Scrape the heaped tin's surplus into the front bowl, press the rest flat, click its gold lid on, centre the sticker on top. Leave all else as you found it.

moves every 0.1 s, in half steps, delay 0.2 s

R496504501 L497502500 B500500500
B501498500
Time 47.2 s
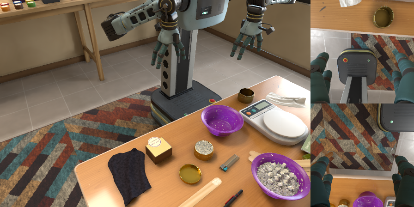C538 R512605456500600500583500556112t519434631i519566631m481566631r481434631e451585491 L597605472500600500417500444112t519566631i519434631m481434631r481566631e648559525

B502491500
B505481499
B508472498
B511463496
B512456493
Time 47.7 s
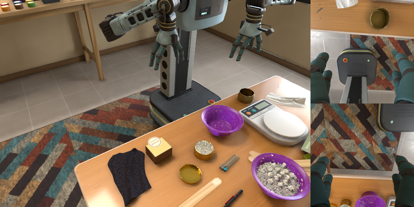C538 R507605451500600500583500555112t519434631i519566631m481566631r481434631e447585486 L592605466500600500417500444112t519566631i519434631m481434631r481566631e644560520

B515451493
B517446493
B518441493
B519437493
B520433493
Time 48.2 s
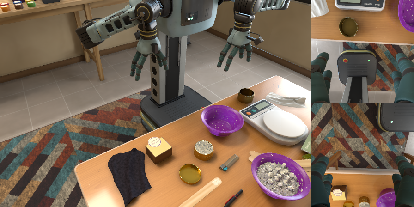C538 R488605431499600500584501554112t519434631i519566631m481566631r481434631e427583465 L574606444500600500416500446112t519566631i519434631m481434631r481566631e627560498

B521431492
B521429492
B521430492
B520431493
B520434493
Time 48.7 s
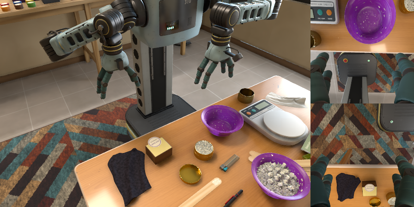C538 R460605404500600500586500551112t519434631i519566631m481566631r481434631e401583440 L546606415500600500414500448112t519566631i519434631m481434631r481566631e602560467

B519437493
B517442494
B515449494
L501500504 B513456495
B511463496
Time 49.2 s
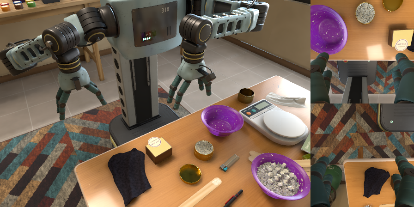C538 R435605381500600500587500549112t519434631i519566631m481566631r481434631e378583418 L522606390500600500413500450112t519566631i519434631m481434631r481566631e579560441

B509470497
B507479498
B504489498
hold
hold
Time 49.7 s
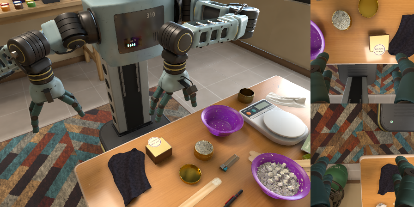C538 R424605371500600500588500548112t519434631i519566631m481566631r481434631e367583409 L511605379500600500413500451112t519566631i519434631m481434631r481566631e569560429

hold
hold
hold
hold
hold
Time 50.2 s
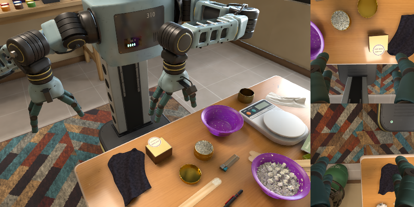C538 R425605371500600500588500548112t519434631i519566631m481566631r481434631e367583409 L511605379500600500413500451112t519566631i519434631m481434631r481566631e568560429

hold
R501496502e500490497 L500496503e499490498
R500484503e500480497 L500484503e499478498
R500466503e500462497 L500466503e499462498
R500450503e501448494 L501450502e497448500
R501436502e502438489 L501436502e497438500
R501432502e502436489 L501434502e497436500
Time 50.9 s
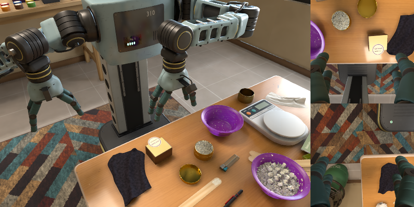C538 R424602371500600500588500548112t519434631i519566631m481566631r481434631e367579409 L511602379500600500413500451112t519566631i519434631m481434631r481566631e568556429

R501436502e501436492 L501436502e497436500
R500440503e501438494 L501440502e497438500
R500446503e500442497 L500446503e499442498
R500448503e500442497 L500448503e499442498
R501448502e500442497 L500448503e499442498
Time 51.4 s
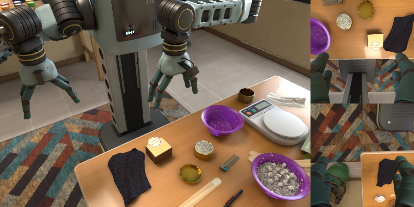C538 R425589371500600500588500548112t519434631i519566631m481566631r481434631e367567408 L511590379500600500413500451112t519566631i519434631m481434631r481566631e568544429

R501442502e501438494 L502442503e499438498
R501444502e502440496 L502444503e499438498
R500442503e500438497 L502442503e500436500
R500444503e500438497 L501444502e499438498
R500450503e500440500 L500450503e499442498
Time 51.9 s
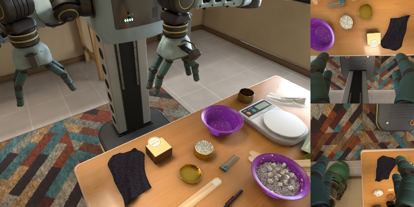C538 R425578371500600500588500548112t519434631i519566631m481566631r481434631e367556408 L511579379500600500413500451112t519566631i519434631m481434631r481566631e568533429

R501464502e500450503 L500464503e499452498
R501480502 L500480503
hold
hold
hold
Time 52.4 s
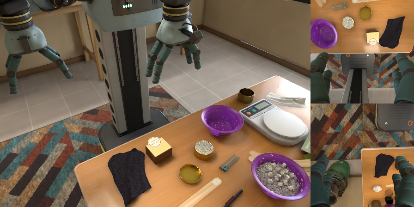C538 R425570371500600500588500548112t519434631i519566631m481566631r481434631e367548409 L511571379500600500413500451112t519566631i519434631m481434631r481566631e568525429

L501500502t500499500i500501500m500501500r500499500
L504504502498504501500t500488500i500512500m500512500r500488500
L508512501496510501500
L516526501493520500500t500489500i500511500m500511500r500489500
L522538499488530501500t500489500i500511500m500511500r500489500
L528550497487540502500t500493500i500507500m500507500r500493500
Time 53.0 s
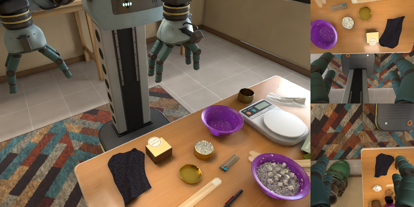C538 R425570371500600500588500548112t519434631i519566631m481566631r481434631e367548409 L512572379500600499411499454095t519555631i519444631m481444631r481556631e570526430

L532558496484546502500t500490501i500516501m500516501r500484501
L534562495482548503500t500497500i500503500m500503500r500497500
L534562495482548503500t500498500i500503500m500503500r500497500
L534562495482548503500t500483497i500524496m500524496r500476496
L535562494482548503500t500500499i500500499m500500499r500500499
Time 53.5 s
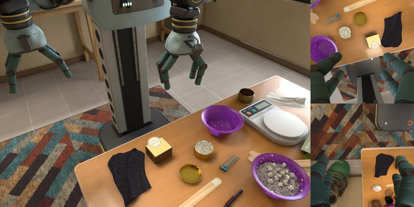C538 R425570371500600500588500548112t519434631i519566631m481566631r481434631e367548409 L517581377497599490402495479071t519544632i519457632m481457632r481543632e576532435

L536562495482550503500
L536564495482550503500i500488500m500488500r500512500
L536562495481550504500
L535564494480548503500
L535564494480548503500
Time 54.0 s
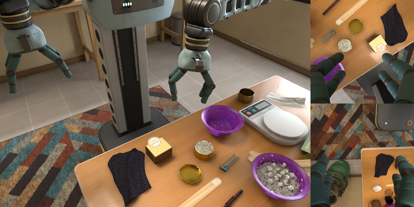C538 R425570371500600500588500548112t519434631i519566631m481566631r481434631e367548409 L523593375489598481401492513069t519543631i519458631m481458631r481542631e583538442

L535562494481548502500
L535562494482550503500
L535564494482550503500
L535564494482550503500
L535564494482548503500
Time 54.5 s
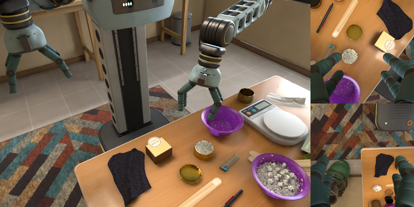C538 R425570371500600500588500548112t519434631i519566631m481566631r481434631e367548409 L530605373480595475411493546071t519544631i519457631m481457631r481544631e587544448

L535560494482546503500
L532556493482542503500
L525544496486534501500
L518532497488524501500
L510518500493514500500
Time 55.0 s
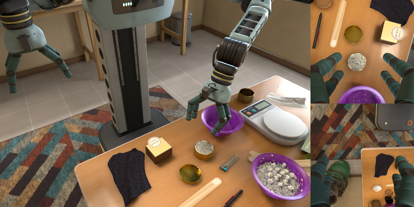C538 R425570371500600500588500548112t519434631i519566631m481566631r481434631e367548409 L536617371469591473430498571071t519544631i519456631m481456631r481544631e588550453

hold
hold
hold
hold
hold
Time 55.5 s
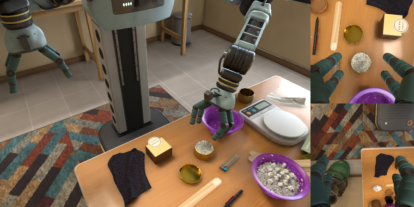C538 R425570371500600500588500548112t519434631i519566631m481566631r481434631e367548409 L538620371466590472436500577071t519544631i519456631m481456631r481544631e588551453

hold
hold
L501502504
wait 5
R505504504503500498500
R516510505508502491500
R530518507514504485500e508508487
R544524509522506479500e511516482
R558530511528508471500e516520478
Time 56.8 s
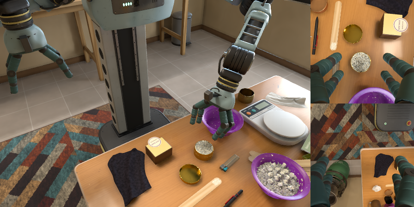C538 R426571371502600502588497548112t519434631i519566631m481566631r481434631e367548409 L538620371466590472436500577071t519544631i519456631m481456631r481544631e588551454

R574534515539510466500e518522474
R586536518546514461500e521522472
R597534520553518460500e525524466
R606532521560522460500e530526463
R612530523567526462500e533528460
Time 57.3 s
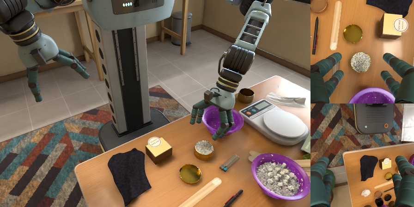C538 R439577374523594524587469538112t519434631i519566631m481566631r481434631e371553404 L538620371466590472436500577071t519544631i519456631m481456631r481544631e588551454

R616530521572532466500
R616528518575536474500e538522457
R614530512577540480500e539518456
R608534504577542490500e541514454
R601542494576544498500e539508456
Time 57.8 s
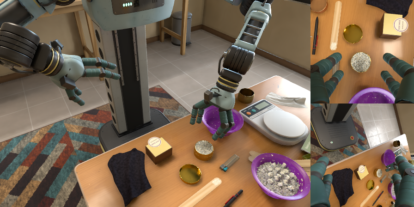C538 R461582378550568554580440501112t519434631i519566631m481566631r481434631e377557396 L538620371466590472436500577071t519544631i519456631m481456631r481544631e588551454

R590550487573546508500e538500454
R579560478569548516500e535494456
R566568471562550523500e532490459
R552576463556548528500e528486464
R537580460547548530500e525484466
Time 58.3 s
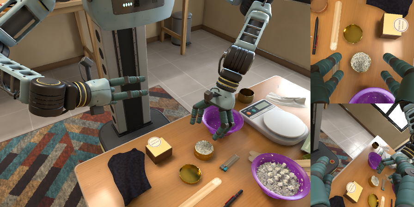C538 R480590376567538564573453451112t519434631i519566631m481566631r481434631e385559387 L538620371466590472436500577071t519544631i519456631m481456631r481544631e588551454

R525582456541544532500e523482470
R513578458533542530500e518482474
R504570459526536528500e515480476
R498560464519530526500e510484483
R494548469513524520500e508486487
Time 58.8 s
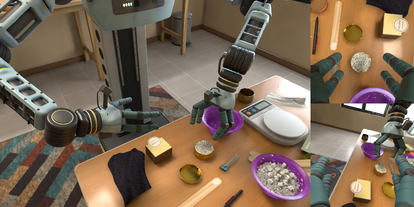C538 R487604368578533554560487421112t519434631i519566631m481566631r481434631e389556382 L538620371466590472436500577071t519544631i519456631m481456631r481544631e588551454

R494534479508518514500e504490492
R496520488
hold
R499504498500502503500
hold
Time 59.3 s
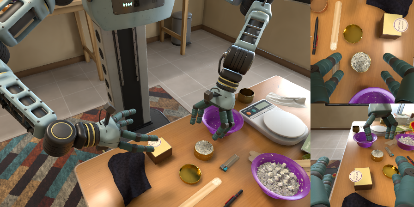C538 R486612362581537546549499413112t519434631i519566631m481566631r481434631e390555380 L538620371466590472436500577071t519544631i519456631m481456631r481544631e588551454

hold
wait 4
R501502504
hold
hold
hold
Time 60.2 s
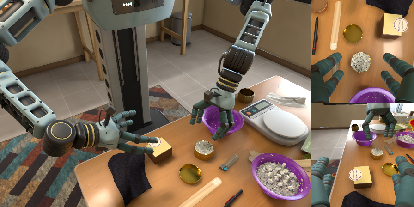C538 R486612362581538545549500413112t519434631i519566631m481566631r481434631e390555380 L538620371466590472436500577071t519544631i519456631m481456631r481544631e588551454

L501512502
L502524499
L502546499500498500500
L503564498500496500500
L503580498
L503586498500496500500
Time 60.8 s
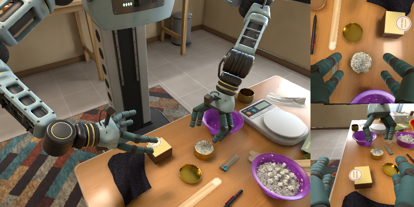C538 R486612362581538545549500413112t519434631i519566631m481566631r481434631e390555380 L538625371466590472436500577071t519544631i519456631m481456631r481544631e586553453

L504582499
L503572500
L501556502
L501542502499498498500
L498526501
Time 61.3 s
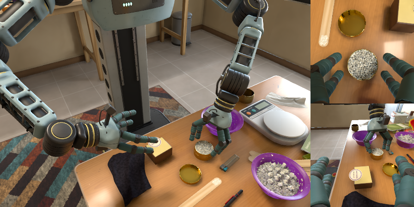C538 R486612362581538545549500413112t519434631i519566631m481566631r481434631e390555380 L538640370467590472434500576071t519544631i519456631m481456631r481544631e582560451

hold
L500508503
hold
L501502502
hold
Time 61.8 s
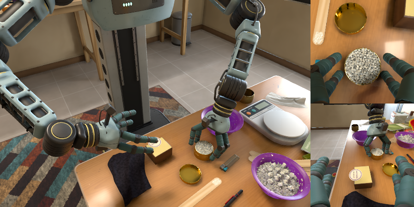C538 R486612362581538545549500413112t519434631i519566631m481566631r481434631e390555380 L538643370467590471434500575071t519544631i519456631m481456631r481544631e580561451

Lt500493500i500506500m500506500r500494500
Lt500487500i500512500m500512500r500488500
Lt500487500i500512500m500512500r500488500
Lt500488500i500512500m500512500r500488500
Lt500502500i500499500m500499500r500488500
Lt500494499i500510499m500510499r500491499
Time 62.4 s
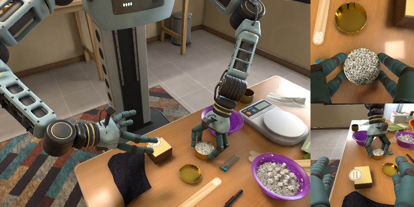C538 R486612362581538545549500413112t519434631i519566631m481566631r481434631e390555380 L538643370468590471434500575051t519532631i519466631m481465631r481533631e580561451

Lt500487497i500520496m500521496r500482496
Lt500482495i500529492m500529492r500474492
Lt500483496i500528492m500528492
Lt500483496m500528492
R502502503
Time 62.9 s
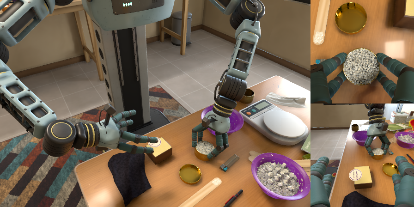C538 R486612362581538545549500413112t519434631i519566631m481566631r481434631e390555380 L538643370468590471434500575047t519530630i519467631m481466631r481531631e580561451

R510502507502500499500
R522502513502500496500 L501500502
R547504522504502492500 L501490502
R570506533504502489500e528538501 L501472502
R594508542506504485500e542560509 L500442503
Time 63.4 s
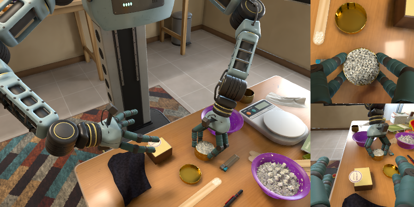C538 R489612364581536546549500413112t519434631i519566631m481566631r481434631e392556380 L538643370468590471434500575047t519530630i519467631m481466631r481531631e581561451

R608510551508504484500e551568512 L502418506
R618510554510506483500e562574516 L513414528498504501500
R620510557508506481500e570574520 L530426553501510502500
R623510558508506481500 L546452581501514502500
R626510558508506481500 L555476596501518502500
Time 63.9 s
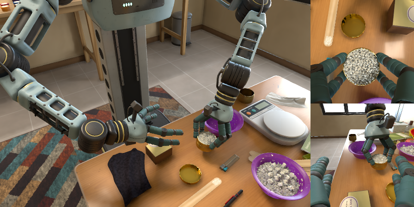C538 R509614372586525545547500412112t519434631i519566631m481566631r481434631e402569382 L540630373467590471435501576047t519530630i519467631m481466631r481531631e587555455

R626512558508506481500 L559494608501520502500
R623510558508506481500 L560502610500520500500
R615510554508506484500 L560504610500520500500
R603510550506506485500 L555506604500518500500
R582508539504504489500 L544510585501516502500
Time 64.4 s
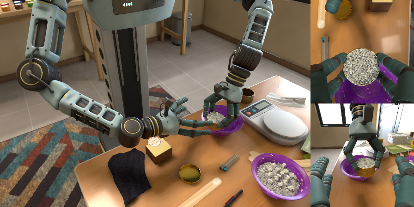C538 R534615382589511543544499410112t519434631i519566631m481566631r481434631e420581387 L552627392464590475445501583047t519530630i519467631m481466631r481531631e596550473

R556506528504504492500 L530514560
R532504516502502496500 L517514532
L506508515502504499500
hold
hold
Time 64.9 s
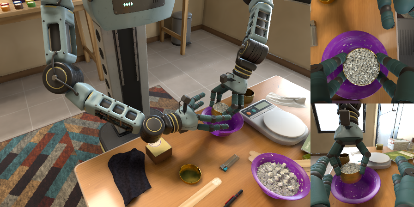C538 R545616388591505542542499409112t519434631i519566631m481566631r481434631e430585391 L558628404461590478451500587047t519530630i519467631m481466631r481531631e598548483

L498502501
hold
hold
hold
R497502500
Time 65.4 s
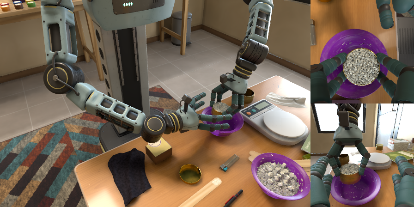C538 R546616388591505542542499409112t519434631i519566631m481566631r481434631e430585391 L558629404462590478451500587047t519530630i519467631m481466631r481531631e598548483

R496502498 L497502500
hold
hold
hold
R500502500
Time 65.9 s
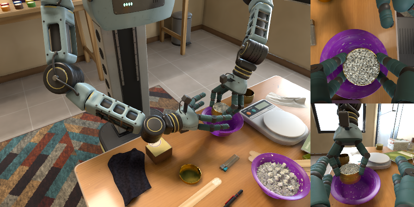C538 R545616387591505542542499409112t519434631i519566631m481566631r481434631e430585391 L558629404462590478451500587047t519530630i519467631m481466631r481531631e598548483

hold
hold
hold
hold
hold
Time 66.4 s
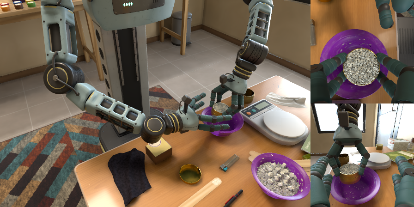C538 R545616387591505542542499409112t519434631i519566631m481566631r481434631e430585391 L558629404462590478451500587047t519530630i519467631m481466631r481531631e598548483

hold
hold
hold
hold
hold
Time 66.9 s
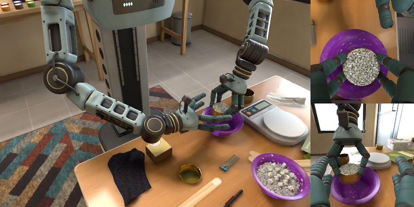C538 R545616387591505542542499409112t519434631i519566631m481566631r481434631e430585391 L558629404462590478451500587047t519530630i519467631m481466631r481531631e598548483

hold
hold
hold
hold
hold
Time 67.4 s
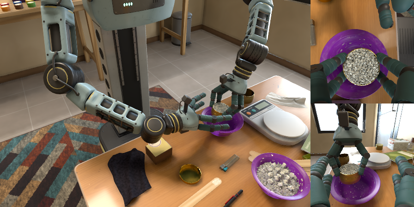C538 R545616387591505542542499409112t519434631i519566631m481566631r481434631e430585391 L558629404462590478451500587047t519530630i519467631m481466631r481531631e598548483

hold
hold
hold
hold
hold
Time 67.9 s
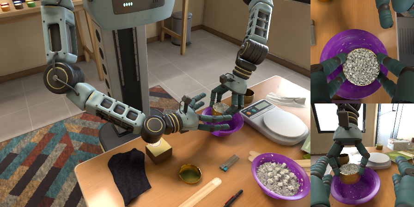C538 R545616387591505542542499409112t519434631i519566631m481566631r481434631e430585391 L558629404462590478451500587047t519530630i519467631m481466631r481531631e598548483

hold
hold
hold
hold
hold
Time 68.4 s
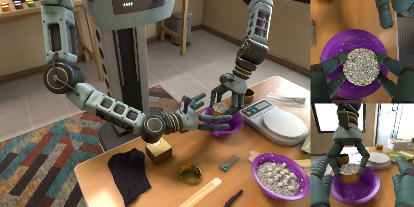C538 R545616387591505542542499409112t519434631i519566631m481566631r481434631e430585391 L558629404462590478451500587047t519530630i519467631m481466631r481531631e598548483

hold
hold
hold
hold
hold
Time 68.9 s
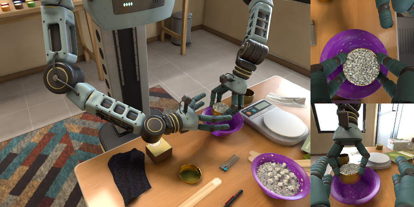C538 R545616387591505542542499409112t519434631i519566631m481566631r481434631e430585391 L558629404462590478451500587047t519530630i519467631m481466631r481531631e598548483

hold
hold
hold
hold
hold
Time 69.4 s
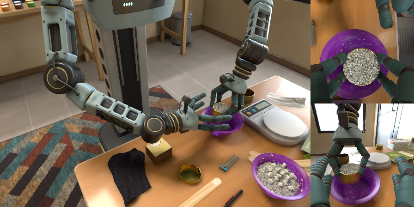C538 R545616387591505542542499409112t519434631i519566631m481566631r481434631e430585391 L558629404462590478451500587047t519530630i519467631m481466631r481531631e598548483

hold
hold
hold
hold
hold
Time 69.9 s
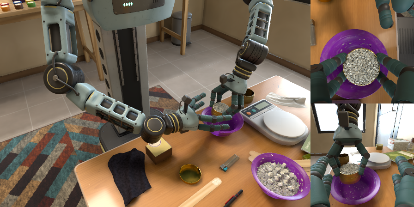C538 R545616387591505542542499409112t519434631i519566631m481566631r481434631e430585391 L558629404462590478451500587047t519530630i519467631m481466631r481531631e598548483

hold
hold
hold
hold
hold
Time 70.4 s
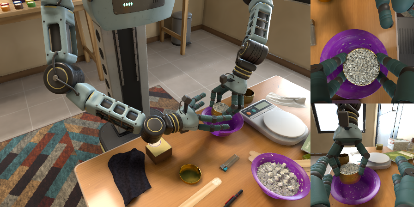C538 R545616387591505542542499409112t519434631i519566631m481566631r481434631e430585391 L558629404462590478451500587047t519530630i519467631m481466631r481531631e598548483

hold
Rt500502500
Rt500504500
Rt500517504
Rt500518504
Rt500518503
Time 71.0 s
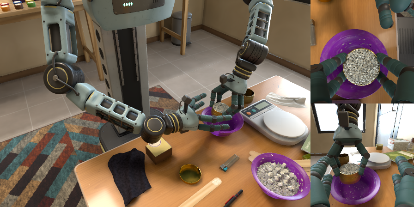C538 R545616387591505542542499409109t519441632i519566631m481566631r481434631e430585391 L558629404462590478451500587047t519530630i519467631m481466631r481531631e598548483

Rt500518501
Rt500518500
Rt500517499
Rt500517498
Rt500517496
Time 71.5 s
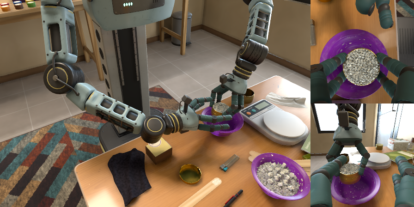C538 R545616387591505542542499409079t519471635i519566631m481566631r481434631e430585391 L558629404462590478451500587047t519530630i519467631m481466631r481531631e598548483

Rt500517495
Rt500516494
Rt500515493
Rt500515492
R500502500t500514491
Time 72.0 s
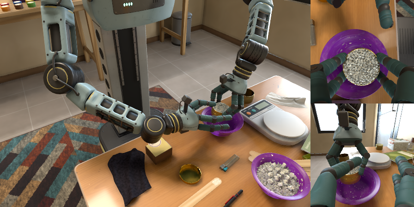C538 R545616387591505542542499409053t519497627i519566631m481566631r481434631e430585391 L558629404462590478451500587047t519530630i519467631m481466631r481531631e598548483

R511502502498502501500t500513490
R525504504497506502500t500512489
R550504507496510505500t500511489
R570506513495512506500t500510489
R578508524495510506500t500507492
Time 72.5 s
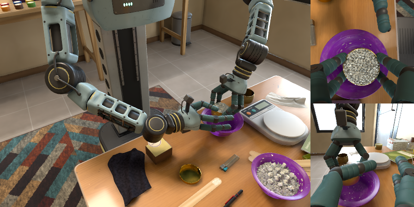C538 R549617387592506540540499408032t519517612i519566631m481566631r481434631e432585392 L558629404462590478451500587047t519530630i519467631m481466631r481531631e598548483

R573510538
R560516543497504502500
R545522536498504501500
R528520521498510501500
R518514504498520501500
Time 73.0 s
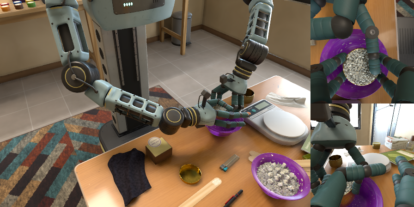C538 R562619393593510535536498407026t519524604i519566631m481566631r481434631e443586396 L558629404462590478451500587047t519530630i519467631m481466631r481531631e598548483

R512506489497532500500
R506502478499542498500
R500502470499546498500
R494502465499546498500
R488502464497542500500
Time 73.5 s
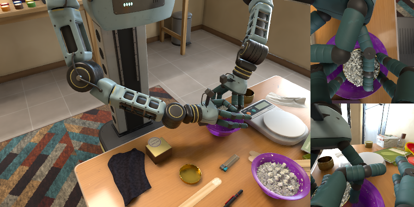C538 R565620391598510516517497401025t519524604i519566631m481566631r481434631e442590402 L558629404462590478451500587047t519530630i519467631m481466631r481531631e598548483

R482502466497536500500
R477500472499528498500
R473500478499520498500
R467500482
R462500483499502498500
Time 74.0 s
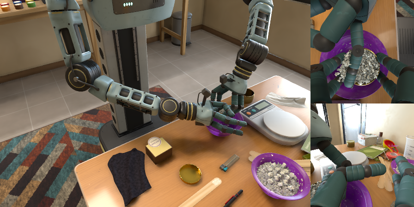C538 R562620384599510494494496400025t519524604i519566631m481566631r481434631e437594410 L558629404462590478451500587047t519530630i519467631m481466631r481531631e598548482

R462500483499494498500e463494468
R466500481500488500500e468488457 Le503492498
R469500476e474486455
R473498468500492500500
R481498464500494500500
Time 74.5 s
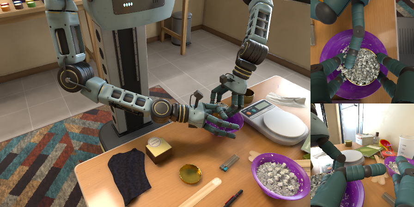C538 R556620381599510496496496400025t519524604i519566631m481566631r481433631e431593406 L558629404462590478451500587047t519530630i519467631m481466631r481531631e598548482

R486494465500492500500
R491490482500482500500
R494484502502472499500
R502488529503460500500
R510496550503454500500
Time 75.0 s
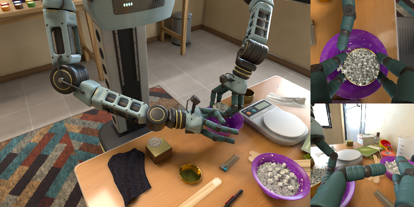C538 R553618376599510504505496400025t519524604i519566631m481566631r481434631e430590399 L558629404462590478451500587047t519530630i519467631m481466631r481531631e598548482

R522502563501454502500
R529506568501458502500
R540506567501470502500
R548510561
R544516549
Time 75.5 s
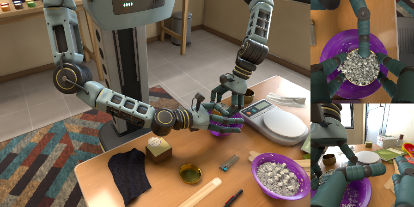C538 R557618388594510532532498405025t519524604i519566631m481566631r481434631e437587394 L558629404462590478451500587047t519530630i519467631m481466631r481531631e598548482

R534522535500500500500
R522520516498512501500
R514512499497522500500e496510518
R510506483497534500500e481516522
R505502474499542498500e477520532
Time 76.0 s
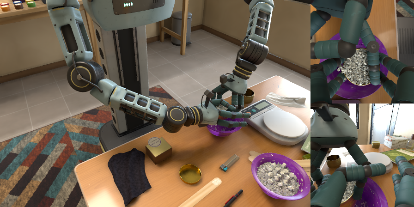C538 R564620394595510530531497405025t519524604i519566631m481566631r481434631e444588398 L558629404462590478451500587047t519530630i519467631m481466631r481531631e598548482

R499502468499546498500e473524540
R492502466498546497500e475524546
R486502465496542498500e475522546
R480502467497536500500
R474500472497526500500
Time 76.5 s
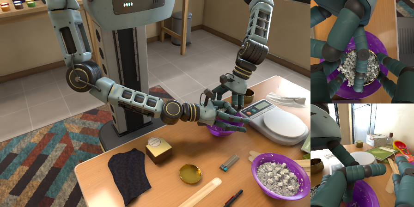C538 R565620388600509503503496400025t519524604i519566631m481566631r481433631e440592406 L558629404462590478451500587047t519530630i519467631m481466631r481531631e598548482

R469500478
R464500482499506498500
R461500484499498498500
R464500482500492500500
R466500478500488500500
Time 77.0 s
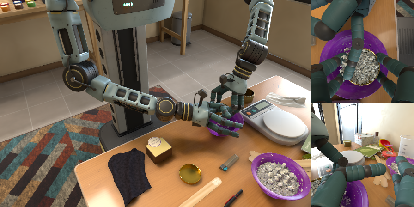C538 R559620383599510492492496400025t519524604i519566631m481566631r481433631e434594409 L558629404462590478451500587047t519530630i519467631m481466631r481531631e598548482

R471500472
R478500467
R485500464
R492500466
hold
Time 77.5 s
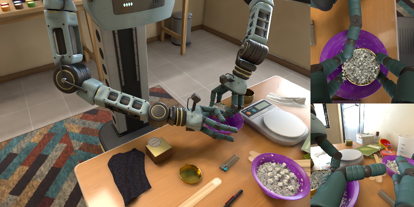C538 R554620378599510497497496400025t519524604i519566631m481566631r481433631e430592404 L558629404462590479451500587047t519530630i519467631m481466631r481531631e598548482

hold
hold
hold
hold
hold
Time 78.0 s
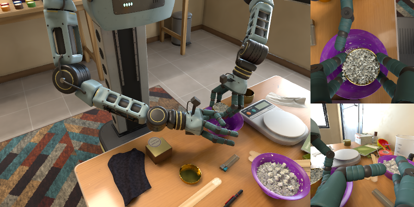C538 R553620375599510497498496400025t519524604i519566631m481566631r481434631e430592403 L558629404462590478451500587047t519530630i519467631m481466631r481531631e598548482

hold
hold
hold
hold
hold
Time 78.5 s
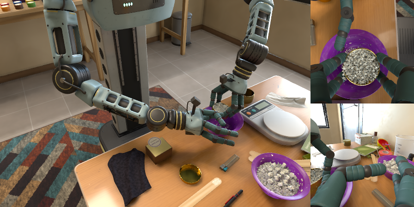C538 R553620375599510497498496400025t519524604i519566631m481566631r481434631e430592403 L558629404462590478451500587047t519530630i519467631m481466631r481531631e598548482

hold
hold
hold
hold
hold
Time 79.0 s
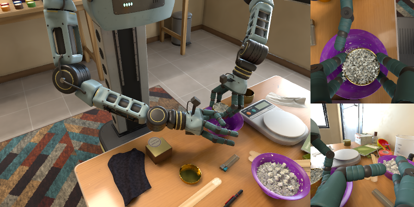C538 R553620375599510497498496400025t519524604i519566631m481566631r481434631e430592403 L558629404462590478451500587047t519530630i519467631m481466631r481531631e598548482

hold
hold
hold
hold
R492500496497496502500t500488512i500485501m500485501r500516501
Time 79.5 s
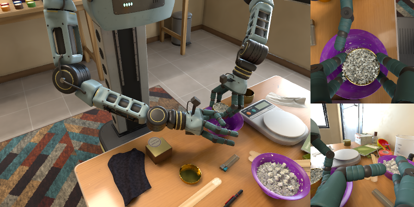C538 R553620375599510497498496400025t519524604i519566631m481566631r481434631e430592403 L558629404462590478451500587047t519530630i519467631m481466631r481531631e598548482

R483496490495494506500t500454527i500481500m500481500r500520500
R468490481490488513500t500437524
R455486474486482521500t500447513 L497498500
R442482466480476527500t500469501i500497499m500497499 L494492495500498500500
R433482458477474532500t500487500 L488486484500496500500
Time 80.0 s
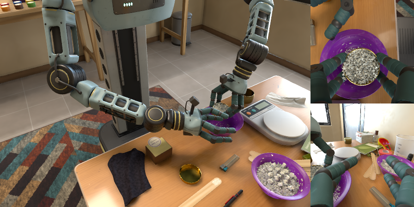C538 R550618373599515502503491400065t519466632i519548631m481548631r481453631e426588395 L558629404462590478451500587047t519530630i519467631m481466631r481531631e598548482

R429484456475472534500t500495500e455384384 L473488458500492500500
R429488456475472536500e466382401 L457492432500488500500
R432494456475472536500e476390418 L444498412500486500500
R435498456475470536500e485400436 L437500400500484500500
R436502458475470536500 L435500396500482500500
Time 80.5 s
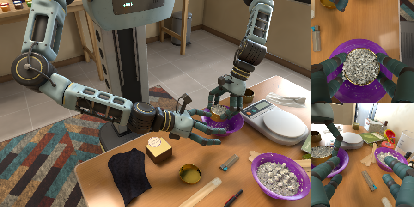C538 R537616366591538514524479405077t519454631i519546631m481546631r481454631e417568375 L553627395463590477447500585047t519530630i519467631m481466631r481531631e597549475

R439504458475470536500 L434502395497480500500
R441504462475470536500 L435508396497480500500
R443504460475470536500 L438518404497482500500
R444504462475470536500 L452542426
R444506462475472536500 L470566453499492498500
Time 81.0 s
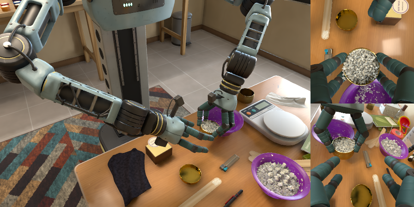C538 R525617358576561523547472416077t519454631i519546631m481546631r481454631e416554368 L540628375466590473437500578047t519530630i519467631m481466631r481531631e588554456

R445506464474472535500 L483578478
R450504467477474532500 L494576492
R461502474480480527500e513464488 L499560498
R472502483487486520500e513472490 L501542502
R486502491491492512500
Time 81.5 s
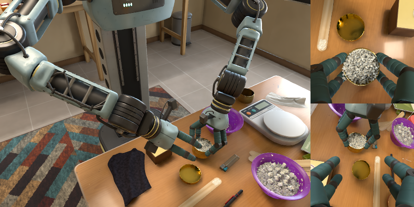C538 R514618351556579523567473431077t519454631i519546631m481546631r481454631e417547365 L536641369467590471434500575047t519530630i519467631m481466631r481531631e580560450

hold
hold
hold
hold
hold
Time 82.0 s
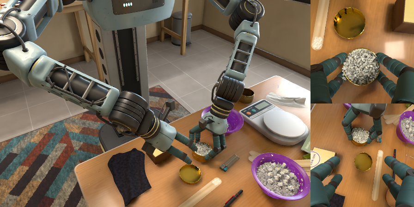C538 R512618350551583522571474434077t519454631i519546631m481546631r481454631e418545364 L536643369467590471434500575047t519530630i519467631m481466631r481531631e579562449

hold
R501500504
hold
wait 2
R501502502 Lt499487497i500521495m500521495r500480495
Lt500496499i500507499m500507499r500493499
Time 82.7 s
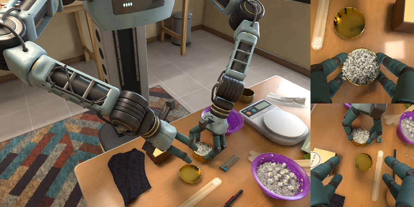C538 R513618350551583522571474434077t519454631i519546631m481546631r481454631e418545364 L536643369468590471434500575047t519530630i519467631m481466631r481531631e579562449

Lt500501500i500499500m500499500r500501500
Lt500503500i500497500m500497500r500503500
Lt500505500i500496500m500495500r500505500
Lt500513501i500488500m500488500r500513500
L500502500m500490500
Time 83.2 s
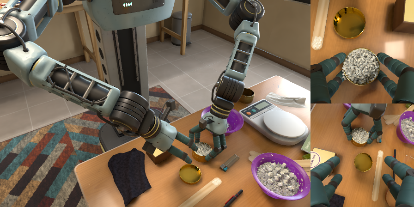C538 R513618350551583522571474434077t519454631i519546631m481546631r481454631e418545364 L536643369468590471434500575054t519534630i519463631m481463631r481534631e579562449

Lt499507501i500495500m500496500r500507500
Lt499501500
hold
hold
R501502502498496504500
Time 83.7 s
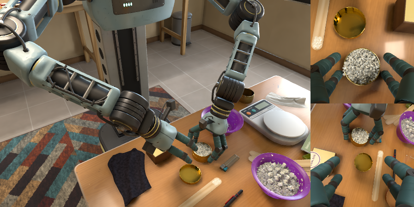C538 R513618350551583522571474434077t519454631i519546631m481546631r481454631e418545364 L536643369467590471434500575073t519544631i519455631m481455631r481544632e579562449

R506506501495494506500 L500500503
R511512502490488513500 L500492503
R518516501486484521500 L500478503
R524520502480478527500 L501456502500498503500
R527524500477476532500 L504434505
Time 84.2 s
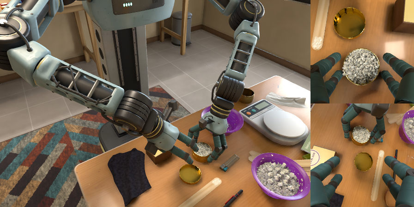C538 R514619350545586522575476439077t519454631i519546631m481546631r481454631e422544364 L536642369467590471434501575072t518544631i519455631m481456631r481544632e579561450

R528526501475474534500 L516418515500496513500
R530526500475472534500 L532416529500494520500
R530526500474472535500 L548424541498490531500
R530526500472472533500 L554438549499488538500
R528524501474474532500 L556452551499488538500
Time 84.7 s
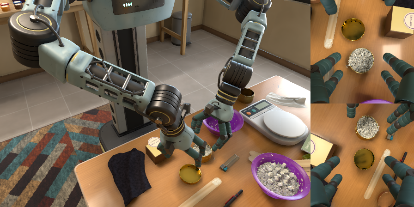C538 R519625350522597514589486456077t519454631i519546631m481546631r481454631e439543364 L540628372461587470432495573072t518544631i519455631m481456631r481544632e587556456

R524524502477476530500 L552460546499490536500
R518518501482482523500 L540472537499492528500
R513514500486486515500 L529480526500494520500
R508508501492492509500 L515490516
hold
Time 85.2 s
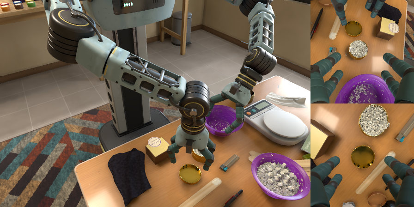C538 R523629349502600502596499471077t519454631i519546631m481546631r481454631e454543368 L549620380445576466430480568072t518544631i519455631m481456631r481544632e593555470

L500500503500500503500
hold
hold
hold
hold
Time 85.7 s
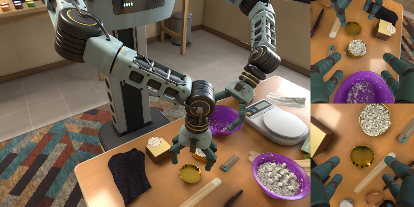C538 R524629349500600500596500473077t519454631i519546631m481546631r481454631e456544369 L550619381443575466430478568072t518544631i519455631m481456631r481544632e594555471

hold
R496502501
R494502499
Re499490498
hold
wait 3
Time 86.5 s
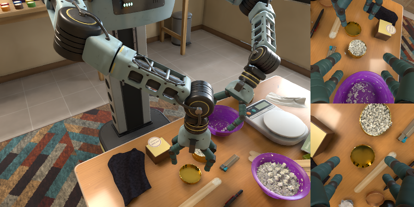C538 R523629349500600500596500473077t519454631i519546631m481546631r481454631e456543368 L550619381443575466430478568072t518544631i519455631m481456631r481544632e594555471

R498510501 L505500504500498503500t500506500i500495500m500495500r500505500
R500522500 L514496505500498507500
R501544502 L530492510501494514500m500495500
R504562502 L542488513498492521500
R501572502 L552488516499492526500
R501568502 L553486518499492528500
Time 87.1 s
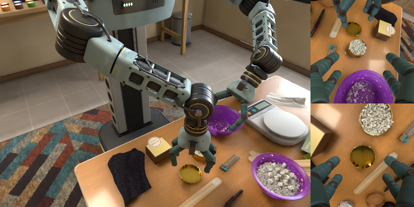C538 R524633349500600501596500473077t519454631i519546631m481546631r481454631e458546370 L552618381441573465430475567082t518549631i519451631m481451631r481549632e594556474

R498556501 L546488515498492524500
R498542501 L533492510499494518500
R498526501 L518496507
R498514501
hold
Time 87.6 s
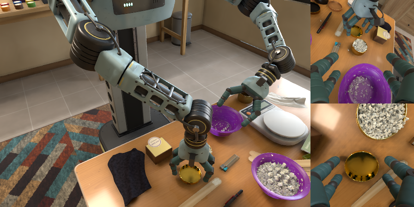C538 R524644349500600501596500473077t519454631i519546631m481546631r481454631e462553375 L561616384432562461431464563083t518550631i519451631m481450631r481549632e594557478

hold
hold
Rt500505500i500494500m500494500r500506500
Rt500511500i500488500m500488500r500512500
Rt500511500i500488500m500488500r500512500
Rt500511500i500488500m500488500r500512500
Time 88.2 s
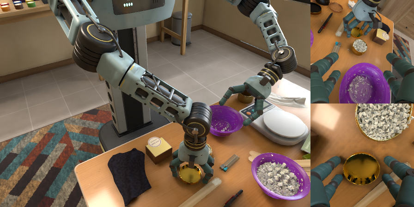C538 R524645349500600501596500473067t519459631i519542631m481542631r481458631e462554375 L562615384431561461432463563083t518550631i519451631m481450631r481549632e594557478

Rt500512500i500488500m500488500r500512500
Rt500501500i500499500m500498500r500502500
Rt500506498i500490498m500488498r500511498
Rt500512496i500479495m500478495r500521495
Rt500517496i500473493m500472493r500527493
hold
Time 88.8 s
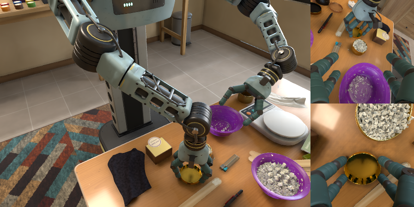C538 R524645349500600500596500473051t519467631i519534631m481536631r481465631e462554375 L562615384431561461432463563083t518550631i519451631m481450631r481549632e594557478

R498500501t500515497
R498492501
R498480501
R498458501
R501440504e485452474
R510438520
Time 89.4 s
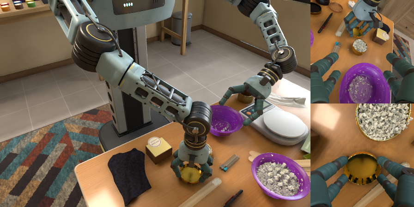C538 R524644349500600500596500473049t519468630i519533631m481535631r481466631e461552374 L562615384431561461432463563083t518550631i519451631m481450631r481549632e594557478

R522446539
R534466559
R540484570
R545496576
R542502573
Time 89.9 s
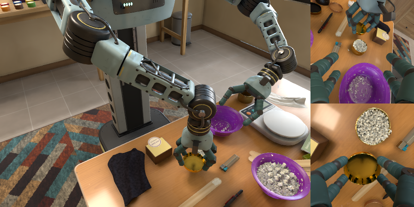C538 R528633355500600500596500473049t519468630i519533631m481535631r481466631e461545372 L562615384431561461432463563083t518550631i519451631m481450631r481549632e594557478

R534502562
R525502546
R513502528
hold
hold
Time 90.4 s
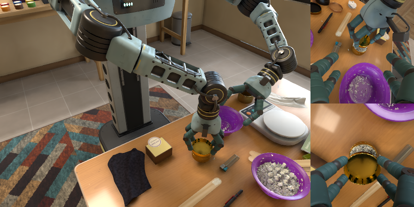C538 R535633367500600500596500473049t519468630i519533631m481535631r481466631e467546375 L562615384431561461432463563083t518550631i519451631m481450631r481549632e594557478

hold
hold
R497510502
R497518502
R497524502
R497526502
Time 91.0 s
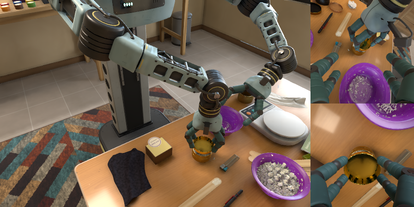C538 R536634368500600501596500473049t519468630i519533631m481535631r481466631e467547376 L562615384431561461432463563083t518550631i519451631m481450631r481549632e594557478

R497522502
R497518502
hold
hold
hold
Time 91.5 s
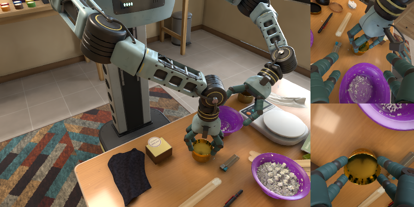C538 R536638369500600500596500473049t519468630i519533631m481535631r481466631e467549377 L562615384431561461432463563083t518550631i519451631m481450631r481549632e594557478

hold
hold
R497506500t499514497i501475493m501474493r501526493
hold
Ri501475493m501474493r501526493
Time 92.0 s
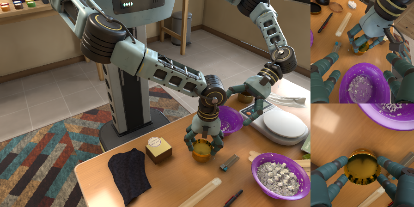C538 R536638369500600500596500473049t519468630i519533631m481535631r481466631e467549377 L562615384431561461432463563083t518550631i519451631m481450631r481549632e594557478

Ri501475493m501474493r501526493
Ri501476494m501474494r501526494
R497502500i501476494m501474494r501526494
R497492500i501476494m501474494r501526494e501484494
R497478500502500499500i501476493m501474493r501526493
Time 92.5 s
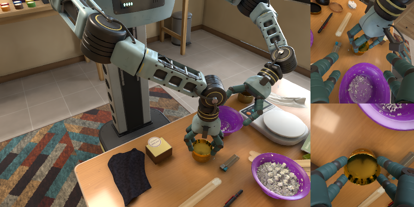C538 R536638369500600500596500473049t519468630i519533631m481534631r481465631e467549377 L562615384431561461432463563083t518550631i519451631m481450631r481549632e594557478

R498464501510504493500i501476493m501474493r501526493
R500458503518508487500i501476493m501474493r501526493
R501464502527514480500i501476494m501474494r501526494
R501472502532516476500i501476494m501474494r501526494
R501480502537518472500i501476493m501474493r501526493
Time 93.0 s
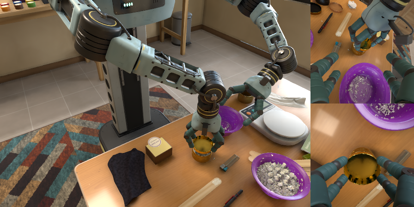C538 R536632369506600507595497470049t519468630i519532631m481534631r481465631e463546373 L562615384431561461432463563083t518550631i519451631m481450631r481549632e594557478

R501482502537518472500i501476493m501474493r501526493 L498502501501500502500
R501484502538518471500i501476493m501474493r501526493 L497502500504498505500
R501484502538518471500t499514498i502476494m502474494r502526494 L494502499507496510500
R501484502538518471500i502476494m502474494r502526494 L492500496512494519500
R501484502536518471500i502476493m502474493r502526493 L491500494515490526500
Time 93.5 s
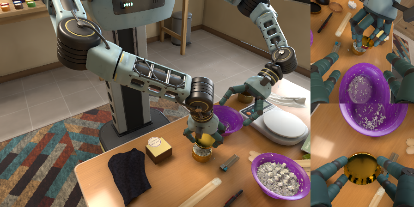C538 R537628370526592529589488457049t519468630i519532631m481534631r481465631e453550369 L562615384430560462432461562083t518550631i519451631m481450631r481549632e594557477

R501484502537518472500i502476493m502474493r502526493e456526498 L488502491518488534500
R502486503537518472500i502476493m502474493r502526493 L487502492522486539500
R502486503538518471500i502476494m502474493r502526493 L486502491524486542500e485514474
R502486503537518470500i502476494m502474493r502526493 L487502492524486542500
R502486503537518470500i502476494m502474493r502526493 L487502492524486542500
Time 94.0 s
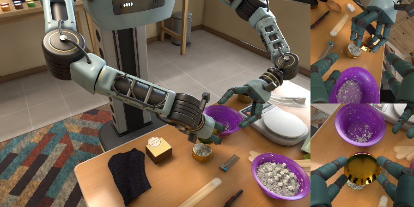C538 R538624371546576545581485443049t519467631i519532631m481534631r481465631e445556369 L560615383421549463439439551083t518550631i519451631m481450631r481549632e592561473

R501486502536518471500i502476494m502474493r502526493 L485502494524486542500
R502486503537518472500i502476494m502474493r502526493 L485502494525484544500
R502486503537518472500i502476494m502474493r502526493 L484502492525484544500
R501486504538518471500i502476494m502474493r502526493 L484502492524484542500
R502486506537518470500i502476494m502474493r502526493 L484502492524486542500
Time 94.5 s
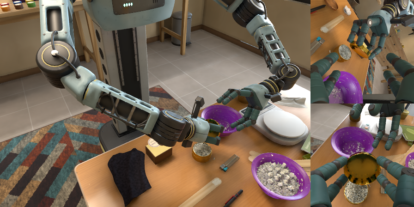C538 R540621371565553554570485430049t519467631i519532631m481534631r481465631e439565372 L557615381413532462455417532083t518550631i519451631m481450631r481549632e588565469

R502488506537518470500i502476494m502474493r502526493 L485502494524486542500
R504486505536518471500i502476494m502474493r502526493 L487502492524486542500
R504488505537518472500i502476494m502474493r502526493 L485502494524484542500
R504486505537518472500i502476494m502474493r502526493e501546542 L485502494524484542500
R502488506535518474500i502476494m502474493r502526493e504548545 L485502494523486540500
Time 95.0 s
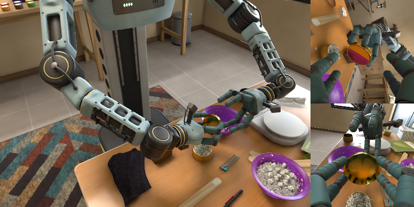C538 R541617372580525555559491419049t519467631i519532631m481534631r481465631e437573378 L554615379411513457479403514083t518550631i519451631m481450631r481549632e583570466

R502490506532516476500i502476494m502474493r502526493e505544546 L481502492519488536500
R502494506523512480500i502476494m502474493r502526493e508532537 L472502486512492523500
R500496503516508488500i502476494m502474493r502526493 L463502480
R501498502510504493500i502476494m502474493r502526493 L460502477502498506500
R498500501505502496500i502476494m502474493r502526493 L464502479
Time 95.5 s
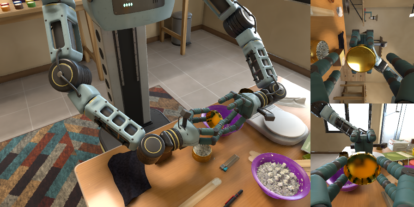C538 R542614373587502550550499413049t519467631i519532631m481534631r481465631e438581386 L550614377413501451499400501083t518550631i519451631m481450631r481549632e580574466

Ri502476494m502474493r502526493
Ri502476494m502474493r502526493
Ri502476494m502474493r502526493 L494500499
Ri502476494m502474493r502526493
Ri502476494m502474493r502526493
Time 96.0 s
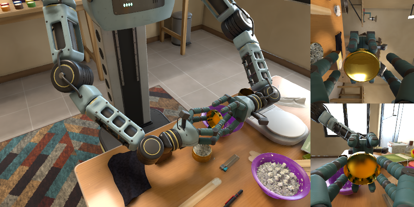C538 R541614373587500549549500413049t519467631i519532631m481534631r481465631e438581387 L546614375413499451500400500083t518550631i519451631m481450631r481549632e578574464

Ri502476494m502474493r502526493
Ri502476494m502474493r502526493 Lt500493500i500508500m500508500r500493500
Ri502476494m502474493r502526493 Lt500489500i500512500m500511500r500490500
Ri502476494m502474493r502526493 Lt500489500i500511500m500511500r500490500
Ri502476494m502474493r502526493 Lt500489500i500511500m500511500r500489500
Ri502476494m502474493r502526493 Lt500489500i500512500m500512500r500489500
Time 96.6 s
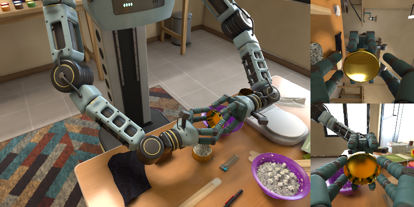C538 R541614373587500549549500413049t519467631i519532631m481534631r481465631e438581387 L545614375413500451500400500064t518540631i519460631m481459631r481541632e578574464

Ri502476494m502474493r502526493 Lt500488500i500512500m500499500r500489500
Ri502476494m502474493r502526493 Lt500498499i500503499m500503499r500497499
Ri502476494m502474493r502526493 Lt500489497i500519496m500521496r500481496
Ri502476494m502474493r502526493 Lt500480494i500535488m500538489r500467489
Ri502476494m502474493r502526493 Lt500474491i500543483m500544484r500459484
Ri502476494m502474493r502526493
Ri502476494m502474493r502526493 Li500540484
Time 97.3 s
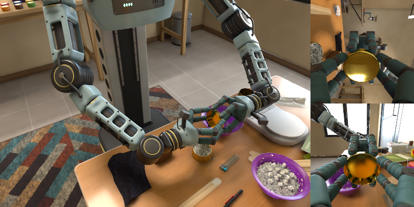C538 R541614373587500549549500413049t519467631i519532631m481534631r481465631e438581387 L545614375413500451500400500046t519530630i519468631m481464631r481533631e578574464

Ri502476494m502474493r502526493
Ri502476494m502474493r502526493
Ri502476494m502474493r502526493
Ri502476494m502474493r502526493
Ri502476494m502474493r502526493
Rt500510499i501484497m501483497r501517497
Rt500502500i500496500m500496500r500504500
Rt500499500i500502500m500502500r500499500
Rt500497500i500503500m500503500r500497500
Rt500493500i500507500m500506500r500494500
Rt500487500i500514500m500513500r500487500
Ri500511500m500509500r500491500
Rt500495500i500506500r500496500
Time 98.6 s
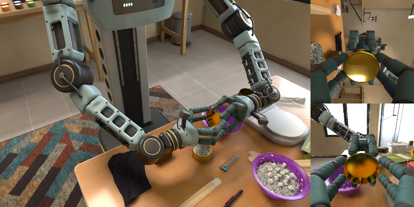C538 R541614373587500549549500413066t519459631i519540631m481542631r481458631e438581387 L545614375413500451500400500046t519529630i519468631m481464631r481533631e578574464

Rm500501500
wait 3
R496502498
R487502492
R469502486498500501500
R444500475492500503500
R424502469484498505500 L498502501500500497500
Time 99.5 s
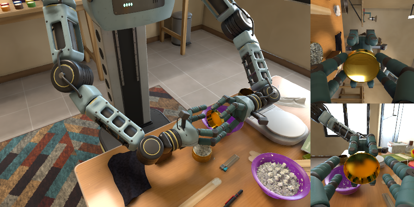C538 R541614372587500549549500413077t519453631i519546631m481547631r481453631e437581387 L545614375413500451500400500046t519529630i519468631m481464631r481533631e578574464

R424500479473498510500 L497504500499502496500
R435502494462496513500 L499504498497506490500
R448502507456496518500 L498506497492512483500
R452502513453496518500 L498508497490518473500t499477493i501540483m501542484r501459483
R456500515453496518500 L495510496488522467500
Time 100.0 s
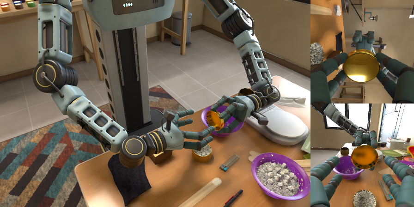C538 R528615369586513549550490414077t519453631i519546631m481547631r481453631e422579384 L545615374412502452497400501046t519529630i519468631m481464631r481533631e578574463

R456500515453496518500 L494512495486524461500
R456502515452494519500 L494512495486526461500i501540484m501543484r501459484
R456502515452494519500 L494512495484526459500i501540484m501543484r501459484
R458502517452494519500 L495510494484526459500i501540484m501542484r501459484
R458502517452496519500 L492510493484526459500i501540483m501542484r501459483
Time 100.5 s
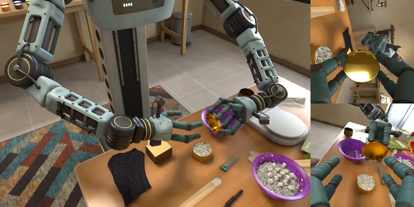C538 R520615371582539543555471422077t519453631i519546631m481547631r481453631e408572381 L544617374408518465476404512046t519530630i519468631m481464631r481533631e578570457

R458502517452496519500 L492512493484528459500i501540483m501543484r501459483
R458502517453496518500 L494512495484528459500i501540483m501543483r501459483
R458502517453494518500e462448486 L494512495483528458500i501540483m501542484r501459483
R459504518454494519500 L492510496484526459500i501540483m501542484r501459483
R459504518452496519500 L492510496484526459500i501540483m501542484r501459483
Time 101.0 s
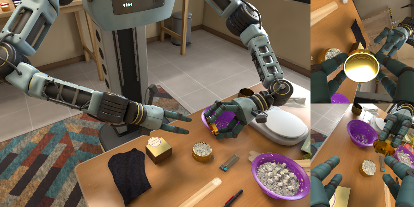C538 R511616374574561528562455435077t519453631i519546631m481547631r481453631e399563379 L543619373411540478455415529046t519530630i519468631m481464631r481533631e579565452

R459504518452496519500 L492510496483526460500i501540483m501542484r501459483e510466483
R458502517452496519500 L492510496483526460500i501540483m501542484r501459483
R458502517452496519500 L492512496484526459500i501540483m501542484r501459483
R458504517452496519500 L492512496484526459500i501540483m501542484r501459483
R459508518452500516500 L491512494484528459500i501540483m501542484r501459483
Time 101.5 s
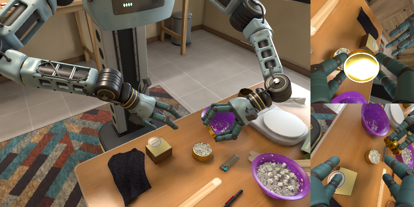C538 R503617377564576509570446453077t519453631i519546631m481547631r481453631e393557379 L542622372421560488442434547046t519530630i519468631m481464631r481533631e580559449

R459512518452508513500 L491512494484528459500i501540483m502542484r502459483
R462518519455516506500 L492512496484528459500i502540483m502542484r502459483
R467522520462528496500 L492510496483526458500i502540483m502542484r502459483
R473526520469534488500 L490512497482526459500i502540483m502542483r502459483
R477530520476540481500 L490512497483526460500i502540483m502542483r502459483
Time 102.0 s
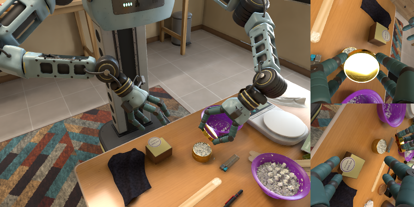C538 R495619380556581482574441468077t519453631i519546631m481547631r481453631e389559384 L540625371439579493437456564046t519530630i519468631m481464631r481533631e581554446

R482532519479542478500 L490512497483526460500i502540483m502542484r502460483
R482532519479542476500 L490512497484526459500i502540483m502542484r502460483
R483532520481542474500 L490512497484526459500i502540483m502542484r502460483
R482532519481542474500 L490512497486526461500i502540483m502542484r502460483
R483532520481542474500e511552552 L492512499486522465500i502540483m502542484r502460484
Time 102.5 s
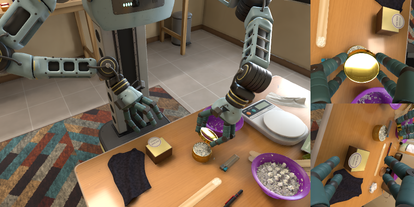C538 R490625383556569455557428461077t519453631i519546631m481547631r481454631e387568393 L539627370461592492441482579046t519530630i519468631m481464631r481533631e580549443

R484532519482540476500 L493508498490518473500i502540483m502542484r502460484
R486528518484536479500 L494506499492512483500i502540483m502542484r502460484
R490522513488528484500 L499504498496506491500i502540483m502542484r502460483
R493516510492520489500 Li502540483m502542484r502460483
L500502503i502540483m502542484r502460483
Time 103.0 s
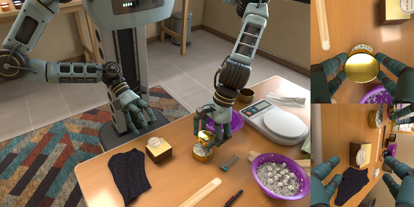C538 R487630385551554433534416457077t519453631i519546631m481547631r481454631e390578403 L538629369478597488450499587046t519530630i519468631m481464631r481533631e579547440

Li502540483m502542484r502460484
Li502540483m502542484r502460484
Li502540483m502542484r502460483
Li502540483m502542484r502460483
Li502540483m502542484r502460483
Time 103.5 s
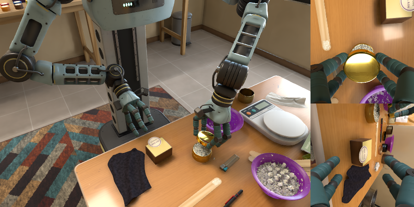C538 R487632386548551429528414458077t519453631i519546631m481547631r481454631e391580405 L538629369479597488451500587046t519530630i519468631m481464631r481533631e579546440

Li502540483m502542484r502460483
Li502540483m502542484r502460483
R501502502 Li502540483m502542484r502460484
L501500502i502540483m502542484r502460484
Li502540483m502542484r502460484
Li502540483m502542484r502460484
Li502540483m502542484r502460484
Lt499477494i502540483m502542484r502460484
Li502540483m502542484r502460484
Lt499476493i502541482m502544482r502458482
L498510501t499471490i502547476m502550476r502452476
L496522501t499470489i502548475m502551475r502451475
L494538499i502548475m502551475r502451475
L492548499i502548475m502551475r502451475
L489546496500500497500i502548475m502550475r502451475
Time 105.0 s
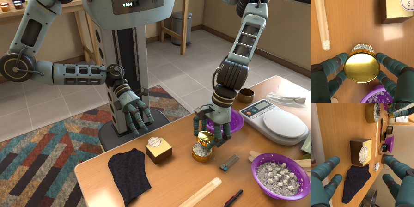C538 R487632386548551429528414458077t519453631i519546631m481547631r481454631e391580405 L538630369479597488451500587045t519530630i519468631m481465631r481533631e578548440

L486536495i502548475m502550475r502451475
L485524494504500492500i502548475m502550475r502451475
L488516494508500487500i502548475m502550476r502451475
L489514496512500479500i502548475m502550476r502451475
L489512496516500471500i502548475m502550476r502451475
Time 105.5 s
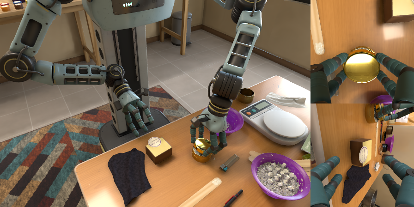C538 R487632386548551429528414458077t519453631i519546631m481547631r481454631e391580405 L536638368481598489451500587045t519530630i519468631m481465631r481533631e573551437

L492512496516500471500i502548475m502550476r502451475
L493512498514500475500i502548475m502550476r502451475
L496514498510500483500i502548475m502550476r502451475
L497518500t499467486i500549474m500552475r500449474
L500522500
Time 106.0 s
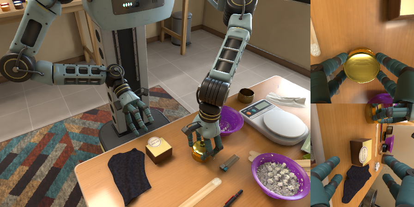C538 R486632386548551429528414458077t519453631i519546631m481547631r481454631e391580405 L534640368497600498451500587045t519530630i519468631m481465631r481533631e563551430

L500526500
L501530502
L501532502
L501532502
hold
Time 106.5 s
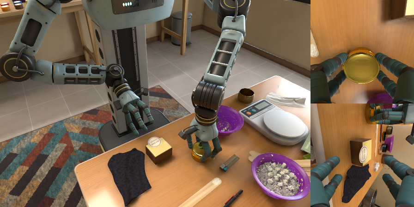C538 R486631387548550428528414458077t519453631i519546631m481547631r481454631e391580405 L534641368501600500451500587045t519529630i519468631m481465631r481533631e560552429

hold
hold
hold
hold
hold
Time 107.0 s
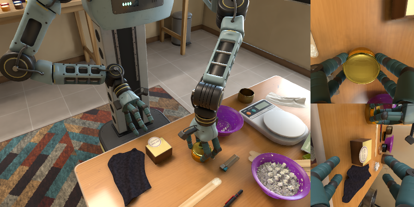C538 R486632387549550428528414458077t519453631i519546631m481547631r481454631e391580405 L534642368501600500451501587044t519529629i519468631m481464631r481533631e560552429

hold
hold
hold
L501522502
L501512502
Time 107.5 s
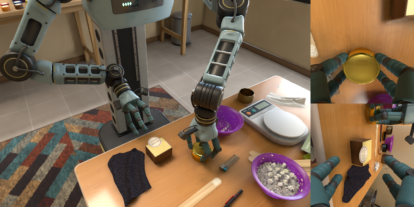C538 R486631387548550428528414458077t519453631i519546631m481547631r481454631e391580405 L534642368501600500451501587044t519529629i519468631m481464631r481533631e560552429

L501500502
L501486502
L501478502
L501472502
L500476503
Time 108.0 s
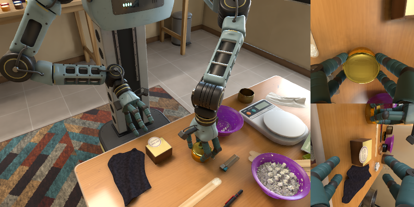C538 R487632386548551429528414458077t519453631i519546631m481547631r481454631e391580405 L534641367501600500451500587044t519529630i519468631m481464631r481533631e562551430

hold
hold
hold
hold
hold
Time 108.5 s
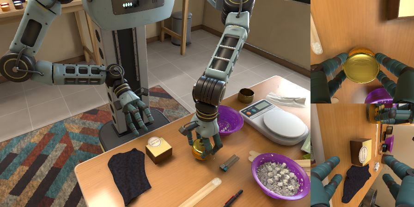C538 R486632386548551429528414458077t519453631i519546631m481547631r481454631e391580405 L534637367500600500451500587044t519529630i519468631m481464631r481533631e563549430

hold
hold
hold
hold
hold
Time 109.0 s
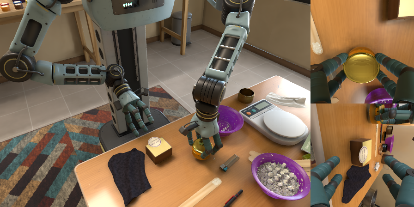C538 R487632386548551429528414458077t519453631i519546631m481547631r481454631e391580405 L534637368500600500451500587044t519529630i519468631m481464631r481533631e563549430

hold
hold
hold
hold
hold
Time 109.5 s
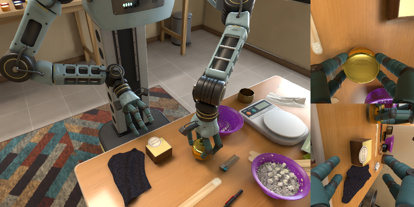C538 R487632386548551429528414458077t519453631i519546631m481547631r481454631e391580405 L534637368500600500451500587044t519529630i519468631m481464631r481533631e563549430

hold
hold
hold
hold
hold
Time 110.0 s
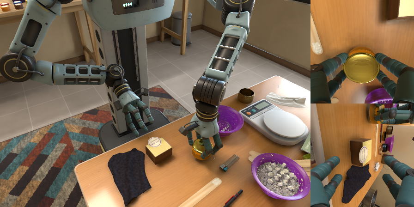C538 R487632386548551429528414458077t519453631i519546631m481547631r481454631e391580405 L534637368500600500451500587044t519529630i519468631m481464631r481533631e563549430

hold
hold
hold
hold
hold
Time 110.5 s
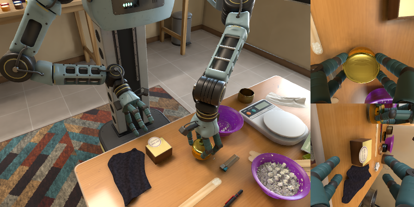C538 R487632386548551429528414458077t519453631i519546631m481547631r481454631e391580405 L534637368500600500451500587044t519529630i519468631m481464631r481533631e563549430

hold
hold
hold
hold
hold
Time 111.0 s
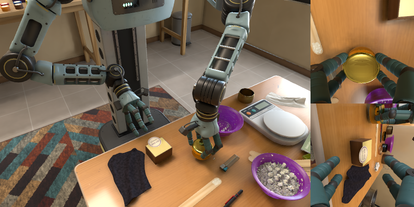C538 R487632386548551429528414458077t519453631i519546631m481547631r481454631e391580405 L534637368500600500451500587044t519529630i519468631m481464631r481533631e563549430

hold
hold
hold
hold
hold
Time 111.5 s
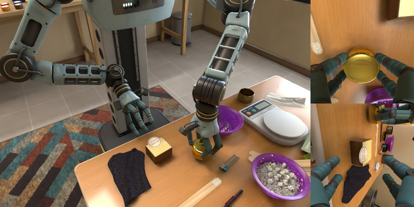C538 R487632386548551429528414458077t519453631i519546631m481547631r481454631e391580405 L534637368500600500451500587044t519529630i519468631m481464631r481533631e563549430

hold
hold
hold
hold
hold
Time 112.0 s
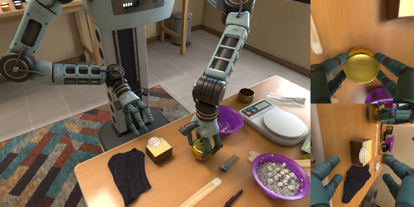C538 R487632386548551429528414458077t519453631i519546631m481547631r481454631e391580405 L534637368500600500451500587044t519529630i519468631m481464631r481533631e563549430

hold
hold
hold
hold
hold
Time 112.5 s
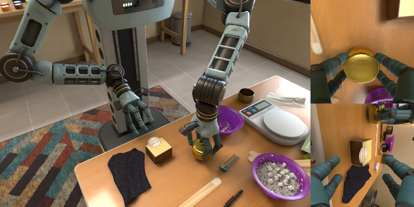C538 R487632386548551429528414458077t519453631i519546631m481547631r481454631e391580405 L534637368500600500451500587044t519529630i519468631m481464631r481533631e563549430

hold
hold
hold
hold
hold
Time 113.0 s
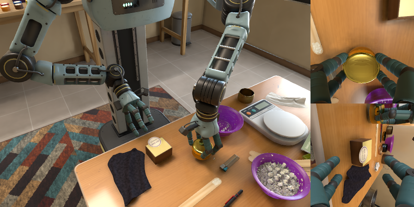C538 R487632386548551429528414458077t519453631i519546631m481547631r481454631e391580405 L534637368500600500451500587044t519529630i519468631m481464631r481533631e563549430

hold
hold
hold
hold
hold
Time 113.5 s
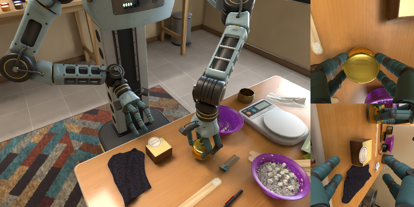C538 R487632386548551429528414458077t519453631i519546631m481547631r481454631e391580405 L534637368500600500451500587044t519529630i519468631m481464631r481533631e563549430

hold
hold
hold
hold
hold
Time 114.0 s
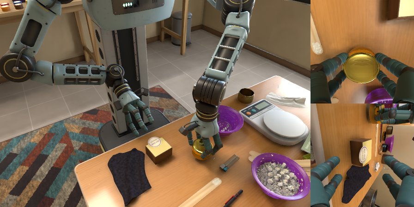C538 R487632386548551429528414458077t519453631i519546631m481547631r481454631e391580405 L534637368500600500451500587044t519529630i519468631m481464631r481533631e563549430

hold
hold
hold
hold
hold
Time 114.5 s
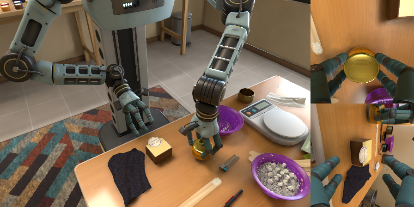C538 R487632386548551429528414458077t519453631i519546631m481547631r481454631e391580405 L534637368500600500451500587044t519529630i519468631m481464631r481533631e563549430

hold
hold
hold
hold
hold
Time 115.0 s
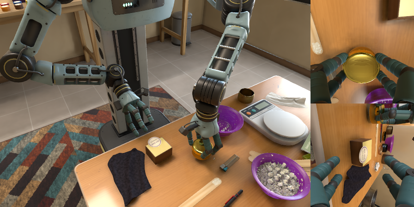C538 R487632386548551429528414458077t519453631i519546631m481547631r481454631e391580405 L534637368500600500451500587044t519529630i519468631m481464631r481533631e563549430

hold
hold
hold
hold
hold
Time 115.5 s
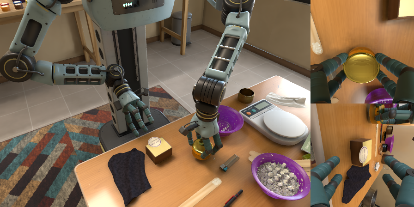C538 R487632386548551429528414458077t519453631i519546631m481547631r481454631e391580405 L534637368500600500451500587044t519529630i519468631m481464631r481533631e563549430

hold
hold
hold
Rt500503500i500497500m500497500r500503500 L501510502
R501502502t500512500i500488500m500489500r500512500 L501518502
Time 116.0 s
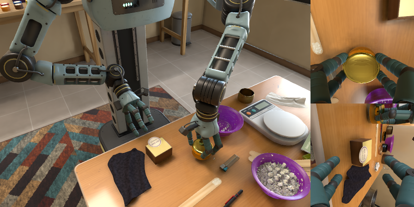C538 R487632386548551429528414458077t519453631i519546631m481547631r481454631e391580405 L534637368500600500451500587044t519529630i519468631m481464631r481533631e563549430

R505508496497500500500m500489500 L501524502
R509514488496498498500t500511500i500488500m500489500r500511500 L498524501
R518524477495498496500t500512500i500488500m500488500r500512500 L498518501
R523532468494496495500t500512500i500488500m500488500r500512500
R526532465494498495500t500505500i500495500m500489500r500507500
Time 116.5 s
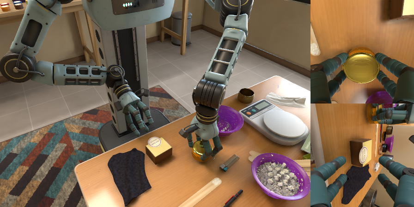C538 R487633385549549428527413459051t519467631i519534631m481535631r481466631e392580405 L534640368500600500451500587044t519529630i519468631m481464631r481533631e562551430

R525524466495498496500t500504500i500495500m500494500r500506500
R520516473t500504499i500495499m500496499r500505499
R514508479t500509498i500487497m500490497r500512497
R510504487t500501500i500499500m500499500r500501500
hold
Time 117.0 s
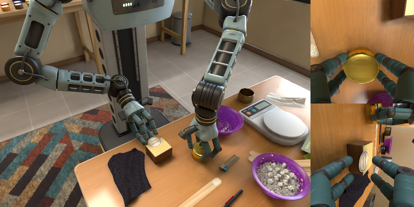C538 R492637379551546427526411462029t519478631i519523631m481523631r481477631e396582404 L534641367500600500451500587044t519529630i519468631m481464631r481533631e561552430

Rt500496501i500504501
R501502502
Ri500501500
hold
hold
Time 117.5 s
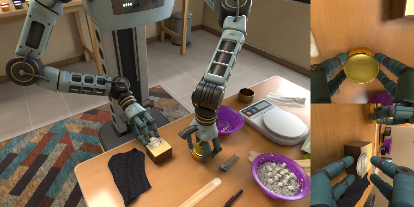C538 R493637377551546427526411462028t519478631i519522631m481522631r481478631e396583404 L534641368500600500451500587044t519529630i519468631m481464631r481533631e561552430

hold
hold
hold
hold
hold
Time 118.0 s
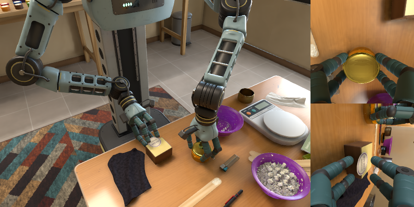C538 R493638377551546427526411462029t519477631i519523631m481522631r481478631e396583404 L534641368500600500451500587044t519529630i519468631m481464631r481533631e561552430

hold
hold
hold
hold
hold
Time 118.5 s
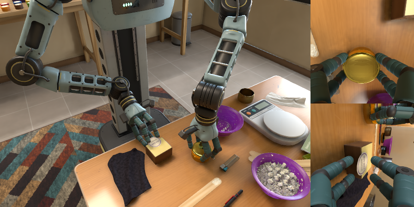C538 R493638377551546427526411462029t519477631i519523631m481522631r481478631e396583404 L534641368500600500451500587044t519529630i519468631m481464631r481533631e561552430

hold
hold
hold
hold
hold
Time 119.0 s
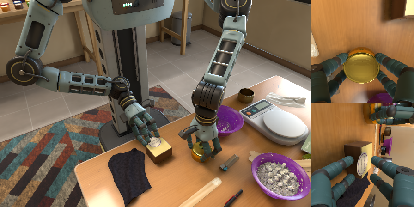C538 R493638377551546427526411462029t519477631i519523631m481522631r481478631e396583404 L534641368500600500451500587044t519529630i519468631m481464631r481533631e561552430

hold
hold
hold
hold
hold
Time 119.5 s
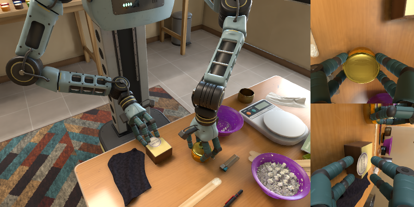C538 R493638377551546427526411462029t519477631i519523631m481522631r481478631e396583404 L534641368500600500451500587044t519529630i519468631m481464631r481533631e561552430

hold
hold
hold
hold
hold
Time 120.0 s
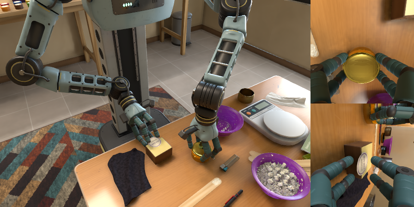C538 R493638377551546427526411462029t519477631i519523631m481522631r481478631e396583404 L534641368500600500451500587044t519529630i519468631m481464631r481533631e561552430

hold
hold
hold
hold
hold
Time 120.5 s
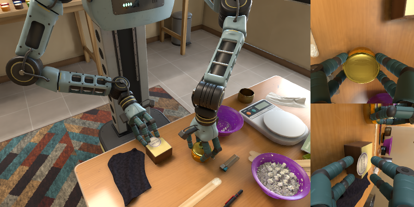C538 R493638377551546427526411462029t519477631i519523631m481522631r481478631e396583404 L534641368500600500451500587044t519529630i519468631m481464631r481533631e561552430

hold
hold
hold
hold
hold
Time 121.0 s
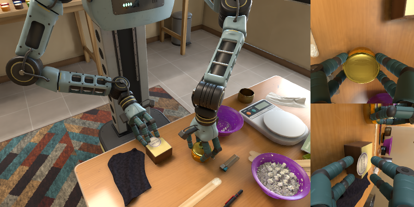C538 R493638377551546427526411462029t519477631i519523631m481522631r481478631e396583404 L534641368500600500451500587044t519529630i519468631m481464631r481533631e561552430

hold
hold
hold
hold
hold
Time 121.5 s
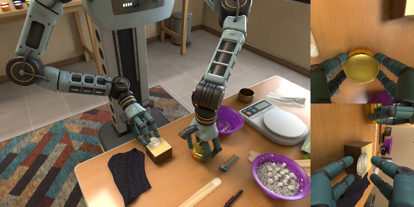C538 R493638377551546427526411462029t519477631i519523631m481522631r481478631e396583404 L534641368500600500451500587044t519529630i519468631m481464631r481533631e561552430

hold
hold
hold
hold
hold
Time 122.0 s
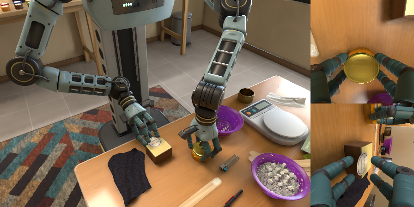C538 R493638377551546427526411462029t519477631i519523631m481522631r481478631e396583404 L534641368500600500451500587044t519529630i519468631m481464631r481533631e561552430

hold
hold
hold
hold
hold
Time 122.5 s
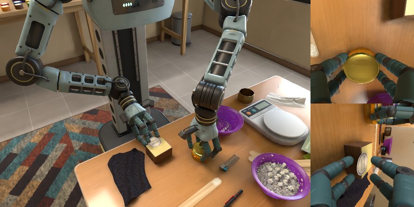C538 R493638377551546427526411462029t519477631i519523631m481522631r481478631e396583404 L534641368500600500451500587044t519529630i519468631m481464631r481533631e561552430

Rt500503500i500498500m500497500r500503500 Lr500450474
Rt500505500i500495500m500495500r500505500 Lt499473491i500543481m500546481r500456481
Rt500505500m500495500r500505500 Lt499490498i500522494m500526494r500477494
Rt500505500i500495500m500495500r500505500 Lt499506501i500499500m500502500r500500499
Rt500505500i500495500m500495500r500505500 Lt499510501i500492500m500496500r500506500
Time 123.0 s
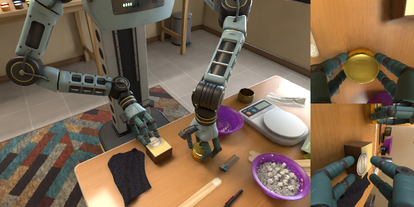C538 R493638377551546427526411462023t519481631i519520631m481519631r481481631e396583404 L534641368500600500451500587045t519529630i519468631m481464631r481533631e561552430

Rt500505500i500495500m500495500r500505500 Lt500510501i500491500r500505500
Rt500505500i500495500m500495500r500505500 Li500492500m500496500r500505500
Rt500505500i500495500m500495500r500505500 Lt500502500i500497500m500498500r500502500
Rt500505500i500495500m500495500r500505500 Lt500499500i500500501m500499500
Rt500505500i500495500m500495500r500505500 Li500501500m500501500r500499500
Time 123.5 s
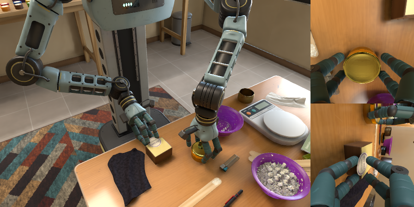C538 R493638377551546427526411462008t519488631i519513631m481512631r481488631e396583404 L534641368500600500451500587065t519541631i519460631m481460631r481540631e561552430

Rt500505500i500495500m500495500r500505500
Rt500501500i500495500m500496500r500505500
Rt500510495i500486493m500486493r500514493
Rt500523485i500469478m500468477r500532477
Rt500532476i500460463m500460463r500540462
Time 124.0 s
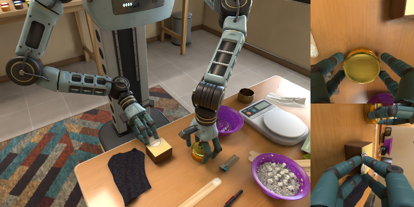C538 R493638377551546427526411462000t519492632i519507631m481507632r481493632e396583404 L534641368500600500451500587064t519540631i519460631m481461631r481540631e561552430

Ri500461465m500463465 L501494502
Rt499524484i500467474m500469475r500534472 L501484502
Ri500468475m500470476 L501466502
Ri500467474m500470475r500536471 L502448503498502501500
Rt500525483i500466472m500469474r500537469 L513446508496508508500e545460514
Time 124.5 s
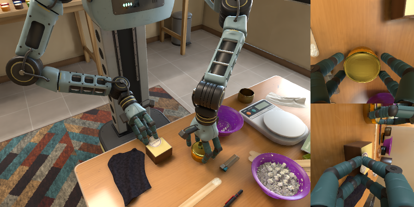C538 R493637377551546427526411462000t519495630i519505630m481501628r481494631e396583404 L534640368500600500451500587063t519540631i519460631m481461631r481540631e563551430

L528454514494514515500e560464527
Rt500526482i500465470m500467472r500539467 L542468519491522522500
Ri500464470m500467471r500540466 L550476523488526527500
R500498503t500527481i500463468m500466470r500541464 L552482523489528528500
R500494503i500463467m500466468r500541463 L550486523489526526500
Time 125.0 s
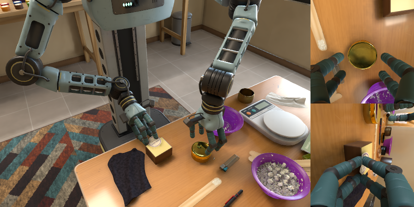C538 R493638377551546427526411462000t519495630i519505630m481501628r481493631e396582404 L538631369493600497458500591063t519540631i519460631m481461631r481540631e574545435

R500488503t500528480i500462466m500465468r500542462 L540490520491522522500
R497480502t500528479i500462465m500464467r500543461 L528494514494516515500
R495474504t500529479i500461464m500464466r500543460 L517496510496510511500
R496472505t500529478i500461463m500464465r500544459
R496478505t499530478i500460462m500463464r500544458
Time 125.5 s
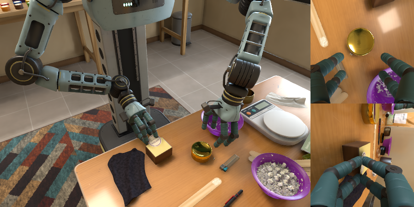C538 R493635378551546427526411462000t519495630i519505630m481501628r481493631e395582403 L546628373477597493472500596063t519540631i519460631m481461631r481540631e582546443

Rt499530477i500460461m500463463r500544456 L501502502
Rt500531476i500459459m500462462r500545455
hold
hold
hold
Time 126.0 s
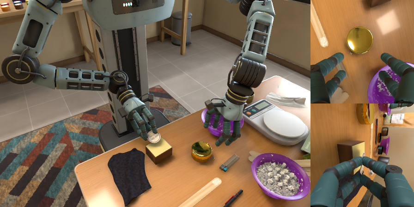C538 R492632378551546427526411462000t519495630i519505630m481501628r481493631e394581403 L547628373475597493474500596063t519540631i519460631m481461631r481540631e582546444

hold
hold
hold
hold
hold
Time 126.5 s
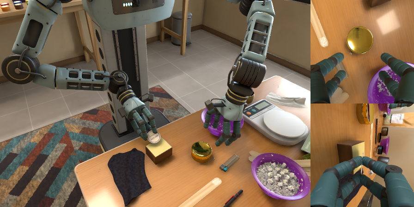C538 R492632378551546427526411462000t519495630i519505630m481501628r481493631e394581403 L547628373475597493474500596063t519540631i519460631m481461631r481540631e582546444

hold
hold
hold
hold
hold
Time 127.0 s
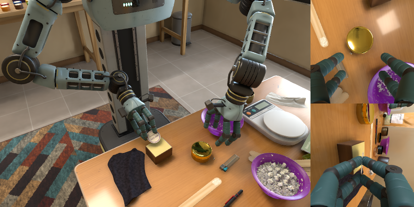C538 R492632378551546427526411462000t519495630i519505630m481501628r481493631e394581403 L547628373475597493474500596063t519540631i519460631m481461631r481540631e582546444

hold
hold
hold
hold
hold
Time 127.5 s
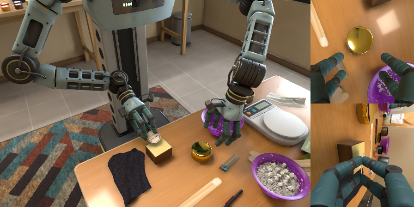C538 R492632378551546427526411462000t519495630i519505630m481501628r481493631e394581403 L547628373475597493474500596063t519540631i519460631m481461631r481540631e582546444

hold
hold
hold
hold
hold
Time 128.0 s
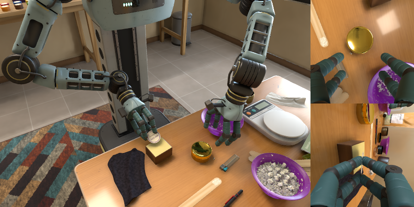C538 R492632378551546427526411462000t519495630i519505630m481501628r481493631e394581403 L547628373475597493474500596063t519540631i519460631m481461631r481540631e582546444

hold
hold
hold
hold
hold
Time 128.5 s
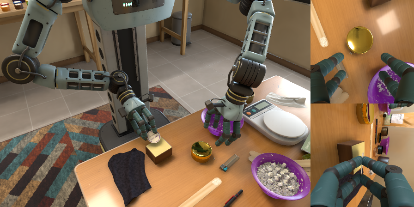C538 R492632378551546427526411462000t519495630i519505630m481501628r481493631e394581403 L547628373475597493474500596063t519540631i519460631m481461631r481540631e582546444

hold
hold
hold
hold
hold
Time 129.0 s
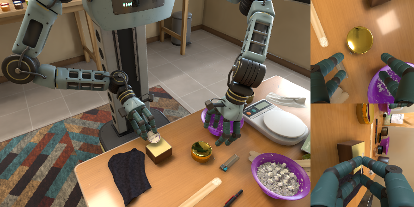C538 R492632378551546427526411462000t519495630i519505630m481501628r481493631e394581403 L547628373475597493474500596063t519540631i519460631m481461631r481540631e582546444

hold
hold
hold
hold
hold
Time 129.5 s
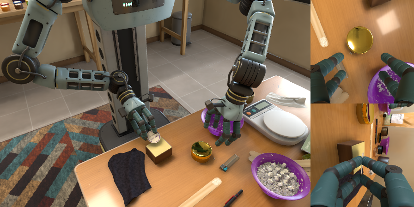C538 R492632378551546427526411462000t519495630i519505630m481501628r481493631e394581403 L547628373475597493474500596063t519540631i519460631m481461631r481540631e582546444

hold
Rt499531477i501459458
hold
hold
hold
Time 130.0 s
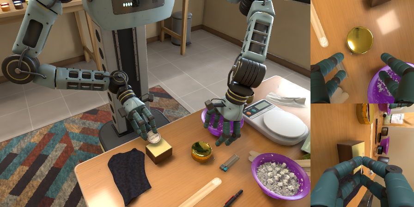C538 R492632378551546427526411462000t519495630i519505630m481501628r481493631e394581403 L547628373475597493474500596063t519540631i519460631m481461631r481540631e582546444

hold
hold
hold
hold
hold
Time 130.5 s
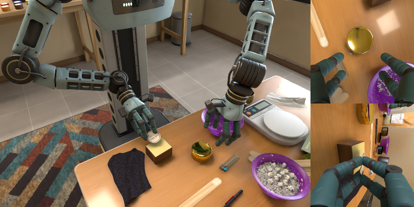C538 R492632378551546427526411462000t519495630i519505630m481501628r481493631e394581403 L547628373475597493474500596063t519540631i519460631m481461631r481540631e582546444

hold
hold
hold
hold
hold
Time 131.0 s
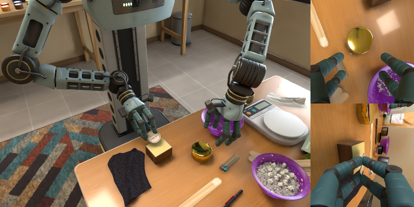C538 R492632378551546427526411462000t519495630i519505630m481501628r481493631e394581403 L547628373475597493474500596063t519540631i519460631m481461631r481540631e582546444

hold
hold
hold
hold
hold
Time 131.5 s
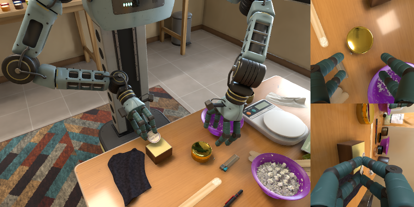C538 R492632378551546427526411462000t519495630i519505630m481501628r481493631e394581403 L547628373475597493474500596063t519540631i519460631m481461631r481540631e582546444

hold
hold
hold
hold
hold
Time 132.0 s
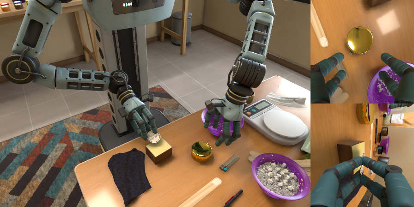C538 R492632378551546427526411462000t519495630i519505630m481501628r481493631e394581403 L547628373475597493474500596063t519540631i519460631m481461631r481540631e582546444

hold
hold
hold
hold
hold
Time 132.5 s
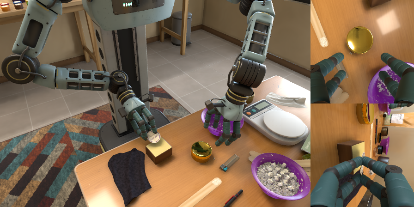C538 R492632378551546427526411462000t519495630i519505630m481501628r481493631e394581403 L547628373475597493474500596063t519540631i519460631m481461631r481540631e582546444

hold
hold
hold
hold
R500500500500496500500 Lt500495500i500505500m500505500r500495500
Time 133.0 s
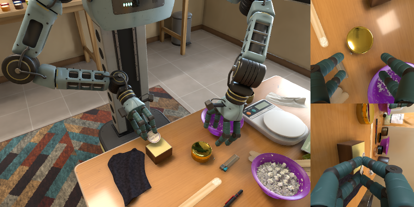C538 R492632378551546427526411462000t519495630i519505630m481501628r481493631e394581403 L547628373475597493474500596063t519540631i519460631m481461631r481540631e582546444

R499496498500490500500t500526482i500462466m500466469r500542463
R498492494500480500500t500522487i500468474m500471478r500536472 Lt500495500i500505500m500505500r500495500
R498488491500472500500t500518490i500472480m500476483r500532478 Lt500495500i500505500m500505500r500495500
R498486487500462500500t500516492i500475483m500479486r500529481 Lt500495500i500505500m500505500r500495500
R498484487498456501500t500514492i500477485m500481487r500526483e464436455 Lt500495500i500505500m500505500r500495500
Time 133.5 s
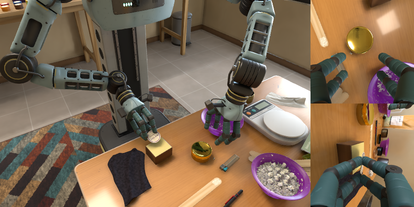C538 R492631378555546430528411464000t519495630i519505630m481501628r481492631e391578401 L547628373475597493474500596053t519534631i519465631m481465631r481535631e582546444

R498482484498452501500t500513493i500479487m500482489r500525485 Lt500495500i500505500m500505500r500495500
R501484484501452502500t500513494i500481488m500483490r500523486 Lt500495500i500505500m500505500r500495500
R511486484501452502500t500512494i500482489m500486492r500521488 Lt500495500i500505500m500505500r500495500
R524490482501452502500r500521488 Lt500495500i500505500m500505500r500495500
R537494480500450500500t500511495i500483490m500487493 Lt500495500i500505500m500505500r500495500
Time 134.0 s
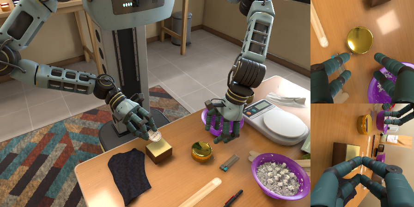C538 R492628375573546449538411474000t519494630i519505630m481501628r481493631e385566393 L547628373475597493474500596039t519527631i519472631m481472631r481528631e583546444

R549498478501450502500r500521488 Lt500495500i500505500m500505500r500495500
R554500479501450502500 Lt500495500i500505500m500505500r500495500
R559500478500450500500 Lt500495500i500505500m500505500r500495500
R560500477500450500500 Lt500495500i500505500m500505500r500495500
R560500477500450500500 Lt500495500i500505500m500505500r500495500
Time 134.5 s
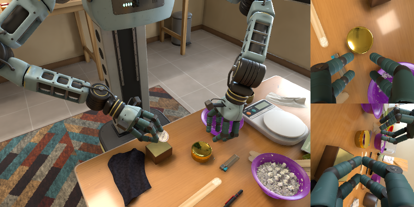C538 R501626371585547476545412487000t519494630i519505630m481502628r481492632e389563386 L547628373475597493474500596024t519519631i519479631m481480631r481521631e583546444

R560500477501452502500 Lt500495500i500505500m500505500r500495500
R560500477500452503500i500484491m500487493r500520489 Lt500495500i500505500m500505500r500495500
R560500477500452503500 Lt500495500i500505500m500505500r500495500
R562502476500450503500 Lt500495500i500505500m500505500r500495500
R564510479500450503500 Lt500495500i500505500m500505500r500495500
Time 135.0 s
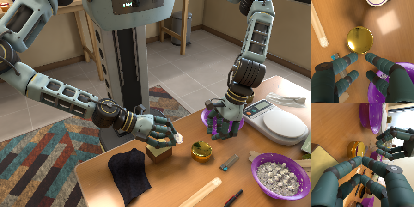C538 R513626367588547505547412502000t519494630i519505630m481502628r481492632e402560376 L547628373475597493474500596009t519511631i519486631m481487631r481514631e583546444

R568520484500452503500 Lt500495500i500505500m500505500r500495500
R569528488498454501500 Lt500497500i500505500m500505500r500495500
R565534494498458501500 Lt500499500i500503500m500502500r500497500
R553530498500468500500 Lt500495498i500506498m500506498r500495498
R539524498501478502500 Li500506497m500506497
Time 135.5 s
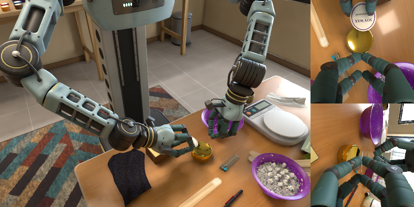C538 R525629364581548533545412518000t519494630i519505630m481502628r481492632e423563371 L547628373475597493474500596000t519505632i519492632m481493631r481507631e583546444

R523514500 Lr500495498
R510508500498494501500 Lt500496498
Lm500505498
hold
Lt500497498
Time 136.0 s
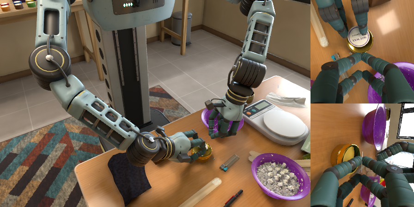C538 R532633364576548543542412523000t519494630i519505630m481502628r481492632e434566372 L547628373475597493474500596000t519504631i519492631m481494631r481507631e583546444

Li500505498r500496498
hold
Lt500497499m500504498
hold
hold
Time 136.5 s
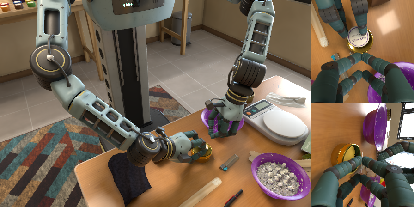C538 R532633364576549543542413524000t519494630i519505630m481502628r481492632e434565372 L547628373475597493474500596000t519505631i519492631m481494631r481507631e583546444

hold
Lt500497498i500504498
hold
Lt500498499
Lt500498499
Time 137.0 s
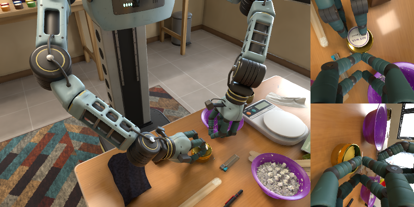C538 R532633364576549543542413524000t519494630i519505630m481502628r481492632e434565372 L547628373475597493474500596000t519505631i519492631m481494631r481507631e583546444

hold
hold
Lr500497498
hold
hold
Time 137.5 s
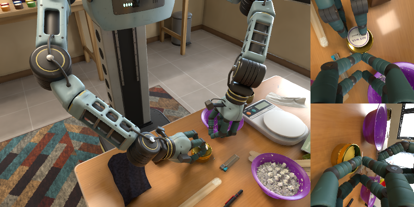C538 R532633364576549543542413524000t519494630i519505630m481502628r481492632e434566372 L547628373475597493474500596000t519505631i519492631m481494631r481507631e583546444

hold
hold
hold
Lt500498499m500503498
Li500503498
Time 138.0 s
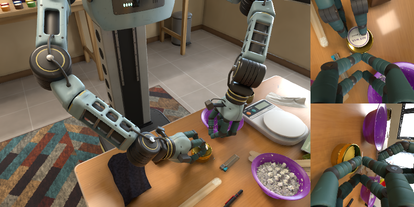C538 R532633364576549543542413524000t519494630i519505630m481502628r481492632e434566372 L547628373475597493474500596000t519505631i519492631m481494631r481507630e583546444

hold
hold
hold
hold
hold
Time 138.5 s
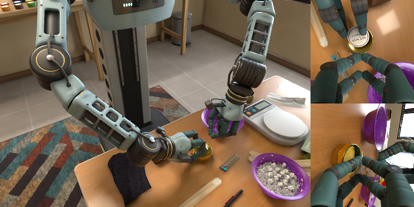C538 R532633364576549543542413524000t519494630i519505630m481502628r481492632e434566372 L547628373475597493474500596000t519505631i519492630m481494630r481507630e583546444

hold
hold
hold
hold
hold
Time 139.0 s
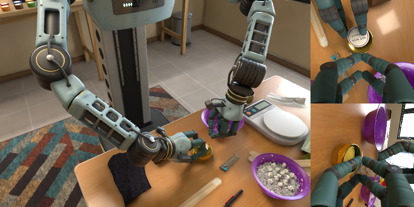C538 R532633364576549543542413524000t519494630i519505630m481502628r481492632e434566372 L547628373475597493474500596000t519505631i519492630m481494630r481507630e583546444

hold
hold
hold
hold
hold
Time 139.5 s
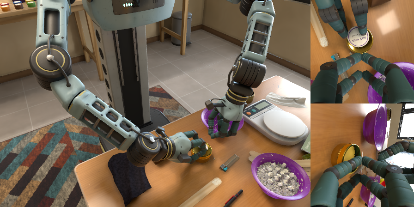C538 R532633364576549543542413524000t519494630i519505630m481502628r481492632e434566372 L547628373475597493474500596000t519505631i519492630m481494630r481507630e583546444

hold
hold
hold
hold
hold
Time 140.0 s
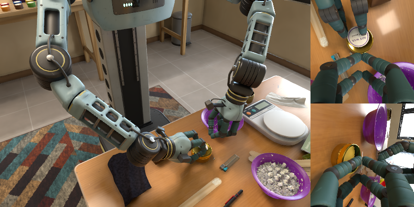C538 R532633364576549543542413524000t519494630i519505630m481502628r481492632e434566372 L547628373475597493474500596000t519505631i519492630m481494630r481507630e583546444

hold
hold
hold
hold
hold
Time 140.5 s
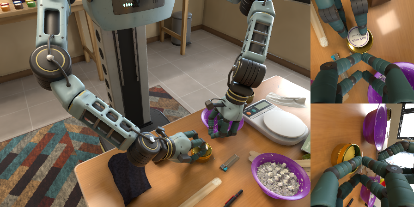C538 R532633364576549543542413524000t519494630i519505630m481502628r481492632e434566372 L547628373475597493474500596000t519505631i519492630m481494630r481507630e583546444

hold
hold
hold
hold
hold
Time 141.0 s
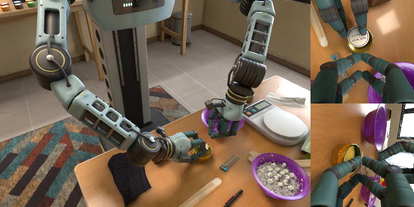C538 R532633364576549543542413524000t519494630i519505630m481502628r481492632e434566372 L547628373475597493474500596000t519505631i519492630m481494630r481507630e583546444

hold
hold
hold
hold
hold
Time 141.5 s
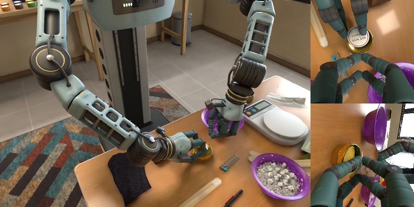C538 R532633364576549543542413524000t519494630i519505630m481502628r481492632e434566372 L547628373475597493474500596000t519505631i519492630m481494630r481507630e583546444

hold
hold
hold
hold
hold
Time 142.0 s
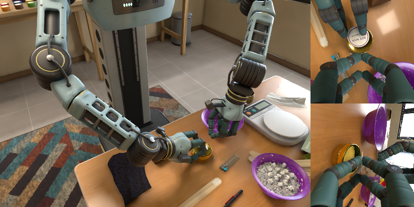C538 R532633364576549543542413524000t519494630i519505630m481502628r481492632e434566372 L547628373475597493474500596000t519505631i519492630m481494630r481507630e583546444

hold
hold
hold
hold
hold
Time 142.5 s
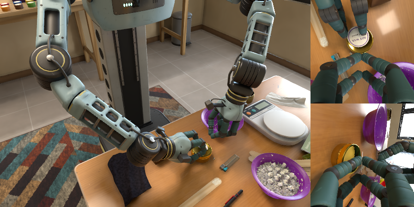C538 R532633364576549543542413524000t519494630i519505630m481502628r481492632e434566372 L547628373475597493474500596000t519505631i519492630m481494630r481507630e583546444

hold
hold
R504506505 L496508501
R506510508 L490516497
R508516511 L484530495
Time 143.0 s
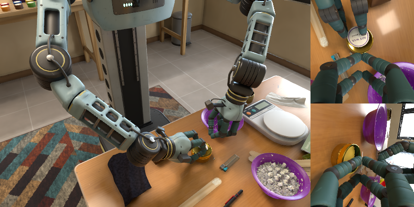C538 R532633364576549543542413524000t519494630i519505630m481502628r481492632e434566372 L547628373475597493474500596000t519505631i519492630m481494630r481507630e583546444

R507518510 L480540490
R505514506 L480540490
L482536493
L489528496
R501504502 L494524499
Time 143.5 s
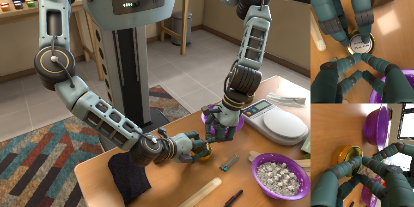C538 R533635365576549543542413524000t519494630i519505630m481502628r481492632e436567374 L544634371475596493474500596000t519505631i519492630m481494630r481507630e578550441

L498520501
R502504503 L500518503
R502504503 L501516502t500496498i500507497m500507497r500494497
R502504503i501485491 L498516501t500491496i500514494m500514494r500487494
L498518501t500488494i500519491m500518491r500482491
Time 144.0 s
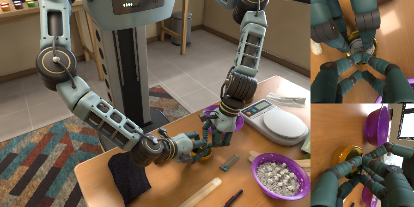C538 R533636365576549543542413524000t519494630i519505630m481502628r481492632e436567374 L543638371475596493474500596000t519505630i519492630m481494630r481507630e577552441

R501502502 L498520501
hold
hold
Lt500488495i500518491m500518491
L500518503i500519491r500482491
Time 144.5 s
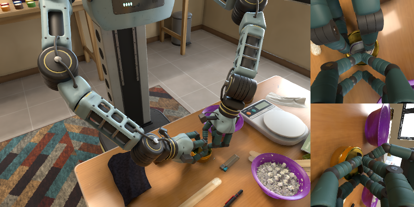C538 R534636366576549543542413524000t519494631i519505630m481501628r481493631e437568374 L543639371474596492474501596000t519504630i519493630m481495630r481506630e576553440

hold
Lm500518490
hold
hold
hold
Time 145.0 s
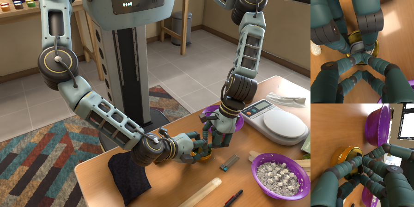C538 R534636366576549543542413524000t519494631i519505630m481501628r481493631e437568374 L543639371474596492474501596000t519504630i519494630m481495631r481506630e576553441

hold
hold
Ri501485492
hold
hold
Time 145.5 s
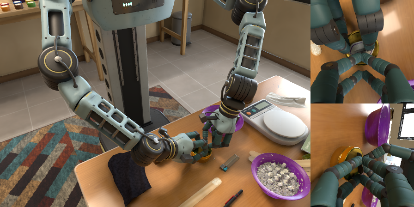C538 R534636366576549543542413524000t519494631i519505630m481501628r481493631e437568374 L543639371474596492474501596000t519504630i519494630m481495631r481506630e576553441

hold
hold
Rt499512494i501485492
hold
hold
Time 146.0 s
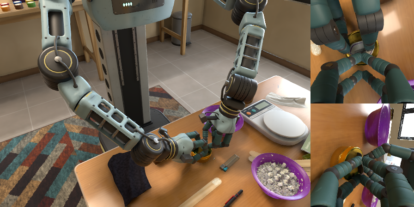C538 R534636366576549543542413524000t519494631i519505630m481501628r481493631e437568374 L543639371474596492474501596000t519504630i519494630m481495631r481506630e576553441

hold
hold
hold
hold
hold
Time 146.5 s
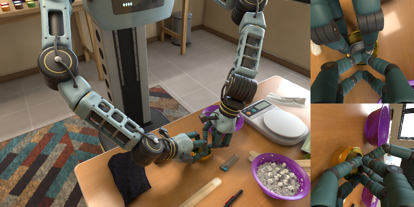C538 R534636366576549543542413524000t518494631i519505630m481501628r481494631e437568374 L543639371474596492474501596000t519504630i519494630m481495631r481506630e576553441

hold
hold
hold
Rt500505498i500494497m500496498r500509495
Rt500499500i500503500m500501500r500501500
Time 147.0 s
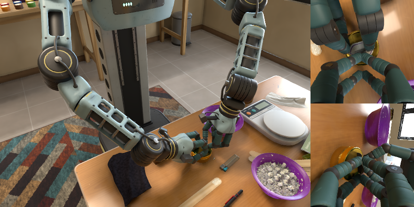C538 R534636366576549543542413524000t518494631i519505630m481501628r481493631e437568374 L543639371474596492474501596000t519504630i519494630m481495631r481506630e576553441

Rt500501500m500499500
Ri500503500m500499500
Rt500501500i500503500
Ri500504500r500501500
Ri500504500
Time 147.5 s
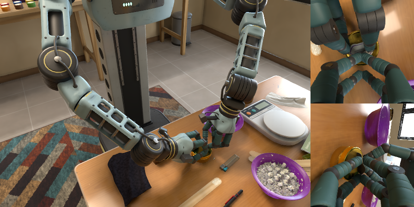C538 R534636366576549543542413524000t518493631i519509630m481501628r481493632e437568374 L543639371474596492474501596000t519504630i519493630m481495631r481506630e576553441

Ri500505500
Ri500505501
Ri500506501
hold
hold
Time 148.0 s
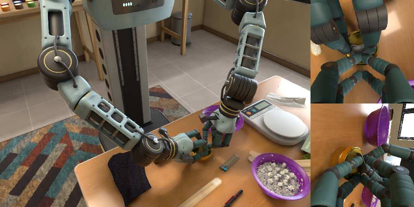C538 R534636366576549543542413524006t518494631i519515631m481501628r481493632e437568374 L543639371474596492474501596000t519504630i519493630m481495631r481506630e576553441

hold
hold
R502504499
hold
hold
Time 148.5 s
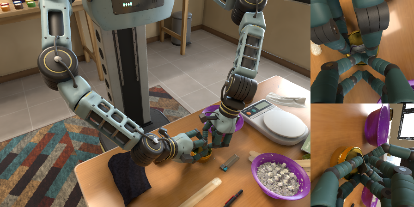C538 R534636366576549543542413524009t518494631i519518631m481501628r481493632e437568374 L543639371474596492474501596000t519504630i519493630m481495631r481506630e576553441

hold
hold
Rr500501499
hold
hold
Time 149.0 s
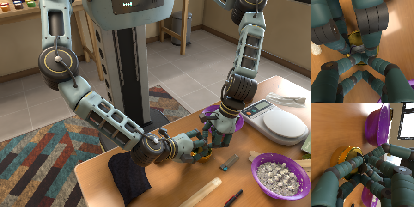C538 R534636366576549543542413524009t518494631i519518631m481501628r481492632e437568374 L543639371474596492474501596000t519504630i519493630m481495631r481506630e576553441

hold
hold
hold
R498504497
R495504496
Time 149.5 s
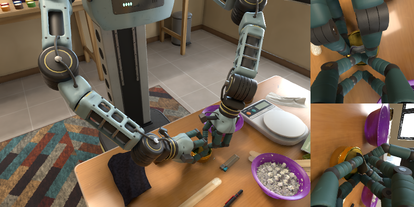C538 R534636366576549543542413524009t518494631i519518631m481503629r481491632e437568374 L543639371474596492474501596000t519504630i519493630m481495631r481506630e576553441

R494504495
R494504495
R494502495t500501499
R494502495
hold
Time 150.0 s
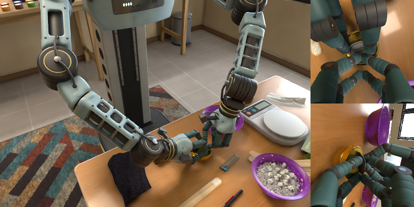C538 R533636365576549543542413524009t518493631i519518631m481503629r481491632e437568374 L543639371474596492474501596000t519504630i519493630m481495631r481506630e576553441

R495502496
hold
R496504498
R496504498
R496504498
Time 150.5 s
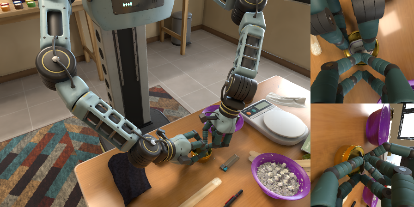C538 R532636364576549543542413524008t518494630i519518631m481503629r481490632e436567374 L543639371474596492474501596000t519504630i519493630m481495631r481506630e576553441

R495502496
R495502496
R491502494
R486502491 L500518503502500496500
R474500485 L500514503502500493500
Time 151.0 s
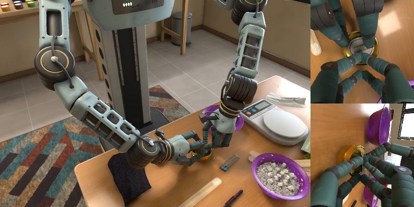C538 R531636364576549543542413524008t518494630i519518631m481503629r481490632e435567374 L543639371474596492474501596000t519504630i519493630m481495631r481506630e576553441

R460498477i500501500 L500508503504500489500
R440494470 L500496503507500482500
R425488464 L497484502509500476500
R417482462 L492480499510500467500
R416478465 L484480495510500463500t500489495i500516492m500515492r500485492
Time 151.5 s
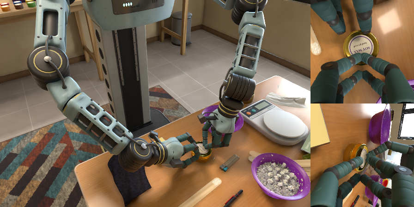C538 R524635360576549543543413524009t518494630i519519631m481503629r481490632e428566372 L543638371479598494474500597000t519504630i519493630m481495631r481506630e575551439

R428480474 L478484491510500463500t500488494i500518491m500517491r500483491
R446484481 L480492490509500466500i500519490m500518490r500482490
R467492490 L484498492507500472500
R484496495 L488502494506500481500
hold
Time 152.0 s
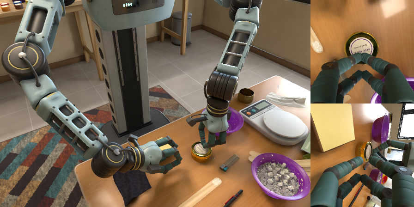C538 R510631354576549543542413524009t518494630i519519631m481503629r481490632e418562371 L540635370502600500474500597000t519504631i519493631m481495631r481506630e567547431

Lt500490495i500515492m500514492r500486493
Lt500497499i500505498m500504498r500496498
Lt500498499i500503498m500502498r500498498
Lt500499498
Lt500498498
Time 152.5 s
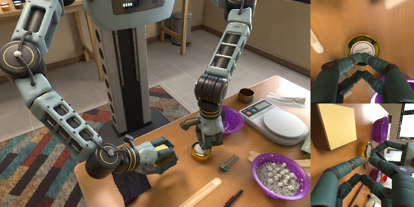C538 R508631354576549543542413524009t518494630i519519631m481503629r481490632e418562371 L539635369508600502474500597000t519504631i519492631m481494631r481506631e564547429

Lt500498499r500497499
Lm500503499
hold
R500500503
Lt500498499
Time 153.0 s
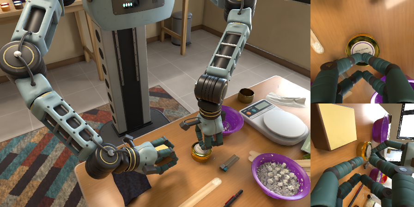C538 R508631354576549543542413524009t518494630i519519631m481503629r481490632e418562371 L539635369508600502474500597000t519505631i519492630m481494630r481507630e564547429

hold
Li500503499
hold
hold
hold
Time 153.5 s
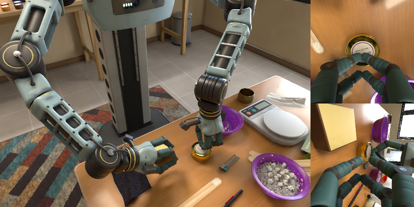C538 R508631354576549543542413524009t518494630i519519631m481503629r481490632e418562371 L539635369508600502474500597000t519505630i519492630m481494630r481507630e564547429

hold
hold
hold
hold
hold
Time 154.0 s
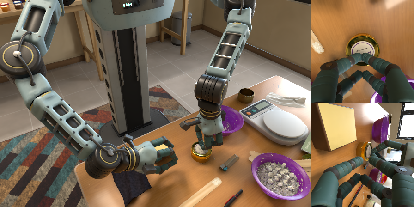C538 R508631354576549543542413524009t518494630i519519631m481503629r481490632e418562371 L539636369508600502474500597000t519505630i519492631m481494630r481507630e564547429

Lm500504499
Lr500496499
hold
hold
hold
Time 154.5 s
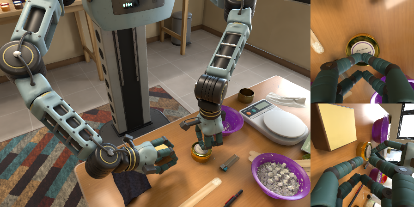C538 R508631354576549543542413524009t518494630i519519631m481503629r481490632e418562371 L539636369508600502474500597000t519505630i519492631m481494631r481507630e564547429

hold
hold
hold
hold
hold
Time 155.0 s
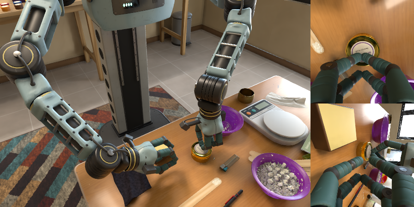C538 R508631354576549543542413524009t518494630i519519631m481503629r481490632e418562371 L539636369508600502474500597000t519505630i519492631m481494631r481507631e564547429

hold
hold
hold
hold
Lr500497498
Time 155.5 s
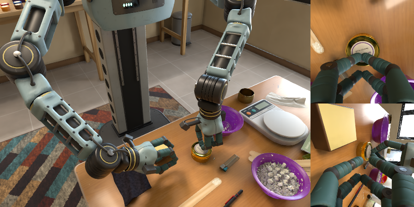C538 R508631354576549543542413524009t518494630i519519631m481503629r481490632e418562371 L539636369508600502474500597000t519505630i519492631m481494631r481507631e564547429

hold
hold
hold
hold
Lm500503498
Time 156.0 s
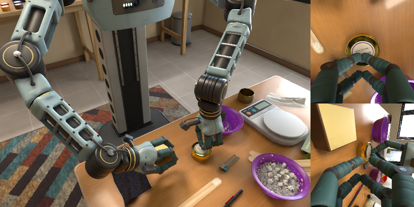C538 R508631354576549543542413524009t518494630i519519631m481503629r481490632e418562371 L539636369508600502474500597000t519505630i519492631m481494631r481507630e564547429

hold
hold
hold
hold
hold
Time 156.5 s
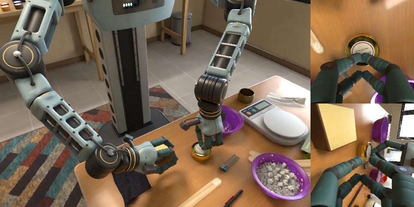C538 R508631354576549543542413524009t518494630i519519631m481503629r481490632e418562371 L539636369508600502474500597000t519505630i519492631m481494630r481507630e564547429

hold
hold
hold
hold
hold
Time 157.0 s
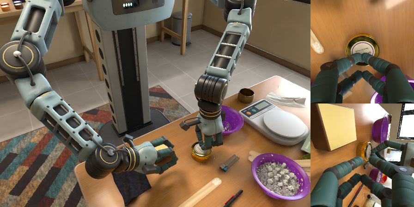C538 R508631354576549543542413524009t518494630i519519631m481503629r481490632e418562371 L539636369508600502474500597000t519505630i519492631m481494630r481507630e564547429

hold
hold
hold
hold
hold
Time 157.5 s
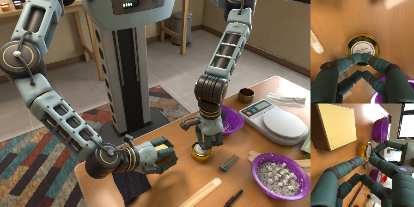C538 R508631354576549543542413524009t518494630i519519631m481503629r481490632e418562371 L539636369508600502474500597000t519505630i519492631m481494630r481507630e564547429

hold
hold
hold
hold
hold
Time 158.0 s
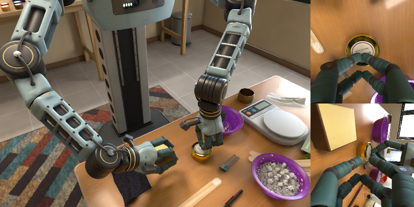C538 R508631354576549543542413524009t518494630i519519631m481503629r481490632e418562371 L539636369508600502474500597000t519505630i519492631m481494630r481507630e564547429

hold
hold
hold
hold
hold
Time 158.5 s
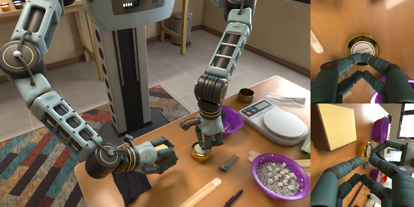C538 R508631354576549543542413524009t518494630i519519631m481503629r481490632e418562371 L539636369508600502474500597000t519505630i519492631m481494630r481507630e564547429

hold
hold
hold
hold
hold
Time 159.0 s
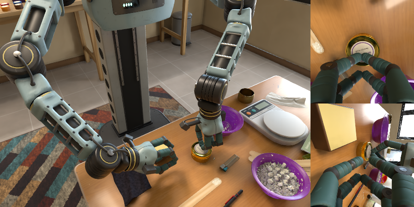C538 R508631354576549543542413524009t518494630i519519631m481503629r481490632e418562371 L539636369508600502474500597000t519505630i519492631m481494630r481507630e564547429

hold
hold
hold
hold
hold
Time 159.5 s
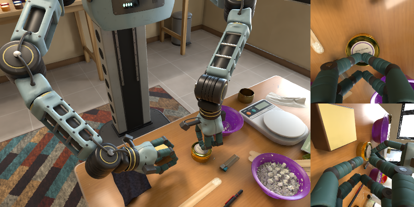C538 R508631354576549543542413524009t518494630i519519631m481503629r481490632e418562371 L539636369508600502474500597000t519505630i519492631m481494630r481507630e564547429

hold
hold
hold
L500506503
L501512504
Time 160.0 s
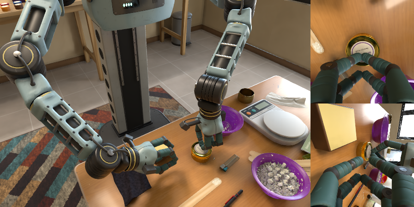C538 R508631354576549543542413524009t518494630i519519631m481503629r481490632e418562371 L539636369508600502474500597000t519505630i519492631m481494630r481507630e564547429

L501518504
L502520503
L501518502
L501518502t500496498i500506497m500507497r500493497
L501518502t500491496i500514494m500514494r500486494
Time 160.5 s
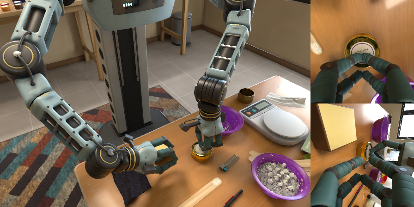C538 R508631354576549543542413524009t518494630i519519631m481503629r481490632e418562371 L539637369508600502474500597000t519505630i519492630m481494630r481507630e564548430

Lt500488495i500518491m500518491r500482491
Lt500488495i500518491
hold
Lt500488495
Li500518491
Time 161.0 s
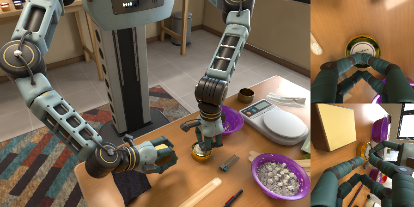C538 R508631354576549543542413524009t518494630i519519631m481503629r481490632e418562371 L539637369507600501474500597000t519504630i519493630m481495630r481506630e564548430

Li500519491m500518490r500482491
Lt500488495
hold
hold
hold
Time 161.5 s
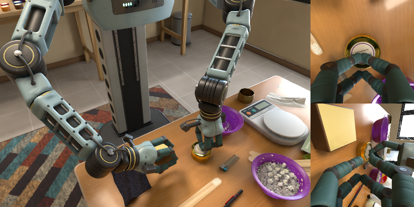C538 R508631354576549543542413524009t518494630i519519631m481503629r481490632e418562371 L539637369507600501474500597000t519504630i519493630m481495630r481506630e564548430

hold
R498494497t500495501i500495500m500505501r500498499 L501506504
R494484495t500482501i500504500m500521502r500486499 L501492504t500494497i500512494m500511494r500489494
R487468490t500471501i500517500m500532502r500475499 L503464508t500512501i500493500m500492500r500508500
R480456487t500475500i500519500m500528501r500476499 L508434514t500528501i500475501m500473501r500527501
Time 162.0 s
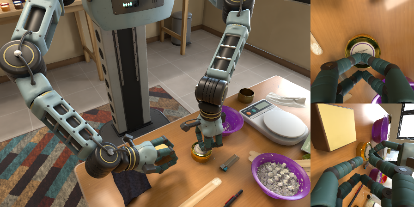C538 R508630354576549543542413524011t518491631i519518631m481506630r481489632e417561371 L539637369507600502474500597000t519503630i519493630m481495630r481506630e564548430

R476444485 L520408530t500531501i500470501m500469501r500530501
R475442484 L534402549
R479450486r500497500 L546410561
R483462488 L548420564e570436550
R490478493 L539438556
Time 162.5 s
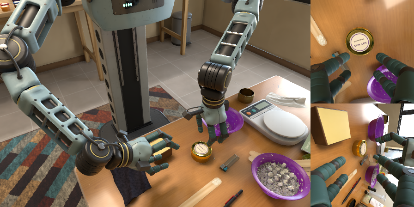C538 R504621351576549543543413524057t518463631i519536631m481536631r481464631e411556370 L543624373508600501474501597054t519535631i519466631m481466631r481534631e575538434

R495488496500500500500 L528456541
L516476525
hold
R500502503
hold
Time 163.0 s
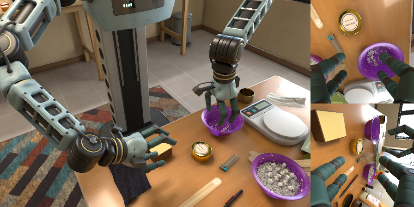C538 R502617349576549543543413524058t518463631i519537631m481537631r481463631e409554369 L549613382508600501474501597058t519537631i519463631m481463631r481537631e583531441

hold
hold
hold
hold
hold
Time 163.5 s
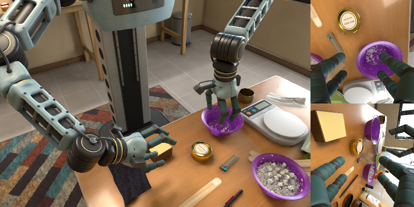C538 R502617350576549543543413524058t518463631i519537631m481537631r481463631e409554369 L549613382508600502474500597058t519537631i519463631m481463631r481537631e583531441

hold
hold
hold
hold
hold
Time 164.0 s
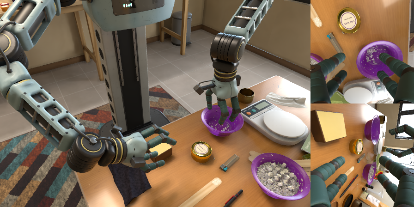C538 R502617350576549543543413524058t518463631i519537631m481537631r481463631e409554370 L549613382508600502474500597058t519537631i519463631m481463631r481537631e583531441

hold
hold
hold
hold
hold
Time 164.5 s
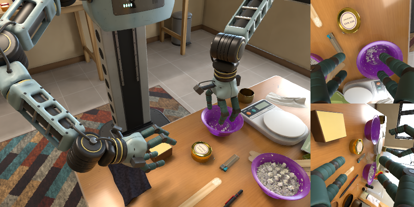C538 R502617350576549543543413524058t518463631i519537631m481537631r481463631e409554369 L549613382508600502474500597058t519537631i519463631m481463631r481537631e583531441

hold
hold
hold
hold
hold
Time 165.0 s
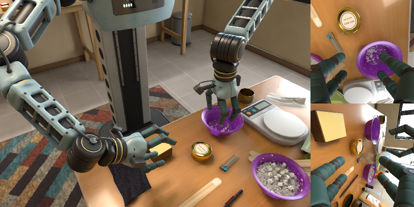C538 R502617350576549543543413524058t518463631i519537631m481537631r481463631e409554369 L549613382508600502474500597058t519537631i519463631m481463631r481537631e583531441

hold
hold
hold
hold
hold
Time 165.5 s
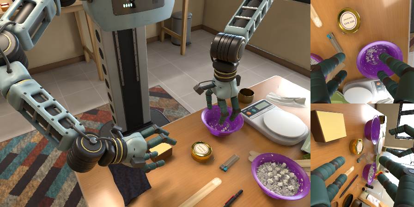C538 R502617350576549543543413524058t518463631i519537631m481537631r481463631e409554369 L549613382508600502474500597058t519537631i519463631m481463631r481537631e583531441

hold
hold
hold
hold
hold
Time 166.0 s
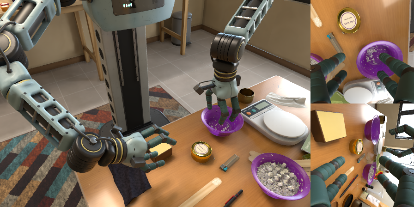C538 R502617350576549543543413524058t518463631i519537631m481537631r481463631e409554369 L549613382508600502474500597058t519537631i519463631m481463631r481537631e583531441

hold
hold
hold
hold
hold
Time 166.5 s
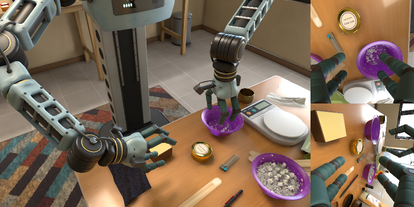C538 R502617350576549543543413524058t518463631i519537631m481537631r481463631e409554369 L549613382508600502474500597058t519537631i519463631m481463631r481537631e583531441

hold
hold
hold
hold
hold
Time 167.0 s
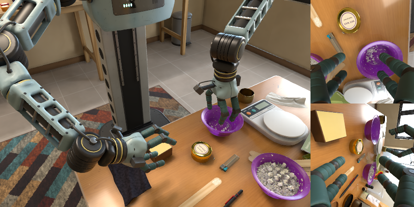C538 R502617350576549543543413524058t518463631i519537631m481537631r481463631e409554369 L549613382508600502474500597058t519537631i519463631m481463631r481537631e583531441

hold
hold
hold
hold
hold
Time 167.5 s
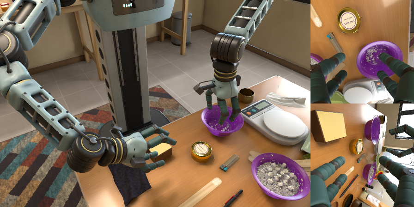C538 R502617350576549543543413524058t518463631i519537631m481537631r481463631e409554369 L549613382508600502474500597058t519537631i519463631m481463631r481537631e583531441

hold
hold
hold
hold
hold
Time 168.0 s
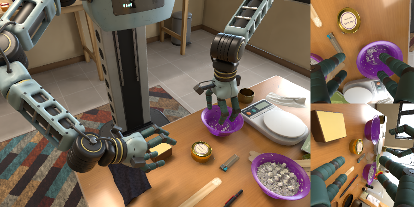C538 R502617350576549543543413524058t518463631i519537631m481537631r481463631e409554369 L549613382508600502474500597058t519537631i519463631m481463631r481537631e583531441

hold
hold
hold
hold
hold
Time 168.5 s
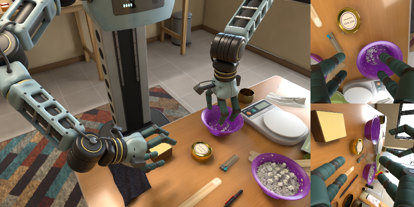C538 R502617350576549543543413524058t518463631i519537631m481537631r481463631e409554369 L549613382508600502474500597058t519537631i519463631m481463631r481537631e583531441

hold
hold
hold
hold
hold
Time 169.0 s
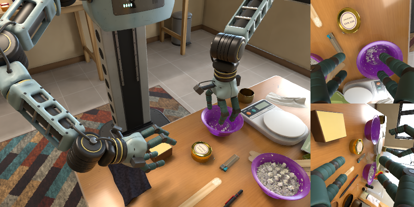C538 R502617350576549543543413524058t518463631i519537631m481537631r481463631e409554369 L549613382508600502474500597058t519537631i519463631m481463631r481537631e583531441

hold
hold
hold
hold
hold
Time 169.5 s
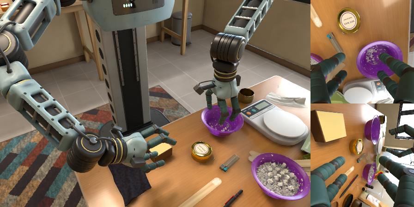C538 R502617350576549543543413524058t518463631i519537631m481537631r481463631e409554369 L549613382508600502474500597058t519537631i519463631m481463631r481537631e583531441

done
